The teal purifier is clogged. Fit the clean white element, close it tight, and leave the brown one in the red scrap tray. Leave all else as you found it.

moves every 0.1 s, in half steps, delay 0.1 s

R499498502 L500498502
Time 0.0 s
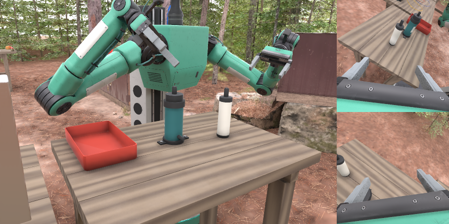C517 R503520431563557447468457416110e407558462 L596542508441557442423483562110e636572608

B497499495
B490496482
B480492465
B470488449
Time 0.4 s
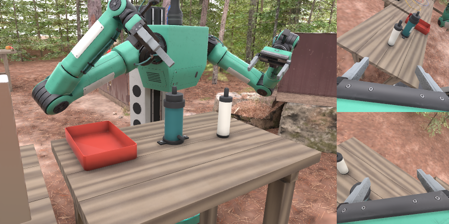C517 R496521432561557445465457417110e403558465 L592542505439556445425482564110e635572606

B464486438
B460485432
B461486432
B464487438
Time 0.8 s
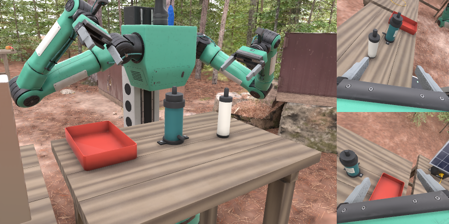C517 R452521441550557435451457424110e369558488 L559542496430557456438483577110e622572587

B471489448
L505500503 B479492463
R506498501 B489496481
hold
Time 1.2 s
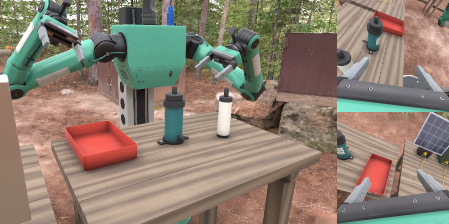C517 R423520452541557429441457431110e343558513 L536542493425557466448483584110e608572573

hold
R500498502
hold
hold
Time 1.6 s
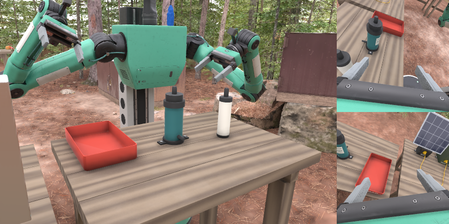C517 R422521452540557429441457432110e341558515 L536542492425557466449482584110e607572573

hold
hold
hold
hold
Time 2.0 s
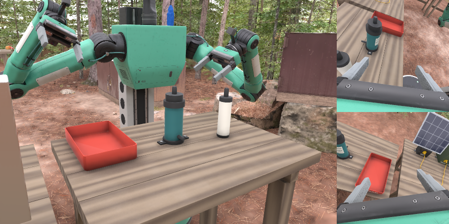C517 R422520453541557429441457432110e341558515 L535542493425557466449483584110e607572573

L495498497501502496470
L489496488502504491500
L477494475504506483500
L471492464506508474500
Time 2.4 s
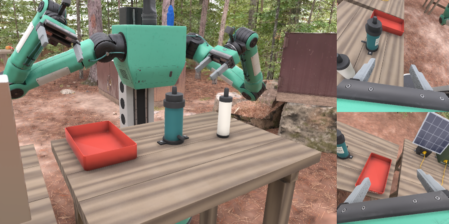C517 R422520453541557429441457432110e341558515 L533542491427560468450484585080e607571570

L463492458507510468500
L460492452508512465500
L459492450510512463500
L461492450510512463500
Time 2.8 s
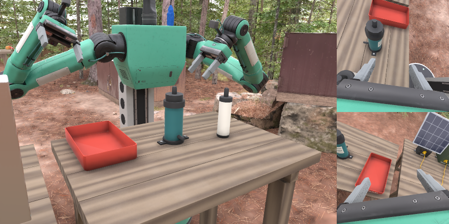C517 R422520453541557429441457432110e341558515 L526541481441577478454490588080e602557554

L462494452508512463500
L462496452508512463500e445412433
L462496452508512463500e444396439
L462496452508512465500e442388448
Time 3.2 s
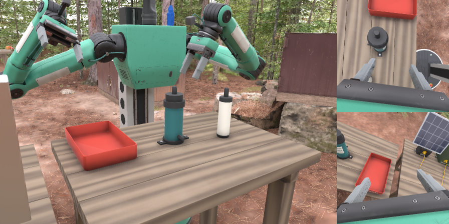C517 R422520453541557429441457432110e341558515 L518540469462592488460495591080e592539538

Re500500500 L464498451508512465500e431392453
L464498451506512466500e417398456
L466498455506512466500e409412462
L470498460505510470500e408424469
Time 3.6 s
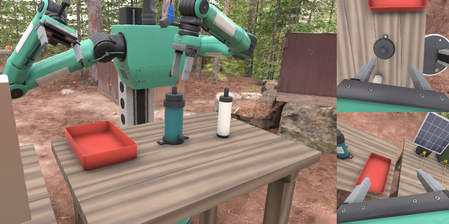C517 R422520453541557429441457432110e341558514 L511540458485599496467499594080e578517528

L476498471505508478500e423442480
L488498482501508485500e450462489
L496500493499526494500e474472496
L500498500500548498500e490488500
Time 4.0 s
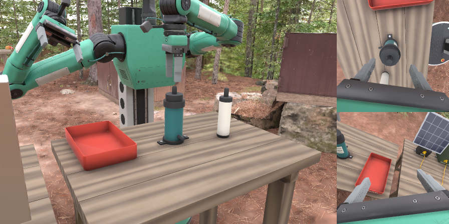C517 R421521453541557429441457432110e341558514 L507540452500600500474500597080e563504524

L500498502500574500500
L499500502500594500500
L500498502500604500500
L501498504500606500500
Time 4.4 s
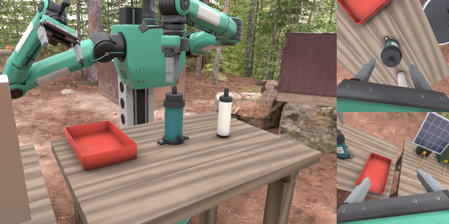C517 R422520453541557429441457432110e341558514 L507540452500600500530500595080e562503523

L501498504500606500500
L501498504500606500500
L501496504500606500500
L501498504500602500500
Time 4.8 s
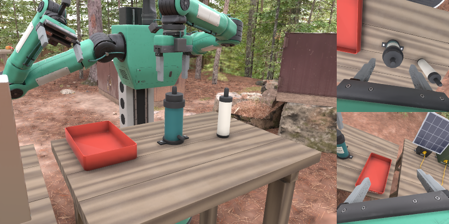C517 R422520453541557429441457432110e341558514 L507540452500600500588500548080e562503523

L500498502500586500500
L500498502500564500500
L501498504500536500500
L501498504
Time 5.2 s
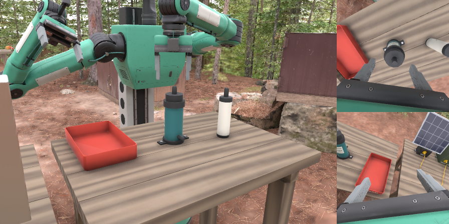C517 R422520453541557429441457432110e341558514 L507540452500600500600500494080e562504523

hold
hold
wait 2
L501496506
hold
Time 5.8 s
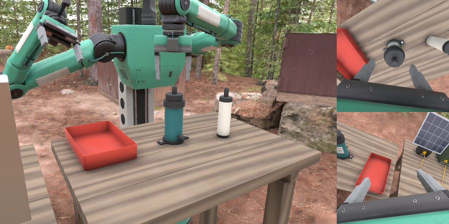C517 R422520453541557429441457432110e341558514 L507540452500600500600500492080e562504523

hold
hold
L502506501500504500492
L504518499500510500500
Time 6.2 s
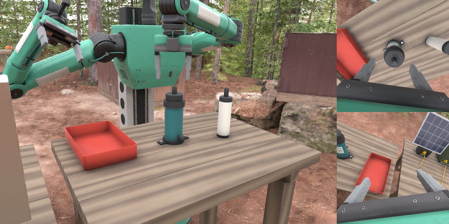C517 R422520453541557429441457432110e341558514 L507540452500600500600500492078e562504523

L505534497499516502500
L507546494499520502500
L505550497500518500500
L502544500500510500500
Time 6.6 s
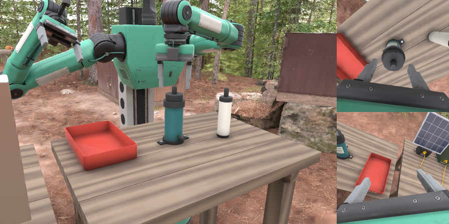C517 R422520453541557429441457432110e341558514 L508548451499600500598500480072e563508523

L500536502
L503528503
L501516504
hold
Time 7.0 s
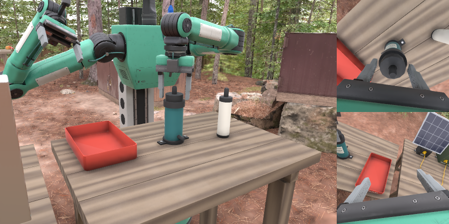C517 R422520453541557429441457432110e341558514 L508556450499600500597500477072e564512523

hold
L500496502500500500460
L500496502500500500460
L500498502500500500460
L501498504500500500490
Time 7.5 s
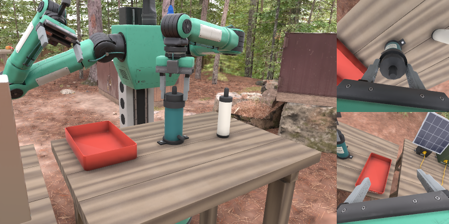C517 R422520453541557429441457432110e341558514 L508556450500600500597501477056e564513523

L501498504500498500490
L501498504500488500490
L501496504500470500500
L501496504500434500500
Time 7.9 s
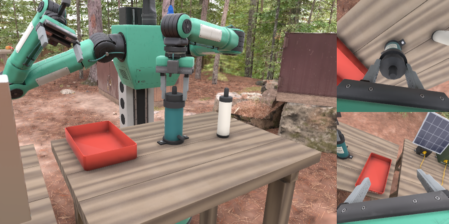C517 R422520453541557429441457432110e341558514 L508556450500600500598500482056e564513523

L501496504500404500500
L501494504500390500500
L501494504500390500500
L501494504500390500500
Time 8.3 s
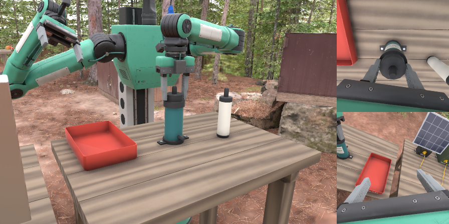C517 R422520453541557429441457432110e341558514 L508555450500600500588500547056e564512523

L501494504500390500500
L501494504500388500500
L500494502500388502500e496504499
L500494502500390502500
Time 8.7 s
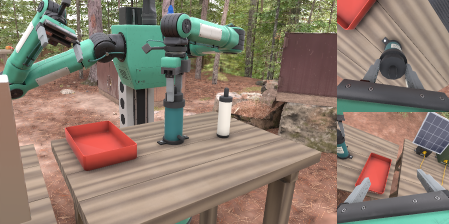C517 R422520453541557429441457432110e341558514 L508555450500600500538500593056e565511523

L500494502500390500500
L500494502500390500500
L500494502500388502500
L500494502500390502500
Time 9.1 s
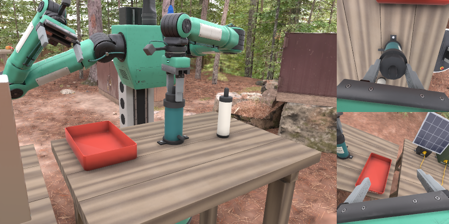C517 R422520453541557429441457432110e341558514 L508555450500600500451500587056e564511523

L500494502500390502500
L500494502500390502500
L500494502500388502500
L500494502500388502500
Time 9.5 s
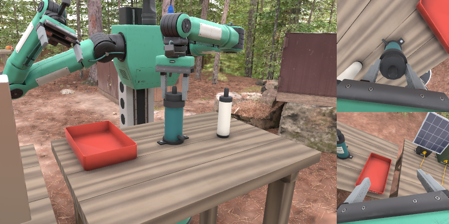C517 R422520453541557429441457432110e341558514 L508555450500600499407500536056e564510523

L500494502500390502500
L500494502500390502500
L500494502499390502500
L500494502499388502500
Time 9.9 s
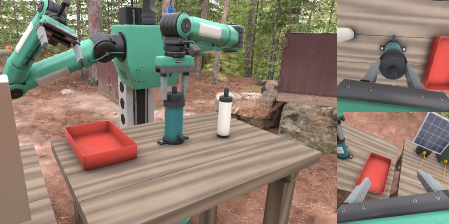C517 R422520453541557429441457432110e341558514 L508555450501600500414501449056e564509523

L500494502499388502500
L500494502499390502500e498504499
L500494502499390502500
L500494502498390500500
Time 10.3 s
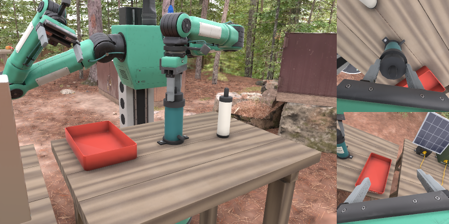C517 R422521453541557429441457432110e341558514 L508555450500600501476501403056e564509523

L500494502498394500500
L500494502498410500500
L500494502498432500500
L500494502498464500500
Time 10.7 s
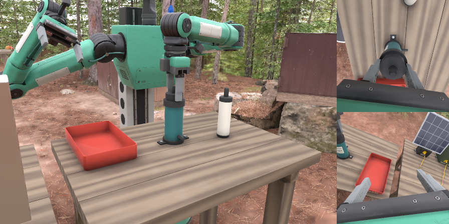C517 R422520453541557429441457432110e341558514 L508555450500600500539501408056e564508523

hold
L500494502498498500500
hold
hold
L500496502498500500510
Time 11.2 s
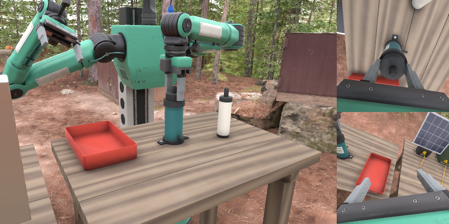C517 R422520453541557429441457432110e341558514 L508555450499600500553501415056e564508523

hold
L501498504
L501500504500504498500
L500502502500524498500
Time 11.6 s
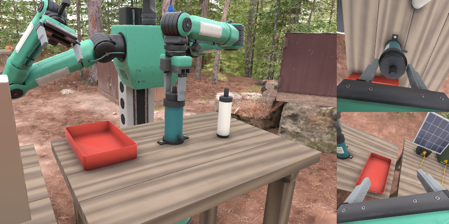C517 R422520453541557429441457432110e341558514 L508555450499600500553500415066e564508523

L500500502500548500500
L501498504500576500500
L501498504500596500500
L501498504500606500500
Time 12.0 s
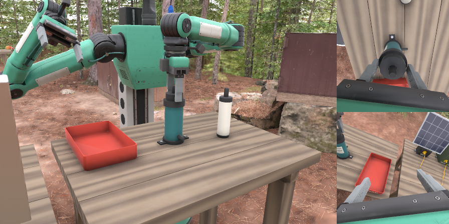C517 R422520453541557429441457432110e341558514 L508555450500600500524500403066e564508523

L501498504500608500500
L501498504498608500500
L500498502498608500500
L500498502498608500500
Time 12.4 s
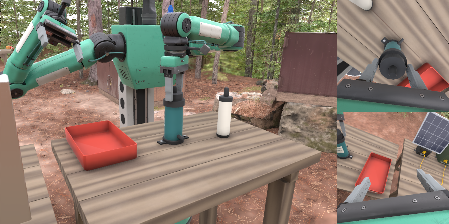C517 R422520453541557429441457432110e341558514 L508555450500600500449500414066e564509523

L500498502500608498500
L501498504500608498500
L501496504500608500500
L501496504498608500500
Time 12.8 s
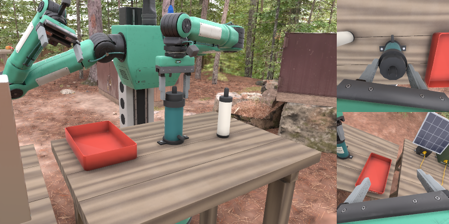C517 R422520453541557429441457432110e341558514 L508555450500600500403500474066e564510523

L500498502498608500500
L500498502500608500500
L500498502500608500500
L501498504500608500500
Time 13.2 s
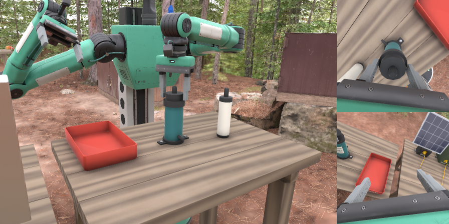C517 R422520453541557429441457432110e341558514 L508555450500600500413500550066e564510523

L501498504498608500500
L501498504498608500500
L500498502500608500500
L500498502500608498500
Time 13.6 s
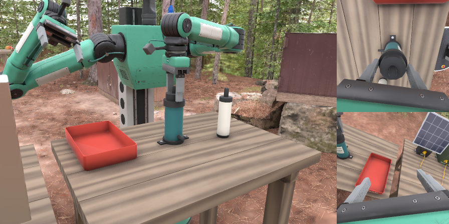C517 R422520453541557429441457432110e341558514 L508555450499600500473500596066e565511523

L500498502500608500500
L501498504498610500500
L501498504498606500500
L501498504500588498500e496510499
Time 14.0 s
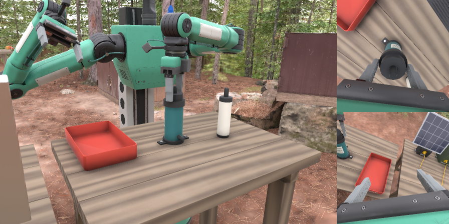C517 R422520453541557429441457432110e341558514 L508555450499600500549500587066e564511523

L500498502500566498500
L500498502500536500500
hold
L501498504500502500500
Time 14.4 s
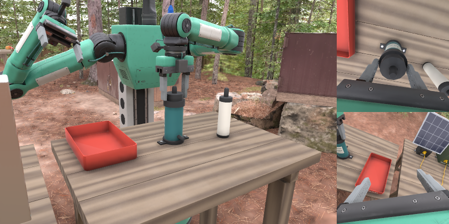C517 R422520453541557429441457432110e341558514 L508555450500600500584500555066e564512523

hold
hold
L500498502500500500460
L500496502500500500460
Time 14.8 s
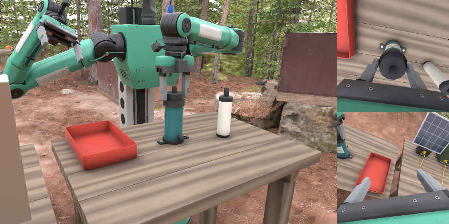C517 R422520453541557429441457432110e341558514 L508555450500600500585500553066e564512523

L501496504500500500460
L501496504500498500490
L501496504500496500490
L501496504500476500490
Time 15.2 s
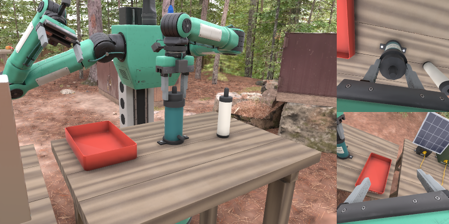C517 R422520452541557429441457432110e341558514 L508555450500600500585500553056e564512523

L500496502500452500500
L500494502500424500500
L500494502500404500500
L501492504500394500500
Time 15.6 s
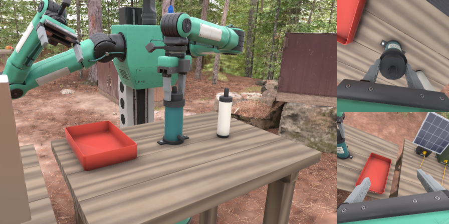C517 R422520453541557429441457432110e341558514 L508555450500600500556500583056e564512523

L501492504500392502500
L500492502500392502500
L500492502500392500500
L500492502500392500500
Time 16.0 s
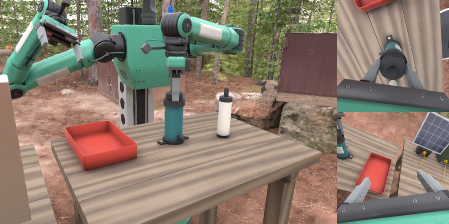C517 R422520453541557429441457432110e341558514 L508555450500600500483500598056e564512523

L500492502500390500500
L500492502500390502500
L500492502500390502500
L500492502500392502500
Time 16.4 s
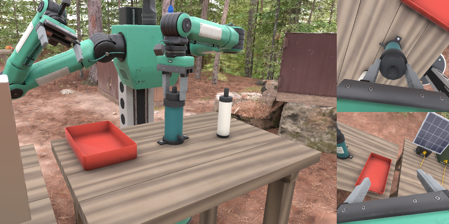C517 R422520453541557429441457432110e341558514 L508555450500600500424500565056e564511523

L500492502500392502500
L500492502500392502500
L500492502500390502500
L500492502500390502500
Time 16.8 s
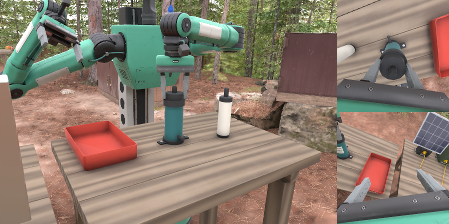C517 R422520453541557429441457432110e341558514 L508555450500600500401500483056e564510523

L500492502499390502500
L500492502499392502500
L500492502499392502500
L500492502498392500500e498502500
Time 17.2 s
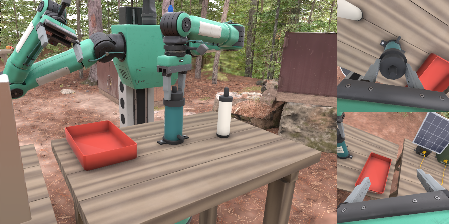C517 R422520453541557429441457432110e341558514 L508555450500600500442500418056e564509523

L500492502498392500500
L500492502498392500500
L500492502498394500500
L500492502498410500500
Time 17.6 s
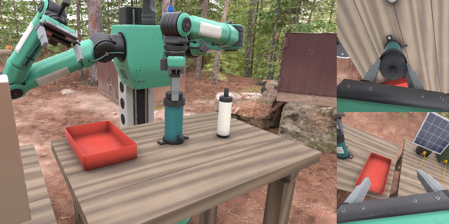C517 R422520453541557429441457432110e341558514 L508555450500600500516500401056e564509523

L500492502498434500500
L500492502498464500500
hold
L500492502498498500500
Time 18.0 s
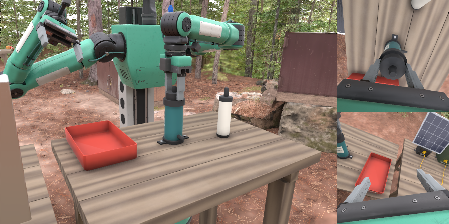C517 R422520453541557429441457432110e341558514 L508555450500600500554500416056e564508523

hold
L500492502498500500510
L500494502
L501498504
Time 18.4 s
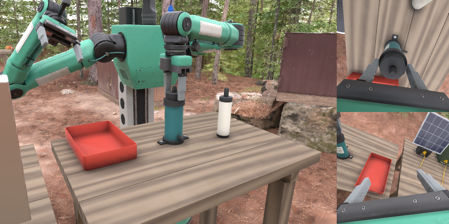C517 R422520453541557429441457432110e341558514 L508554450499600500554500416066e564508523

hold
L501502504500504500500
L501500504500524500500
L500500502500548500500
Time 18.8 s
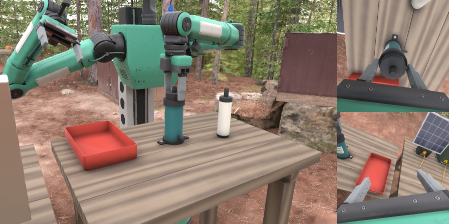C517 R422521453541557429441457432110e341558515 L508554450500600500552500414066e564508523

L500498502500576500500
L501498504500596500500
L501498504500606498500
L501498504498608499500
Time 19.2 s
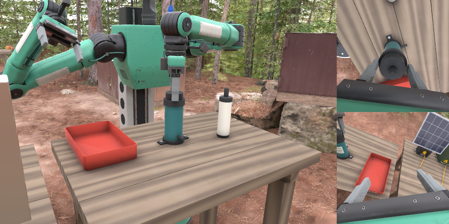C517 R422520453541557429441457432110e341558514 L508554450500600500496500400066e564508523

L500498502498608500500
L500498502500608500500
L500498502500608500500
L501498504500608500500
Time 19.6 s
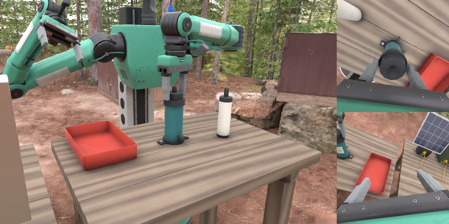C517 R422520453541557429441457432110e341558514 L508554450500600500434500425066e564509523

L501498504498608500500
L501498504498608500500
L500496502498608500500
L500496502500608498500
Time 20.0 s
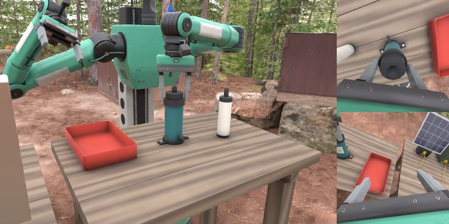C517 R422520453541557429441457432110e341558514 L508555450499600500400499502066e564510523

L500498502500608498500
L501498504500608500500
L501498504500610500500
L501498504498608500500
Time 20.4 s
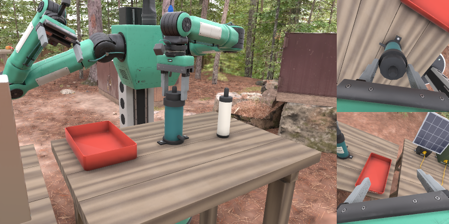C517 R422520453541557429441457432110e341558514 L508554450500600500431500572066e564510523

L500498502498608500500
L500498502500608500500
L500498502500608500500e496510499
L501498504500608500500
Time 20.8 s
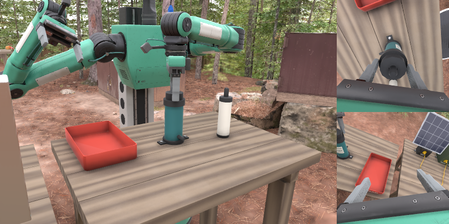C517 R422520453541557429441457432110e341558514 L508554450500600500502500600066e564511523

L501498504500608500500
L501498504500606498500
L501498504498588500500
L500498502500566500500
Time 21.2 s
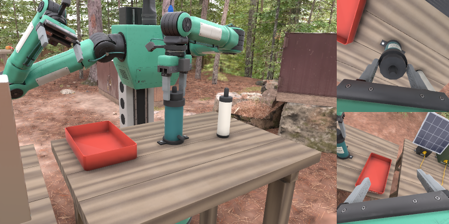C517 R422520453541557429441457432110e341558515 L508554450500600500564500577066e564512523

L500498502500536500500
hold
L501498504500502500500
hold
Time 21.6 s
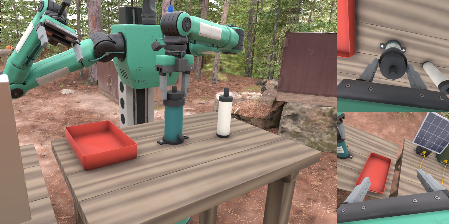C517 R422520453541557429441457432110e341558515 L508554450500600500584500554066e564512523

hold
L500498502498500500460
L500498502498500500460
L501498504500500500460
hold
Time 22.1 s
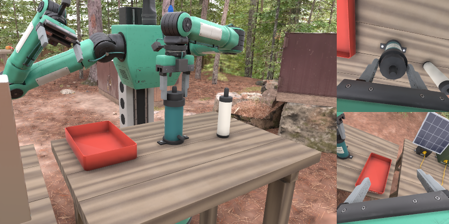C517 R422520453541557429441457432110e341558515 L508554450500600499584501553066e564512523

hold
L501498504500500500490
L501498504500496500490
L501496504500476500490
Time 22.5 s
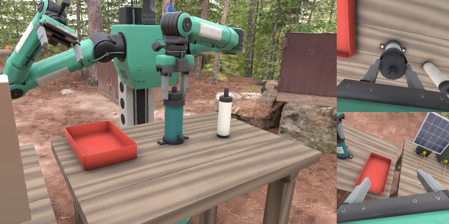C517 R422520453541557429441457432110e341558515 L508554450500600500584500554056e564512523

L501496504500452500500
L501494504500424500500
L501494504500404500500
L501494504500394500500
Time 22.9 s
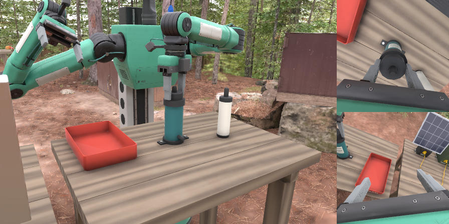C517 R422520453541557429441457432110e341558514 L508554450500600500556500583056e564511523

L501492504500392500500
L500492502500392502500
L500492502500392502500
L500492502500390500500e494502499
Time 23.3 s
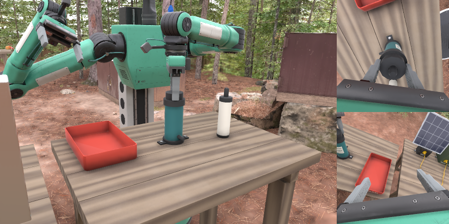C517 R422520453541557429441457432110e341558514 L508554450500600500482500598056e564511523

L500492502500390500500
L500492502500392502500
L500492502500392502500
L500492502500392502500
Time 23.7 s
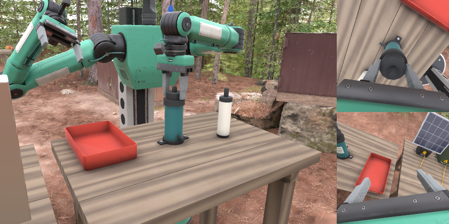C517 R422520453541557429441457432110e341558514 L508554450500600499418500557056e564511523

L500492502500392502500
L500492502500390502500
L500492502500390502500
L500492502500392502500
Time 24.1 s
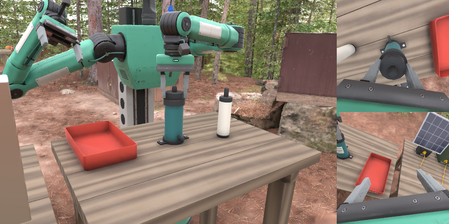C517 R422520453541557429441457432110e341558514 L508554450501600500402501482056e564510523

L500492502499392502500
L500492502499392502500
L500492502499392502500
L500492502499392502500
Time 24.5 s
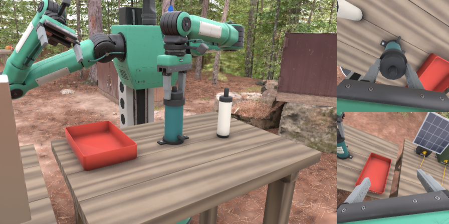C517 R422520453541557429441457432110e341558514 L508554450500600501442501418056e564509523

L500492502498392500500
L500492502498392500500
L500492502498394500500
L500492502498410500500
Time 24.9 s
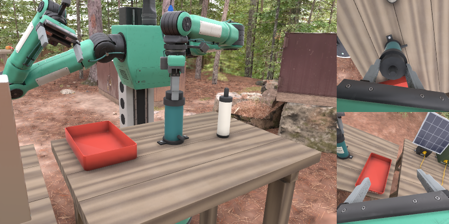C517 R422520453541557429441457432110e341558514 L508554450500600501506501400056e564507523

L500492502498434500500
L500492502498464500500
hold
hold
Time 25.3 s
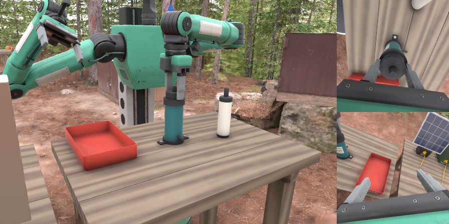C517 R422520453541557429441457432110e341558514 L508554450499600500554501416056e564507524

hold
L500494502498500500510
L500496502
L501500504
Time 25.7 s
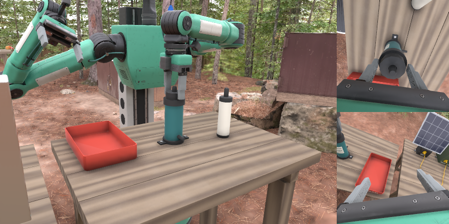C517 R422520453541557429441457432110e341558514 L508553450499600500554500416066e564506524

L501502504500504500500
L501502504500522500500
L501500504500546498500
L501498504500574498500
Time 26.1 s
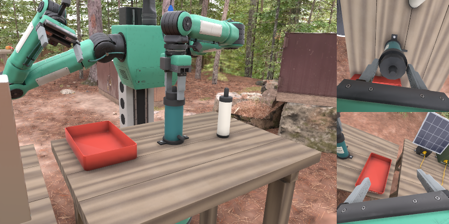C517 R422521453541557429441457432110e341558514 L508554450499600500545500410066e564507524

L500496502500594500500
L500498502500602500500
L501498504498604500500
L501498504498606500500e500514498
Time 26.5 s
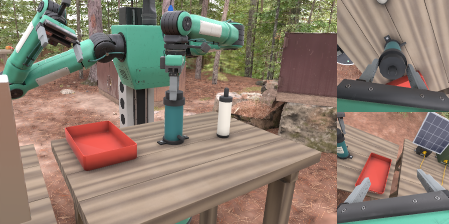C517 R422520453541557429441457432110e341558514 L508554450500600500480500402066e564507523

L501498504500606498500
L500498502500604498500
L500498502500604500500
L500498502500604500500
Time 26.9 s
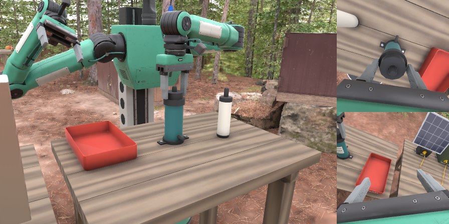C517 R422520453541557429441457432110e341558514 L508554450500600500418500443066e564509523

L501498504498604500500
L501498504498604500500
L501498504500606500500
L500498502500604500500
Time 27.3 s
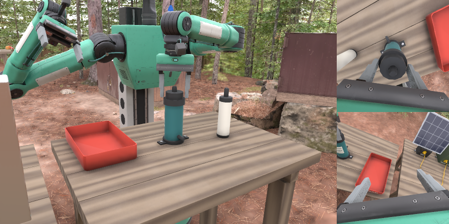C517 R422520453541557429441457432110e341558514 L508554450500600500401500514066e564510523

L500498502498604500500
L501498504498604500500
L501496504500604500500
L500496502500604498500
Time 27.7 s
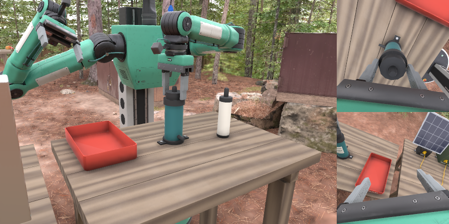C517 R422520453541557429441457432110e341558514 L508554450499600500438500578066e564510523

L500498502500606498500
L501498504500606500500
L501498504500602500500
L501498504498586500500
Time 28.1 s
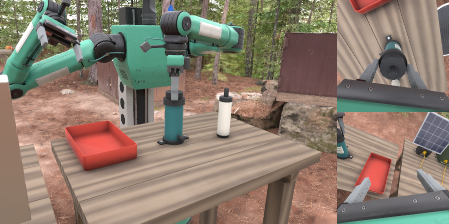C517 R422520453541557429441457432110e341558514 L508554450500600500508500600066e564510523

L500498502498564500500
L500498502500536500500
hold
hold
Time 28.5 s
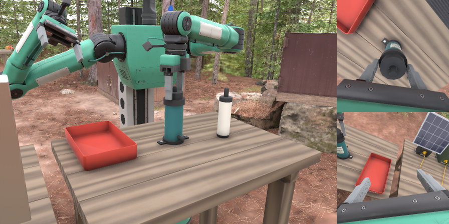C517 R422520453541557429441457432110e341558514 L508554450500600500546500589066e564511523

hold
L501498504500500500460
L501498504500500500460
L501498504500500500460
L500498502500500500490
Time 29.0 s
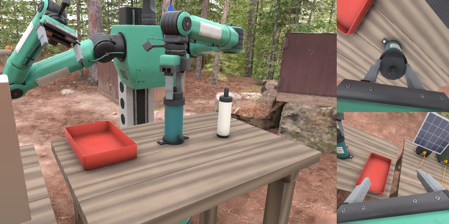C517 R422520453541557429441457432110e341558514 L508554450500600500546500589054e564511523

L500498502500488500490
L500496502500464500490
L500496502500436500500
L500494502500408500500e496506499
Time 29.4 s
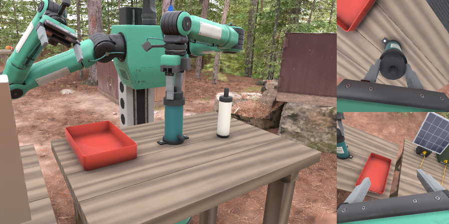C517 R422520453541557429441457432110e341558514 L508554450500600500536500593054e564511523

L500494502500392500500
L500494502500386500500
L501492504500384502500
L501492504500384502500
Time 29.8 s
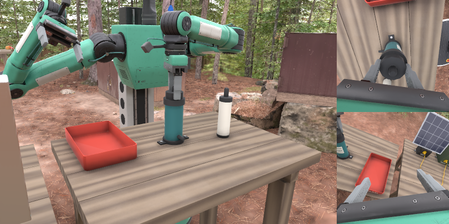C517 R422520453541557429441457432110e341558514 L508554450500600500465500594054e564511523

L501492504500384502500
L501492504500384502500
L501492504500386502500
L500492502500386502500
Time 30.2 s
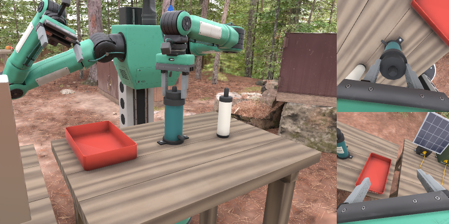C517 R422521452541557429441457432110e341558514 L508554450500600500412500547054e564510523

L500492502500384502500
L500492502499384502500
L500492502499384502500
L500492502499384502500
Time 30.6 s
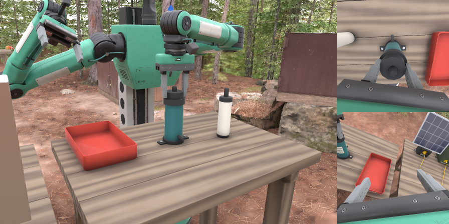C517 R422520453541557429441457432110e341558514 L508554450500600500410500457054e564509523

L500492502499386502500
L500492502499386502500
L500492502499384502500
L500492502499384502500
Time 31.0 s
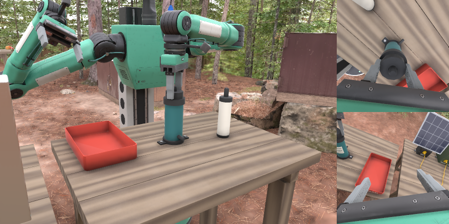C517 R422520453541557429441457432110e341558514 L508553450500600500470500404054e564508523

L500492502498398500500
L500494502498418500500
L500494502498448500500
L501498504500476500500
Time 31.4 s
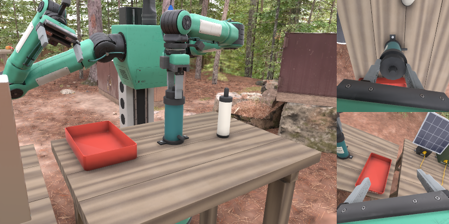C517 R422520453541557429441457432110e341558514 L508553450500600500542500409054e564507523

hold
hold
hold
R505498503499496502460 L499486504
R513498503497492505460 L499472504
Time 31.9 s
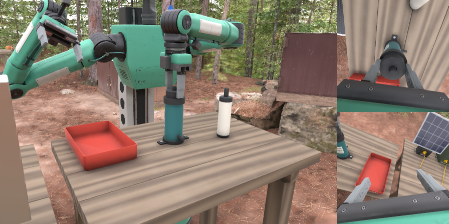C517 R422520453541557429441457432110e341558515 L508553450500600500551500414054e564506523

R524500505495484512460 L500452502
R534500504492476516500 L500436502
R542502504490472519500 L501424504496500501500
R544502504490470519460 L507424502494500499500
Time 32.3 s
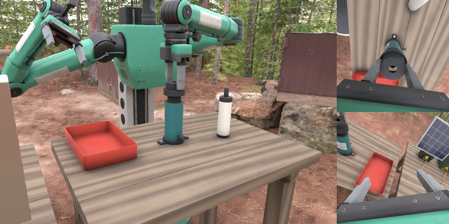C517 R425521453543558431449452429110e341555513 L508546450500600500551500414054e562502524

R544502504491468521465 L534438496491502498500
R544502504491468521500 L563456489489502497500
R546504503491468521500 L589480485485500496500
R547504505491468521500 L603496483485500496500
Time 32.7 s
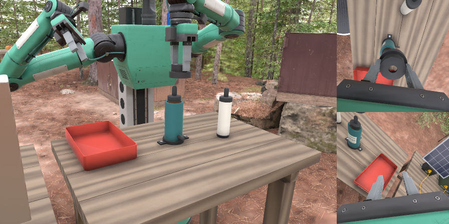C517 R435522453550560437477440424044e340549509 L514532449501600494550494414054e565495527

R547504505491468521500 L609504484485502496500
R544504504491468521500 L609504482486502495500
R542504504488468519500 L607504482486500495500
R542506504488468519500 L605504483487500497500
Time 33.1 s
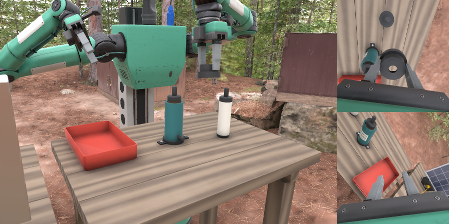C517 R445523453554564445504433426044e340539505 L536532445504599483549483415054e579495533

R543506506491468521500 L607502482485502496500
R543504506491468521500 L609502482485502496500
R542506504491470521500 L607502484485500496500
R542506504491468521500 L605504483486500495500
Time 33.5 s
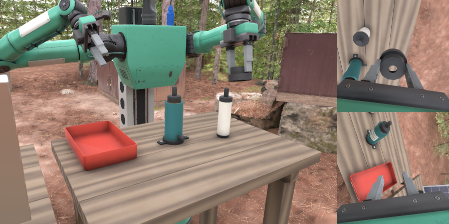C517 R453525453556568453531430435044e342528500 L558533441507596474548473416054e590498539

R542506504489468521500 L597502485487500497500
R542506504491468521500 L585502488489500497500
R542506504491468521500 L560500494491500498500
R540506505491468521500e532440470 L538500497
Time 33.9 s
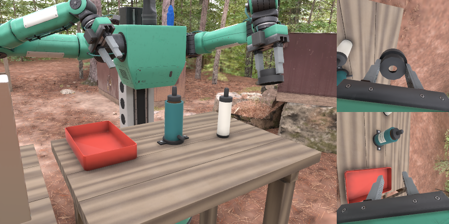C517 R462527453555574460554433450044e345513495 L578534437509593465547465419054e598500544

R540508505488468519500e536442471 L518498500498500499500
R540510505491468521500e540440470
R542506504491470521500e544434471
R542506504491470521500
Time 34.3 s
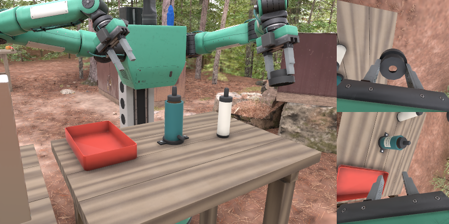C517 R471529454551579467574439470044e352500489 L584534437510592463546463420054e599501545

R542506502488468519500
R540508505490468519500
R540508503491468521500
R540508503491468521500
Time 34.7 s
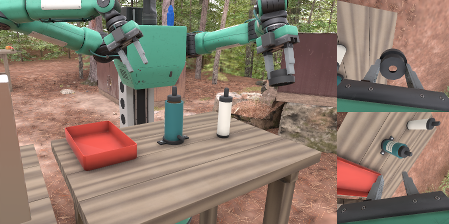C517 R480531454546584472586450492044e362488484 L584534437510592463547463420054e599501545

R542508502489468521500
R540508503489470521500
R540508503491470521500
R540508503491468521500e564474474
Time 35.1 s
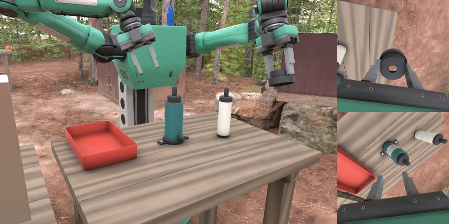C517 R487533454540588475592462513044e375479479 L584534437510592463547463420054e599501545

R540508503491468521500
R539510501488468519500
R539508501488468519500
R540508503491470521500
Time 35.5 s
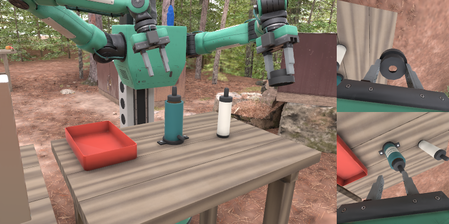C517 R496536453530592476590480539044e388473475 L584534437510592463546463420054e599501545

R537508501490472519500
R533508502492474516500
R523504501495480512500
R515502503496488509500
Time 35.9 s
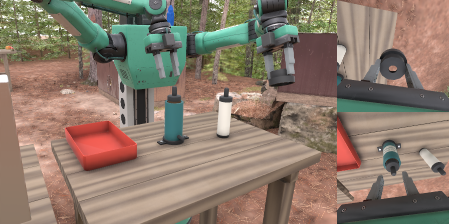C517 R503537453523594475583494556044e400468472 L584534437510592463547463420054e599501545

hold
hold
hold
hold
hold
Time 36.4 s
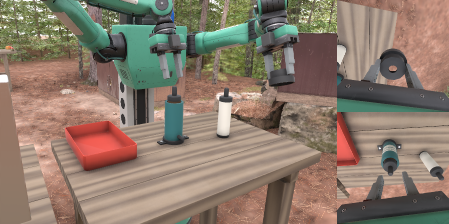C517 R506538453520595475578500562044e404467472 L584534437510592463547463420054e599501545

hold
R499496504
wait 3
R501504498
R501514494
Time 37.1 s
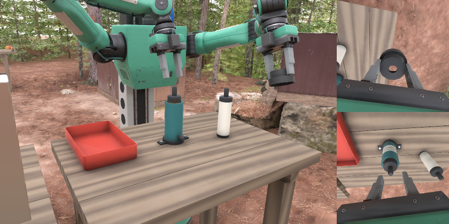C517 R506538453520595475578500562044e404467472 L584534437510592463547463420054e599501545

R501526487e509518486
R504534485e512522483
R507538486e517520484
R508538490e517516486
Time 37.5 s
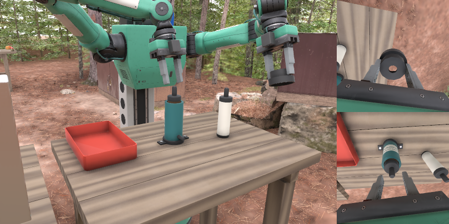C517 R506543451520595475578500562044e405470470 L584534437510592463547463420054e599501545

R507528494e516512488
R503520497e512510491
Re507506494
hold
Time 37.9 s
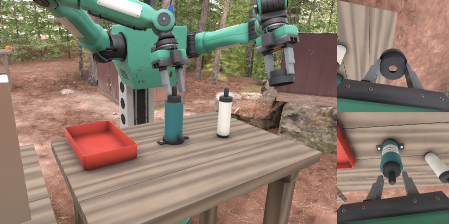C517 R508550449520595475578500562044e407472468 L584534437510592463547463420054e599501545

R500498502
hold
R500498502500502500460
R500498502500502500460
R500498502500500500464
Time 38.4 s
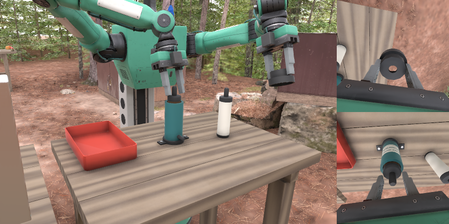C517 R508550448520595475579500562037e407472468 L584534437510592463547463420054e600501545

hold
R501496504
R501486504
R501470504
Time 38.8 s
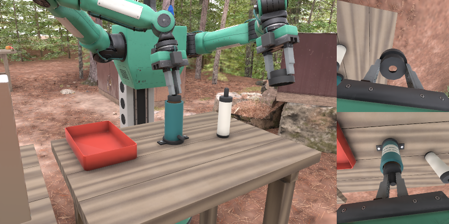C517 R508550448520595475579500562016e407472468 L584534437510592463547463420054e600501545

R499446502
R499426502
R500412502e493480514
R500408502e496480515
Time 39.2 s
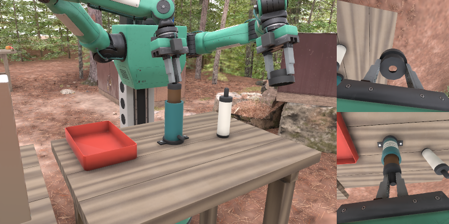C517 R507538448520595475579500562016e406469470 L584534437510592463547463420054e600501545

R500408502e498478517
R500408502498502500500e500476516
R494404501498508500500
R483410498498512500500
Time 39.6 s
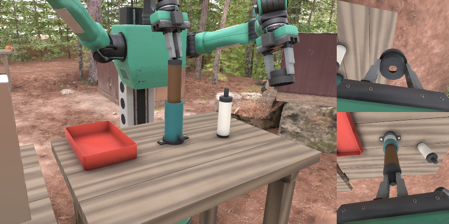C517 R507520448519595475579500561016e404464474 L584534437510592463547463420054e600501545

R452442487500516498500
R416480475500520498500
R396506470500520500500e422532509
R394512468500518500500e421540507
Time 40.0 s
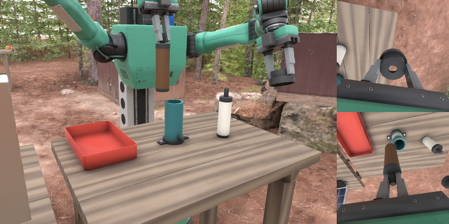C517 R495510444517595472586500550016e397462479 L584534437510592463547463420054e600501545

R396516470500518500500e424544508
R398518471500520500500
R403528474499520502500
R408540475499520502500
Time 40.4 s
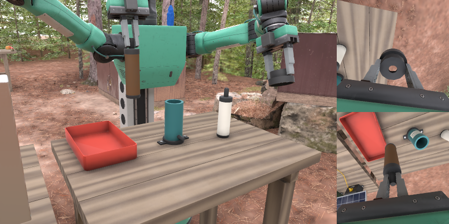C517 R473515437513595470592499538016e379470481 L584534437510592463547463420054e599501545

R414558478500520500500
R425568481500520500500e448562504
R439572484500518500500
R454568488500516500500
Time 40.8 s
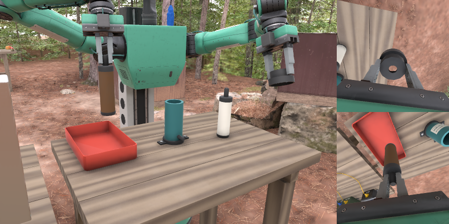C517 R456528432509595469597500525016e366482484 L583534437510592463547463420054e600501545

R470550495500510500500 L501498504
R484530500500506502500
R494510501
R499502502
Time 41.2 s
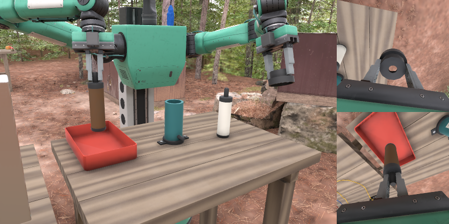C517 R450538430506595468598500518016e361489484 L583534437510592463547463420054e600501545

hold
hold
R501506504
R501518504
R501538504
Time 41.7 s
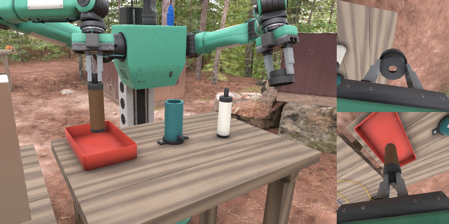C517 R450539430506595468598500518016e361490484 L583534437510592463547463420054e600501545

R501550504
R500546502
R501534504
R501522504e501512494
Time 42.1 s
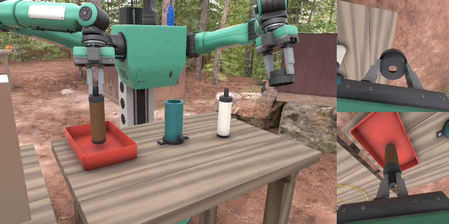C517 R450548430506595468598500518016e361492484 L583534437510592463547463420054e599501545

R499514504
R499506502
hold
hold
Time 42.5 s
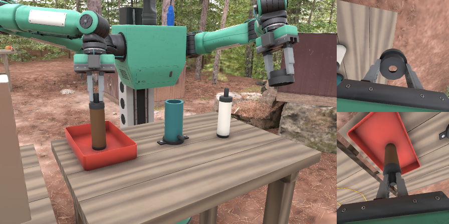C517 R450552430506595469598500518016e361494483 L583534437510592463547463420054e599501545

R500500502500500500529
hold
hold
hold
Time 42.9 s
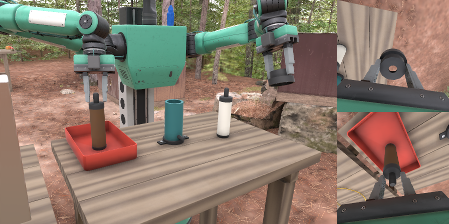C517 R450553430506595469598500518036e361494483 L583534437510592463547463420054e599501545

R501494504
R500484508
R501468512
R502442524
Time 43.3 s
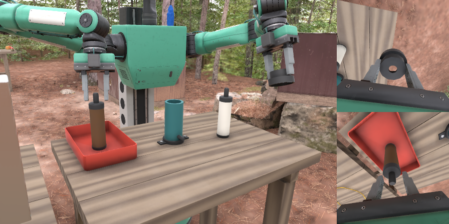C517 R450551431506595469598500518045e360494483 L583534437510592463547463420054e599501545

R510424533498498500500
R532434540498486499500
R560456543498474499500e528466489
R583478544498466499500e542462479
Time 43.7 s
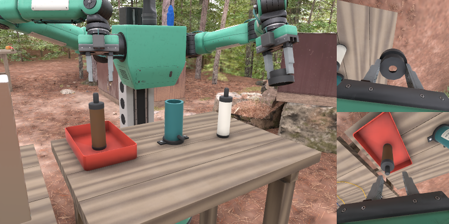C517 R454538437509594468597499525045e361489485 L583534437510592463547463420054e599501545

R593492543498462499500e554460475
R597498544500460498500e559460473
R595498545500460498500e563464472
R595498545497460497500e565468472
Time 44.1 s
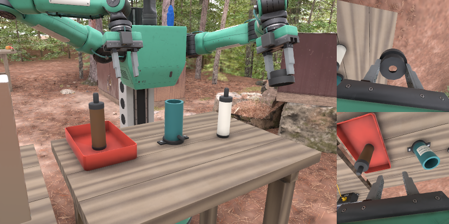C517 R473537446518594470587499550045e371481481 L584534437510592463547463420054e599501545

R595502545497460497500e569472471
R595504545497460497500e573476472
R597506544499460496500e575482471
R597506544499460496500e578484473
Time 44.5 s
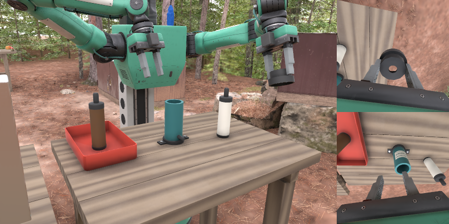C517 R493537455527593475569500572045e385475475 L583534437510592463547463420054e599501545

R595508543497462497500e580488474
R588508542497464497500e578496475
R579508538500468498500
R557504530500476498500
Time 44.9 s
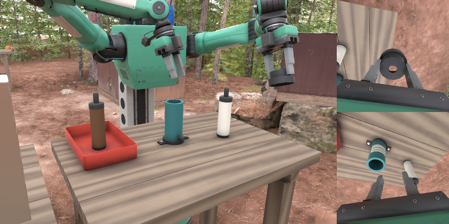C517 R513539463534592482547500588045e400472470 L584534437510592463547463420054e599501545

R536502520498484499500
R515500511500492498500
R505498505
hold
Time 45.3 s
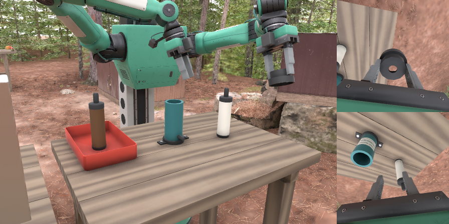C517 R519540467536592485538500592045e408471469 L584534437510592463547463420054e599501545

hold
hold
L494498501500502500500 B501499502
L488498501 B502498505
L481498498500504500500 B504497508
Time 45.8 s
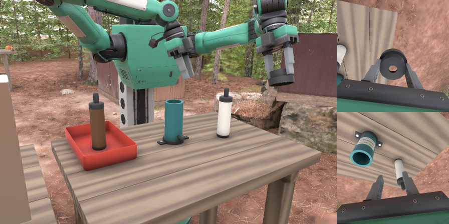C517 R520540467537592485538500593045e408471468 L583534437510592463546463420054e599501545

L475498498498506500500 B506496511
L468498497498506500500 B507494515
L462498497500506500500 B508493518
L456498496500508500500 B509493520
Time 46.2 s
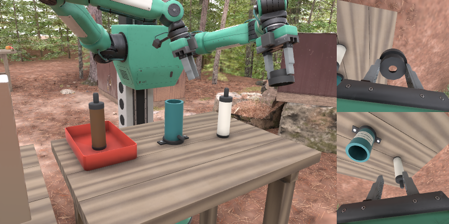C517 R524540465537592487534500594045e412471464 L584535437510592462546462420054e600501545

L454496497500510500500 B510493521
L454498497500510500500 B511492522
L452498495500510500500 B511491523
L451498493500508500500 B511491523
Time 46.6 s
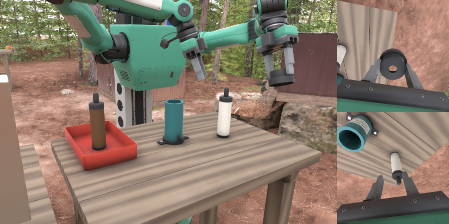C517 R532540463538592489529500596045e420471455 L583534437510592463546463419054e599501545

L453496495500508500500 B511492522
L454496499498508500500 B510492521
L461498499498508500500 B509493520
L465498498500508500500 B508494517
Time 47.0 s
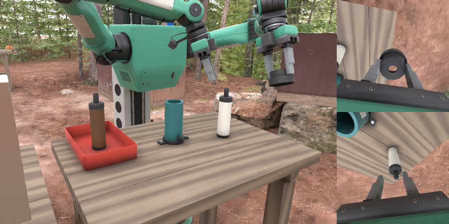C517 R540540462539592491522500597045e429471446 L584535436510592462546462420054e599500545

L469496499500506500500 B507495514
L477498499500504500500 B505496511
L486498501 B504497508
L492496502 B502498504
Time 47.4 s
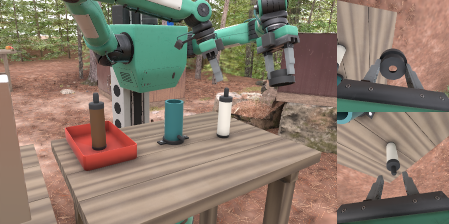C517 R545540461539592493519500598045e435471441 L584535436510592463546462420054e599500545

hold
hold
hold
L501498504
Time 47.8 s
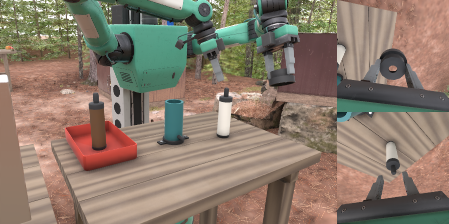C517 R545540461539592493518500598045e436471440 L584534436510592463546462420054e599500545

hold
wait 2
R505506503
R511516502
R519530502
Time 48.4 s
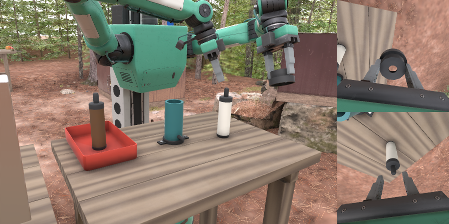C517 R546541461539592493518500598045e437471440 L584534436510592463546462420054e599500545

R525538500
R525542500
R518538500
R513530501
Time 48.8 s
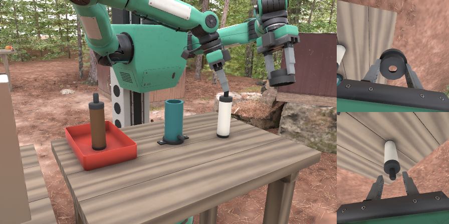C517 R551549461539592493518500598045e443473439 L584534436510592463546462420054e599500545

R508520500
R504510501
hold
hold
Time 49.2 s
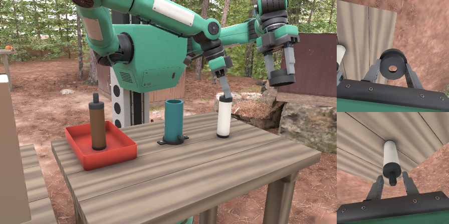C517 R552553460539592493518500598045e446474439 L584534436510592463546462420054e599500545

hold
R501498504500500500460
R501498504500500500460
R500498502500500500460
R499498502500500500478
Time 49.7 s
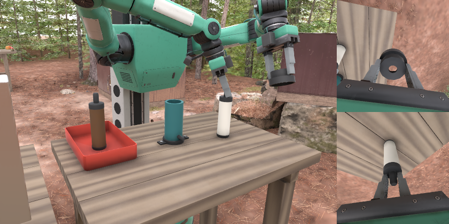C517 R553553460539592493518500598015e446474439 L584534436510592463546462420054e599500545

R499500502
hold
R499492502
R500480502e500504498
R500454502500502500500e495494503
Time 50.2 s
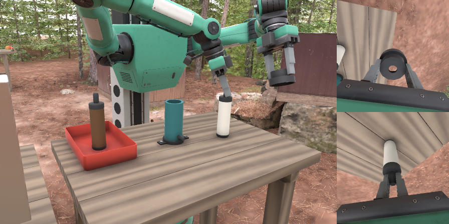C517 R552553460539592493518500598016e446474439 L584534436510592463546462420054e599500545

R500426502500506500500e490478511
R499400502498510500500e486466518
R494388501498512500500
R479388497500514500500
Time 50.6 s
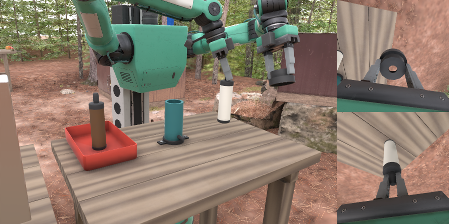C517 R552537460538592491523500597016e443470441 L584534436510592463546462420054e599500545

R454398488500516500500
R428418482500516498500
R406440477498514500500e408504504
R395460476498514500500
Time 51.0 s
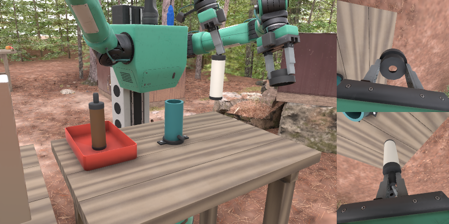C517 R541518457538592487534500594016e432463446 L584534437510592463546462420054e599500545

R391476473500514500500
R393488474500514500500
R398498477500512502500
R418504483499510502500e428544501
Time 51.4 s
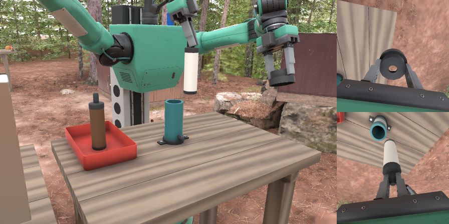C517 R519513452536592483542500591016e410468447 L584534436510592463546462420054e599500545

R444506489499508502500
R470504495
R490500500500502500500
hold
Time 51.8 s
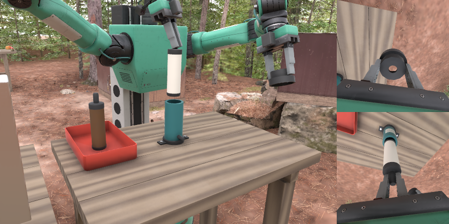C517 R508514449534592482547500589016e398475447 L584534436510592463546462420054e599501545

hold
R499498504
R501504504
R505512503
R507522502
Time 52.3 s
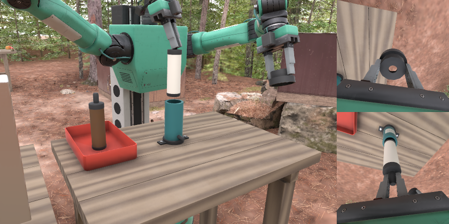C517 R508515449535592482547500588016e398476447 L584534436510592463546462420054e599501545

R503528503
R501534504
R499538502
R499550502
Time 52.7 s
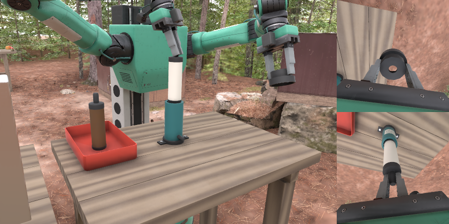C517 R509521449535592482547500588016e398477446 L584534436510592463546462420054e599501545

R501568504
R501582504e507530480
R499586504
R499574504
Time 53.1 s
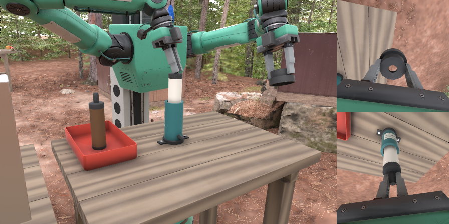C517 R509535449535592481547500588016e399481444 L584534436510592463546462420054e599500545

R499556504
R499538504
R499526504
R499514504
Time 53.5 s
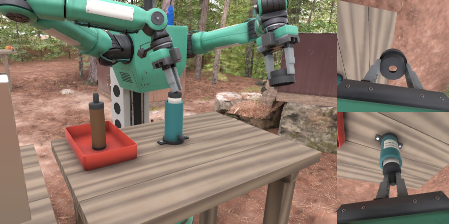C517 R509549449535592481547500588016e400485441 L584534436510592463546462420054e599500545

hold
R500500502
hold
hold
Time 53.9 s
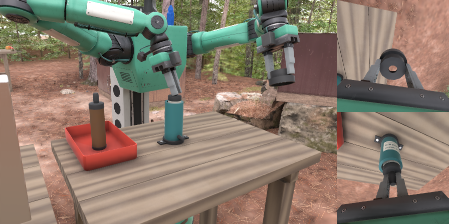C517 R509550449535592481547500588016e400485441 L584534436510592463546462420054e599500545

R499498502
hold
hold
R501498504
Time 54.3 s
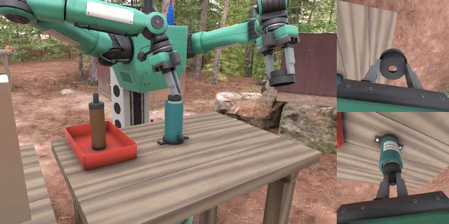C517 R509550449535592482547500588016e400485441 L584534436510592463546462420054e599500545

R500496502500500500500
hold
R499496502
hold
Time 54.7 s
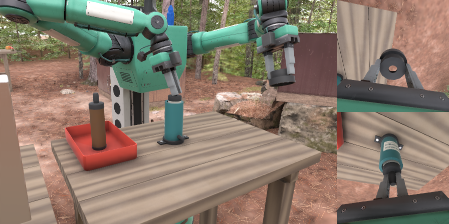C517 R509550449535592482547500588016e400485441 L584534436510592463546462420054e599500545

hold
hold
R501498504500500500535 L487498505502500500500
L469498509504500501500
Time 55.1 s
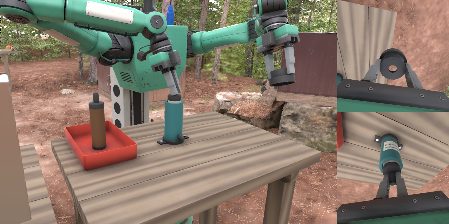C517 R509550449535592482547500588016e400485441 L584534436510592463547463420054e599500545

R495488505 L440498515509500502500
R489476507 L416498520511500503500
R480452511 L395498523514498505500
R468432512 L387498525515498504500
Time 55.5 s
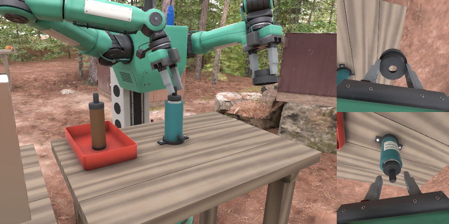C517 R508547449535592482547500588051e399485442 L570534439509595469547469418054e596499542

R448428496500510502500 L383498526518498506500
R426440477501520504500 L385498528518498506500
R414462457503528505500e432556518 L385498526518500506500
R407478446503530505500 L385498526517500504500
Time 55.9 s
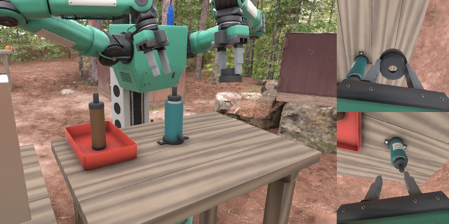C517 R495534447532592480554500584051e388487446 L546535444506598481550481415054e587496535

R405486441503532505500 L385502526517498504500
R403486439503534505500 L387504527515498504500
R403486441503534505500 L395506525516500506500
R406488443503534505500 L405506523514500505500e440494473
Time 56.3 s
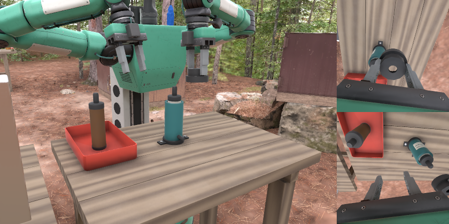C517 R475531434524594477572498569051e374503451 L522535448503600493551493414054e574495527

R413488445501532506500 L430506517511500503500e451482485
R420488451501528506500 L456504513e467484491
R443490467501520504500 L482500509502498501500
R466494479501514504500
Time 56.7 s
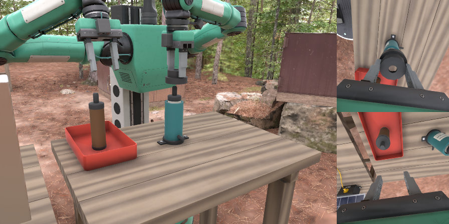C517 R458529423517595475585499553051e368516454 L509537451501600500551500414054e565493524

R483496490
hold
hold
hold
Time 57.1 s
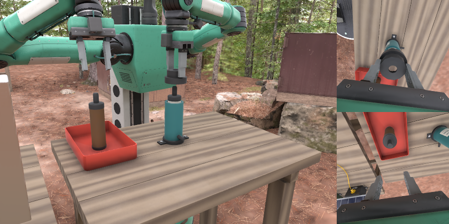C517 R455529421515596474587500549051e367519455 L509537451500600500552500414054e564493524

hold
hold
R503498503
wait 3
L497508503
L494518501
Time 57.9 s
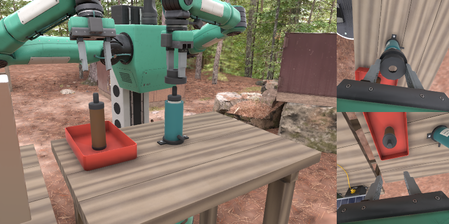C517 R455529421514596474587500549051e367519455 L509537451500600500552500414054e564493524

L496528501
L499532502
L499540502499500502500
L499546502
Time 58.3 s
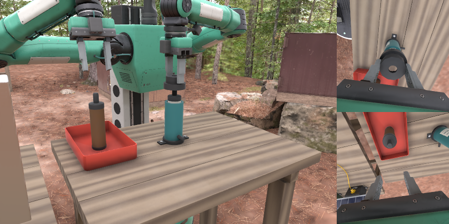C517 R455529421514596474587500549051e367519455 L508542450501600500552500414054e564495523

L501540504
L501530504
L501522504
L499518502500504500500
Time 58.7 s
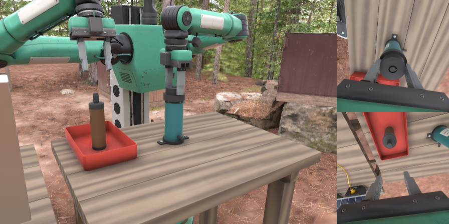C517 R455529421514596474587500549051e367519455 L508551451499600500552500414054e566500522

L499510502500524500500
L499502502500548500500
L499500502500578500500
L499500502498600500500
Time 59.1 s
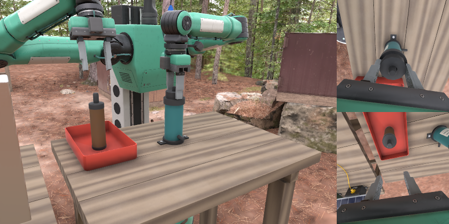C517 R455529421514596474587500549051e367519455 L508553451500600500537500407054e566501522

L499500502498612500500
L499500502498614500500
L499500502498614500500
L499500502498614500500
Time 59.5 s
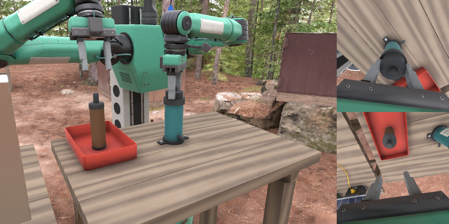C517 R455529421514596474587500549051e367519455 L508554451500600500463500407054e567504522

L499500502498614500500
L499500502498614500500
L499500502498614500500
L499500502498610500500
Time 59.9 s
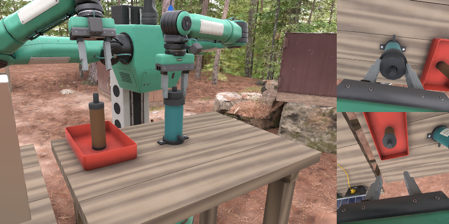C517 R455529421514596474587500549051e367519455 L508554451500600501407500462054e567505521

L499500502498584500500
L500500502498558500500
L500500502498542500500
L500500502498538500500
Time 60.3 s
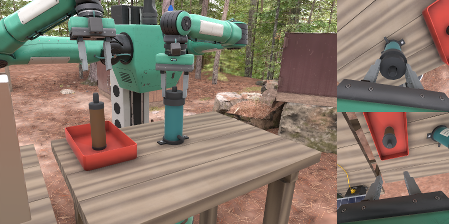C517 R455529421514596474587500549051e367519455 L508554451500600501403500522054e566507521

L500500502498538500500
L500500502498544500500
L500500502498568500500e502516500
L500500502498596500500
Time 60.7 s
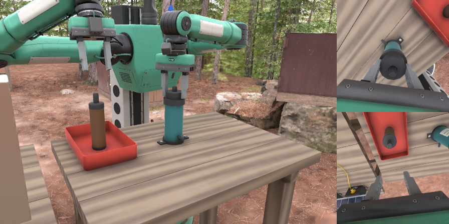C517 R455529421514596474587500549051e367519455 L508554451500600501411500545054e566507521

R501498504 L500500502498610500500
L500500502498614500500
L500500502498614500500
L500500502498614500500
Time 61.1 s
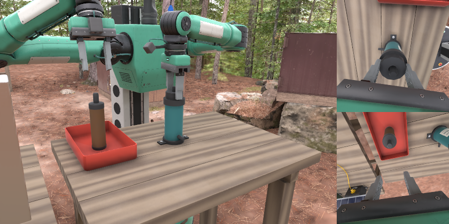C517 R455529421514596474587500549051e367518455 L508554451500600500468500595054e567509521

L500500502499614502500
L500500502499612502500
L500500502498614500500
L500500502498608500500
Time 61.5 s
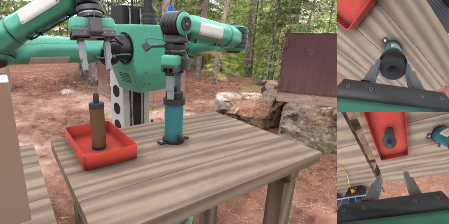C517 R455529421514596474587500549051e367518455 L508554451500600500537500593054e567510521

L500500502498584500500
L500500502498556500500
L500500502500542500500
L500500502500538500500
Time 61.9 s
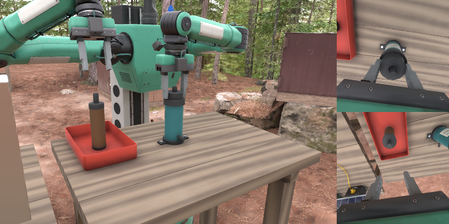C517 R455529421514596474587500549051e367518455 L508554451500600500589500546054e567510521

L500500502498538500500
L500500502498542500500
L500500502500568500500
L500500502498592500500e497514497
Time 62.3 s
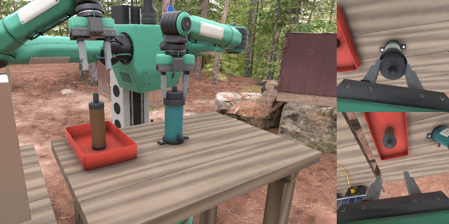C517 R455529421514596474587500549051e367518455 L508554451500600500597500523054e567511521

L500500502498588500500
L500500502500566500500
L500500502498538500500
hold
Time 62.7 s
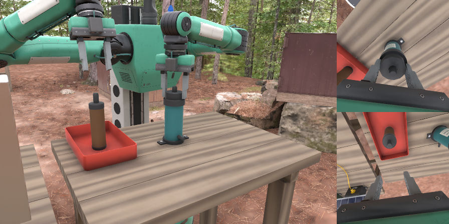C517 R455529421514596474587500549051e367518455 L508554451500600500593500463054e567512520

hold
hold
L500500502500500500512
hold
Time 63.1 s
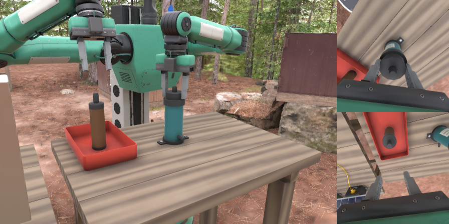C517 R455529421514596474587500549051e367518455 L508554451500600500590500457054e567512520

L499498502
hold
hold
hold
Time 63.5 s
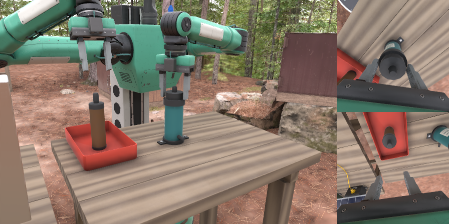C517 R455529421514596474587500549051e367518455 L508554450500600500590500457066e567512520

L501498504498488500500
L501498504500466500500
L500498502500438500500
L500498502500412500500
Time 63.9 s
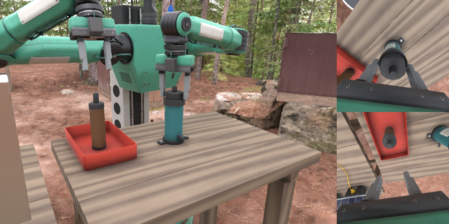C517 R455529421514596474587500549051e367518455 L508554451500600500594500467066e567512520

L500498502500396500500
L501498504500392502500
L499498504500392502500
L501498504500392500500
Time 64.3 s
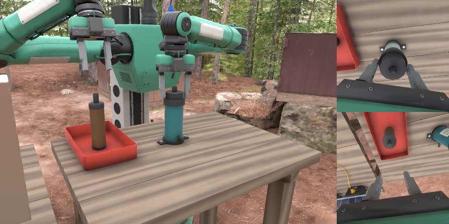C517 R455529421514596474587500549051e367518455 L508554450500600500597500526066e567511520

L500496502500392500500
L500496502500392500500
L501498504500392500500
L501498504500392500500
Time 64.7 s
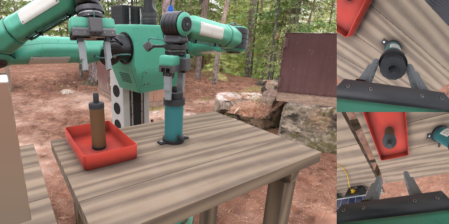C517 R455529421514596474587500549051e367518455 L508554450500600500542500591066e567510521

L500498502500392500500
L499498502500392500500
L499498502500392500500e498504500
L499498504498392500500
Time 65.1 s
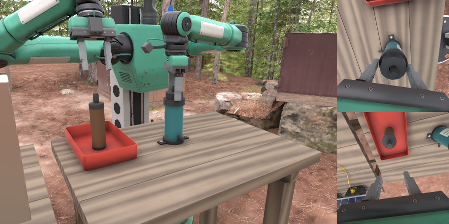C517 R455529421514596474587500549051e367518455 L508554450500600500466500594066e567509521

L501498504498392500500
L501498504500392500500
L500498502500392502500
L499498502500392500500
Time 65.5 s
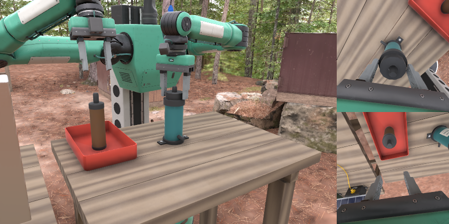C517 R455529421514596474587500549051e367518455 L508554451500600500410500543066e567508521

L500498502500392500500
L501498504500392500500
L501498504500392500500
L499498502500392500500
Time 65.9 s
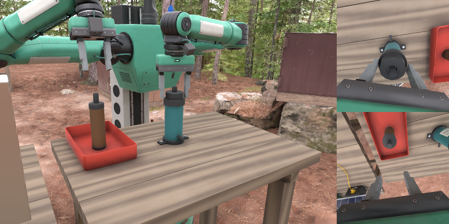C517 R455529421514596474587500549051e367518455 L508554450500600500406500467066e567507521

L499498502500402500500
L501498504500422500500
L501498504500448500500
hold
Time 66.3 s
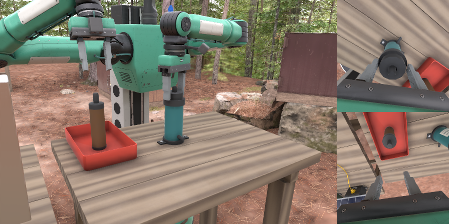C517 R455529421514596474587500549051e367518455 L508554451500600500448500415066e567505521

L500498502500494500500
hold
hold
L499498504498502500460
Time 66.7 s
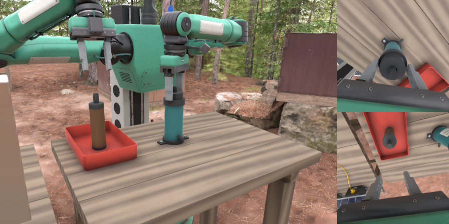C517 R455529421514596474587500549051e367518455 L508554450500600500458500409066e567504521

L499498504498500500460
L500498502500500500460
L500498502500500500490
L500498502500512500490
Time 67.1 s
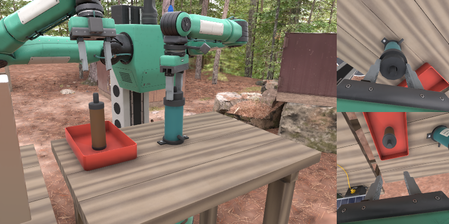C517 R455529421514596474587500549051e367518455 L508554451500600500457500410054e567504521

L500498502500534500490
L500498502500564500500
L500498502500588500500
L500498502500604500500
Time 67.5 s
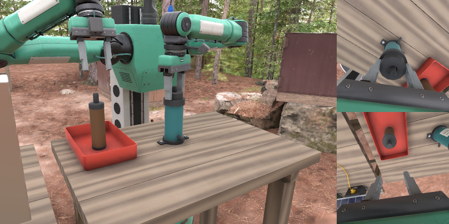C517 R455529421514596474587500549051e367518455 L508554451500600500437500422054e567505521

L500498502500610500500
L500498502500610500500
L500498502500610500500
L500498502500610500500
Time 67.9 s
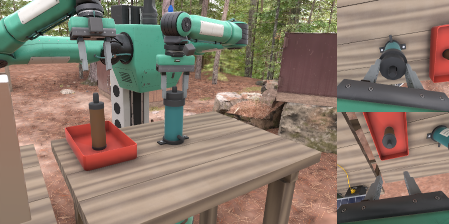C517 R455529421514596474587500549051e367518455 L508555451500600500401500487054e567507521

L500498502500610500500
L500498502498608500500
L500498502498610500500e497514497
L500498502498610499500
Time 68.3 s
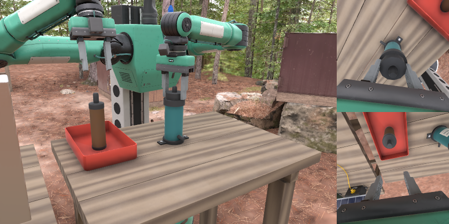C517 R455529421514596474587500549051e367518455 L508555451500600500421499561054e567508521

L500498502498610500500
L499498502498608500500
L499498502498608500500
L499498502498610500500
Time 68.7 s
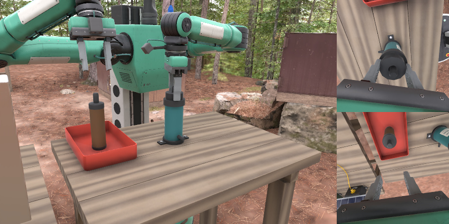C517 R455529421514596474587500549051e367518455 L508555451500600501487499599054e567510521

L499498502498610500500
L500498502498610500500
L500498502498610500500
L500498502498610500500
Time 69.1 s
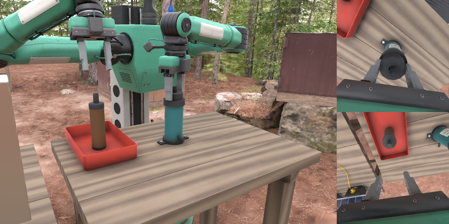C517 R455529421514596474587500549051e367519455 L508555451500600501562499579054e567510521

L500498502498608500500
L500498502498608500500
L500498502498610500500e497512497
L500498502499600502500
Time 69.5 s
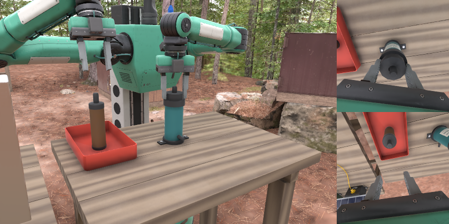C517 R455529421514596474587500549051e367518455 L508555450500600501599499512054e567511520

L500498502499580502500
L500498502499550502500
L500496502499524502500
hold
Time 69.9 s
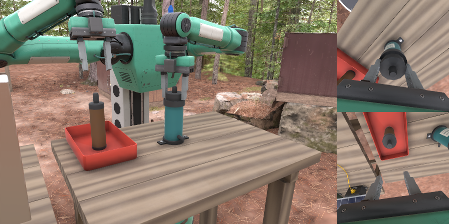C517 R455529421514596474587500549051e367518455 L508555450501600500590500456054e567512520

hold
L500496502499498502512
hold
L501498504
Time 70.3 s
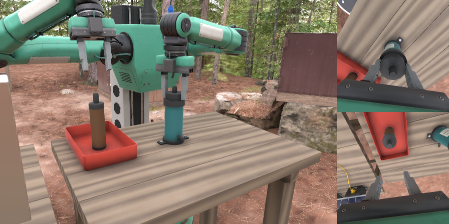C517 R455529421514596474587500549051e367518455 L508555450500600500588500453057e567512520

L499500504
L499500502500500500500
L499498502
L501498504500496500500
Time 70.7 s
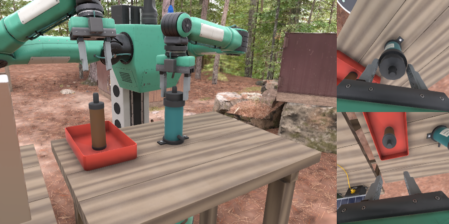C517 R455529421514596474587500549051e367518455 L508555450500600500589500454066e567513520

L501498504500476500500
L501498504500452500500
L499498502500424500500
L499498502500404500500
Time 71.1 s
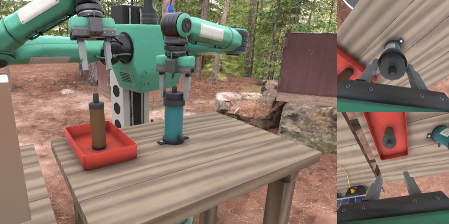C517 R455529421514596474587500549051e367518455 L508555451500600500595500469066e567512520

L500498502500394500500
L501498504500392500500
L501498504500392500500
L501498504500392500500
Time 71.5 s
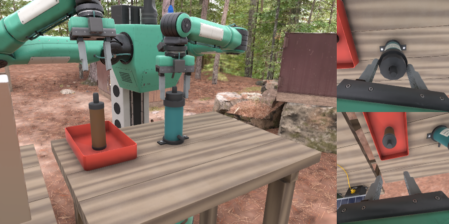C517 R455529421514596474587500549051e367518455 L508555450500600500591500540066e567511520

L500498502498392500500
L500498502498392500500
L499498504500392502500
L499498504500392502500e495502497
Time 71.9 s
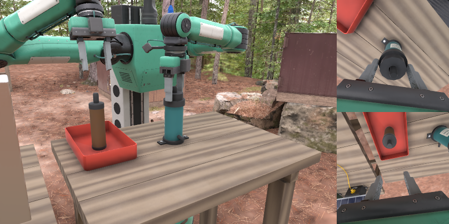C517 R455529421514596474587500549051e367518455 L508555450500600500537500593066e567510521

L500498502500392500500
L500498502500392500500
L500496502500392500500
L501496504500392500500
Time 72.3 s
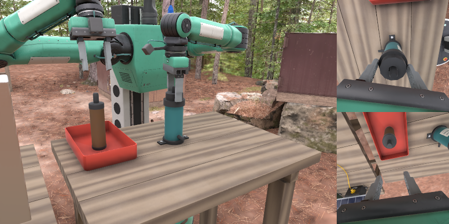C517 R455529421514596474587500549051e367518455 L508555450500600500461500592066e567510521

L499498504500392500500
L499500504500392500500
L500498502500392500500
L500498502498392500500
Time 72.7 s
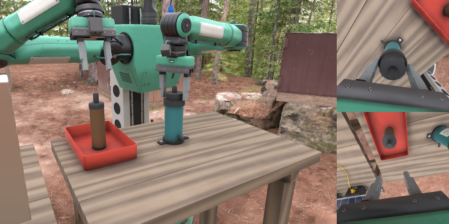C517 R455529421514596474587500549051e367518455 L508555451500600500407500538066e567508521

L500498502498390500500e498502499
L501498504500390500500
L501498504500392500500
L499496502500396500500
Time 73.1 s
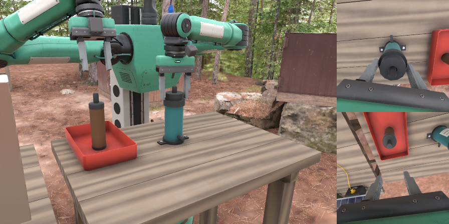C517 R455529421514596474587500549051e367519455 L508555451500600500408500461066e567508521

L499498502500412502500
L499498504500434502500
L501498504500464500500
hold
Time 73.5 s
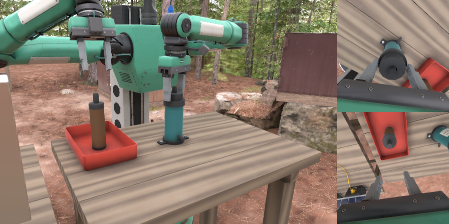C517 R455529421514596474587500549051e367519455 L508555451499600500449500414066e567506521

L500498502500498500500
hold
L501498504500500500460
L501498504500500500460
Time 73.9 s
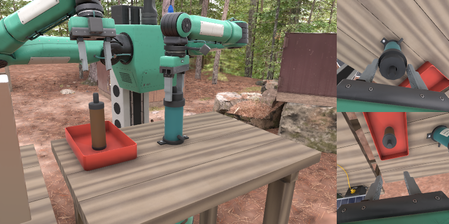C517 R455529421514596474587500549051e367519455 L508555451500600500454500411066e567506521

L500498502500500500460
hold
hold
L499498504500500500460
L499498502500500500490
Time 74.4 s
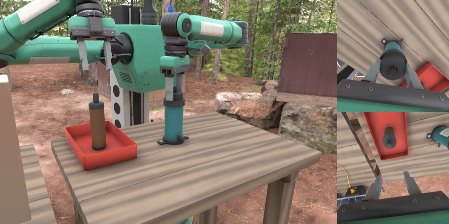C517 R455529421514596474587500549051e367519455 L508555451500600500454500411054e567506521

L499498502498500500490
L499498502498504500490
L499498502500524500500
L499498502498548500500
L499498502498576500500
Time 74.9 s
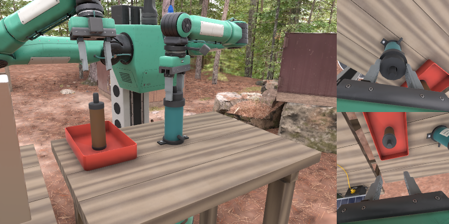C517 R455529421514596474587500549051e367519455 L508555451500600500444500417054e567506521

L499498502498596500500
L499498502498606500500
L499498502498608500500
L499498502498608500500
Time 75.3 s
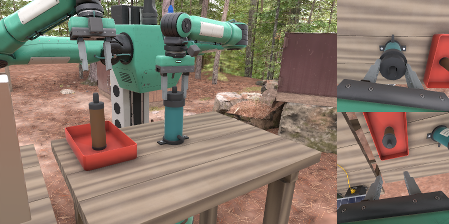C517 R455529421514596474587500549051e367519455 L508555450500600501404500471054e567507521

L499498502498608500500
L500498502498608500500
L500498502498608500500
L500498502498608500500
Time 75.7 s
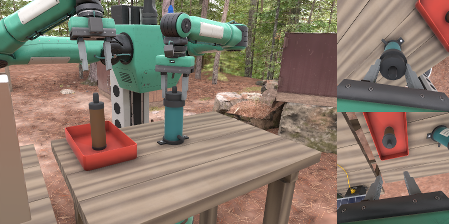C517 R455529421514596474587500549051e367519455 L508555450500600501412500547054e567508521

L500498502498610500500
L500498502498610500500
L500498502498608500500
L500498502498608500500
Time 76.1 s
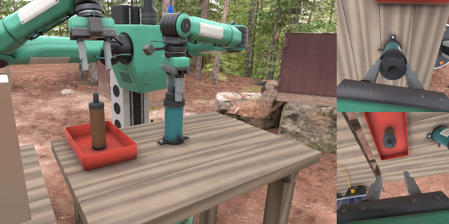C517 R455529421514596474587500549051e367518455 L508555451500600501471500596054e567509521

L500498502498608500500e500514498
L500498502499608502500
L500498502499608502500
L500498502498608500500
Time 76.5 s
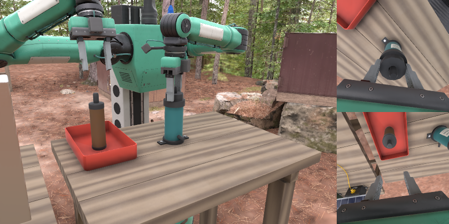C517 R455529421514596474587500549051e367518455 L508555451500600500546500589054e567511520

L500498502498608500500
L500498502498608500500
L500498502498608500500
L500498502498608500500
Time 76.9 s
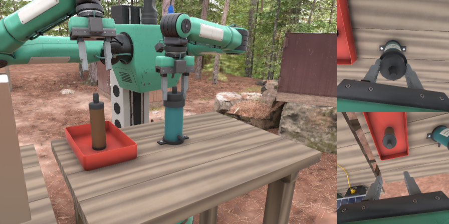C517 R455529421514596474587500549051e367518455 L508555451500600500595500531054e567512521

L500498502498606500500
L500498502500590500500
L500498502500566500500
L500498502498536500500
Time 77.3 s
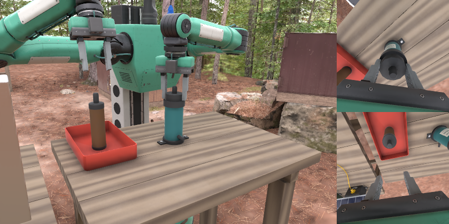C517 R455529421514596474587500549051e367518455 L508556451500600500593500463054e567512520

hold
hold
hold
L500498502500500500511
hold
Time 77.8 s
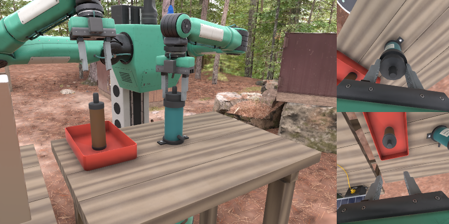C517 R455529421514596474587500549051e367518455 L508556451500600500589500454054e567512520

hold
hold
hold
hold
L499498502498488500500
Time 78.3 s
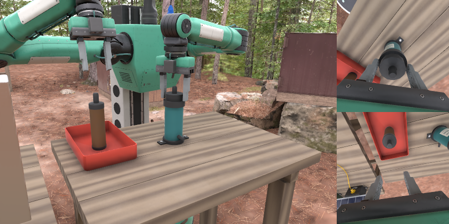C517 R455529421514596474587500549051e367518455 L508556450500600500589500454065e567512520

L499498502498466500500
L501498504500438500500e495508497
L501498504500414502500
L501498504500402502500
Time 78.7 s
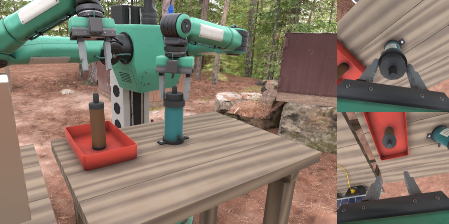C517 R455529421514596474587500549051e367518455 L508556451500600500599500484065e567512520

L500498502500398500500
L499498502500396500500
L499498502500394500500
L501498504500396500500
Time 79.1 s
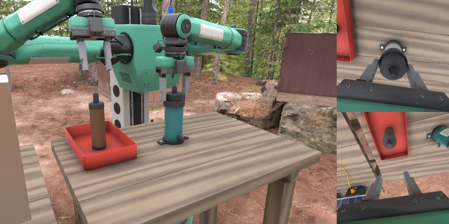C517 R455529421514596474587500549051e367518455 L508556450500600500584500555065e567512520

L501498504500396502500
L501498504500396502500
L500498502500396500500
L500498502500396500500
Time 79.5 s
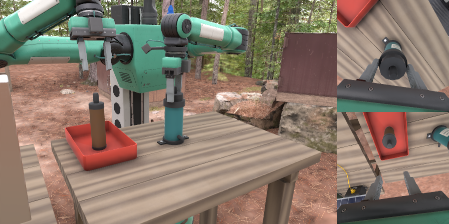C517 R455529421514596474587500549051e367518455 L508556451500600500524500597065e567511521

L499498502500394500500
L499498504500394500500
L499498504500396500500
L501498504498396500500
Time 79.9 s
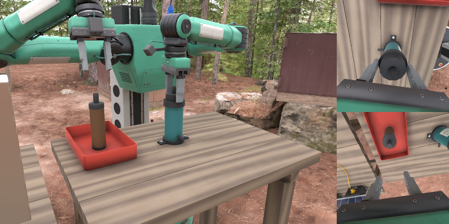C517 R455529421514596474587500549051e367518455 L508556451500600500450500587065e567510521

L500498502500396500500
L500498502500396500500
L500498502500396500500
L501498504500396500500e498502499
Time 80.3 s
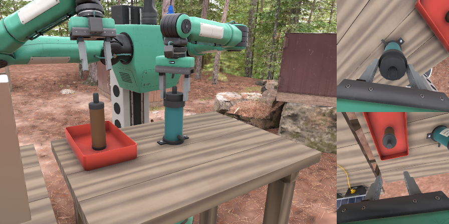C517 R455529421514596474587500549051e367518455 L508556450500600500404500530065e567509521

L501496504500396500500
L499498504500404500500
L499498502500422500500
L500498502498450500500
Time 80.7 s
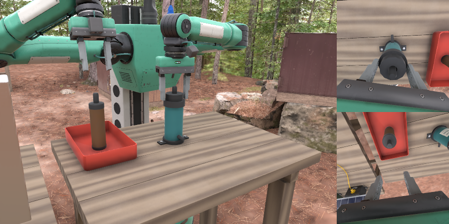C517 R455529421514596474587500549051e367518455 L508556451500600500408500460065e567508521

L500498502498476500500
hold
hold
hold
L501498504500502500460
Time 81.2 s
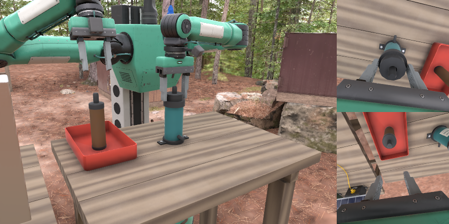C517 R455529421514596474587500549051e367518455 L508556450500600500416500446065e567507521

L501498504500500500460
L499496502500500500460
L499496502500500500490
L499498502500514500490
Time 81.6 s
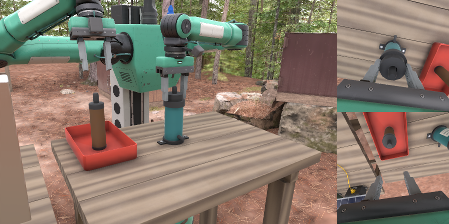C517 R455529421514596474587500549051e367518455 L508556451500600500416500446056e567507521

L500498502500536500490
L500498502500562500500
L500498502500588500500
L500498502500604500500
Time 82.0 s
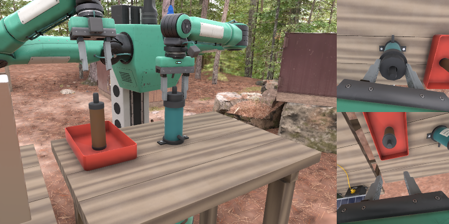C517 R455529421514596474587500549051e367518455 L508556451500600500408500461056e567508521

L500498502500608500500
L500498502500608500500
L500498502498608500500
L500498502498610499500
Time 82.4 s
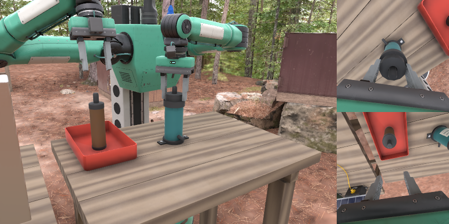C517 R455529421514596474587500549051e367518455 L508556451500600500409499542056e567509521

L500498502498610499500
L500498502498610499500
L500498502498608499500e498512499
L500498502498610499500
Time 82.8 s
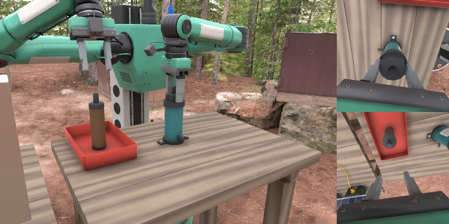C517 R455529421514596474587500549051e367518455 L508556451499600500466499594056e567510521

L500498502498610499500
L500498502498610500500
L500498502498608500500
L500498502498610500500
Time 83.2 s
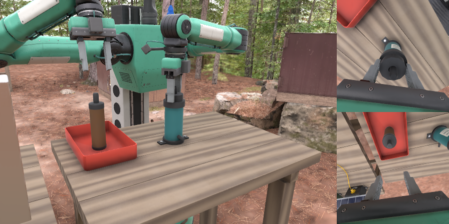C517 R455529421514596474587500549051e367518455 L508556451500600501542499591056e567512520

L500498502498610500500
L500498502498596500500
L500498502498572500500
L500498502498552500500
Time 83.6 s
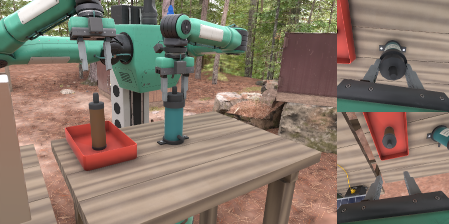C517 R455529421514596474587500549051e367518455 L508556451500600501593499537056e567512520

L500498502499538502500
L500496502499530502500
L500496502499526502500
L500496502499522502500
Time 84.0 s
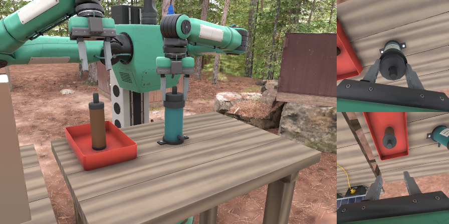C517 R455529421514596474587500549051e367518455 L508556451500600500600499508056e567512520

L500496502499516502500
L500496502499510502500
L500496502500510502500
L500496502500510500500
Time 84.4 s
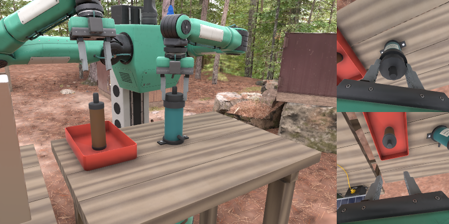C517 R455529421514596474587500549051e367518455 L508556450500600500600500498056e567512521

L499496504500510500500
L499496504498512500500
L501496504500512500500
L501496504500512500500
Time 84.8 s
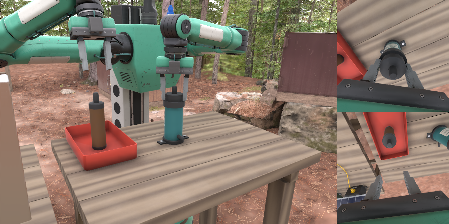C517 R455529421514596474587500549051e367518455 L508556450500600500600500493056e567512521

L501496504500512500500
L500496502500512500500
L500496502498510500500
L500496502498514500500
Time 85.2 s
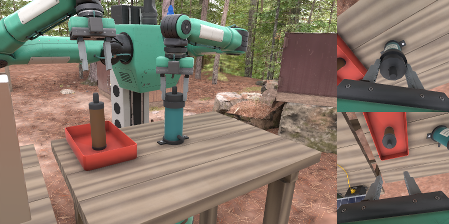C517 R455529421514596474587500549051e367518455 L508556451500600500599500488056e567512520

L500498502500498500500
hold
hold
hold
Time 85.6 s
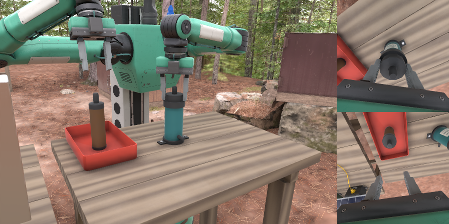C517 R455529421514596474587500549051e367518455 L508556450500600500599500487056e567512521

hold
L501498504500498500524
hold
hold
hold
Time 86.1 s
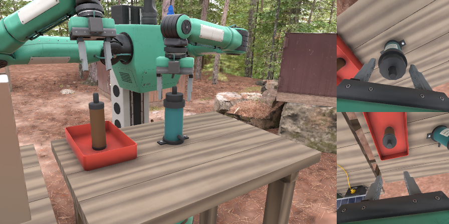C517 R455529421514596474587500549051e367518455 L508556451500600500599500488080e567512521

L499494502
L499484504
L499466504
L501442504
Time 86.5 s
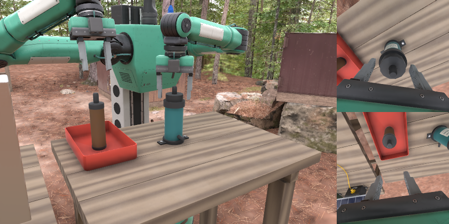C517 R455529421514596474587500549051e367518455 L508554451500600500599500488080e567511521

L501422504498498500500e492438508
L507410511490490500500e506426517
L517416529484482502500e536440530
L536446555482480502500
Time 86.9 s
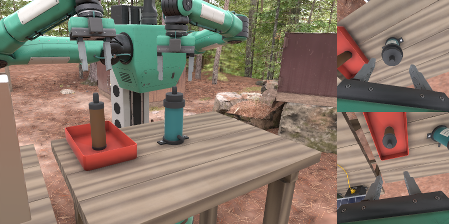C517 R455529421514596474587500549051e367518455 L509538452500600495600500493080e567500523

L549470577482480502500
L554482586484482502500
L552484588484482502500
L552486586484482502500
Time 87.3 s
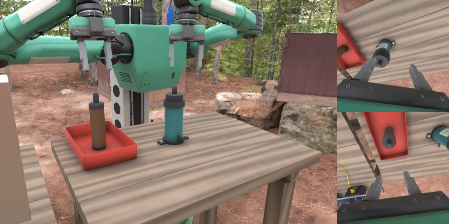C517 R455529421514596474587500549051e367518455 L518532467500599483600501507080e584495534

L551486582486482501500
L547488575488484501500
L537490561490488500500
L525492543492492500500
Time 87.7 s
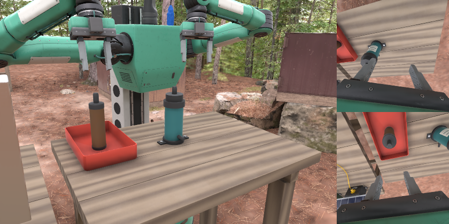C517 R455529421514596474587500549051e367519455 L528530483502596473598503518080e600494548

L514496525
L505498511500498500500
hold
hold
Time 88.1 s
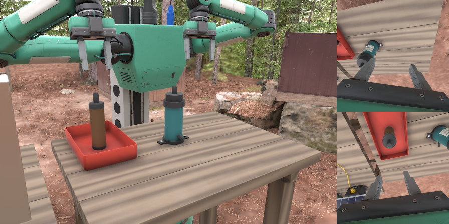C517 R455529421514596474587500549051e367519455 L531529488503595470598504521080e604494554

hold
hold
hold
hold
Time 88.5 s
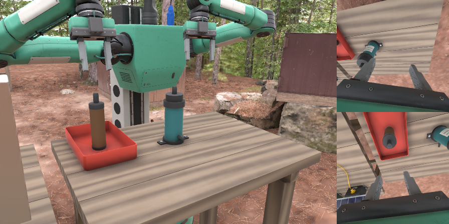C517 R455529421514596474587500549051e367519455 L531529487503596471598504521080e604494554

hold
hold
hold
hold
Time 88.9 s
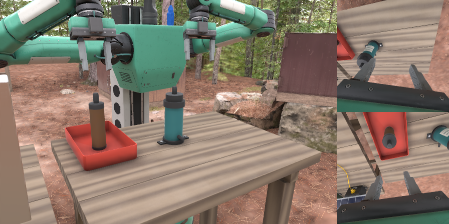C517 R455529421514596474587500549051e367519455 L531529487503596471598503521080e604494554

done
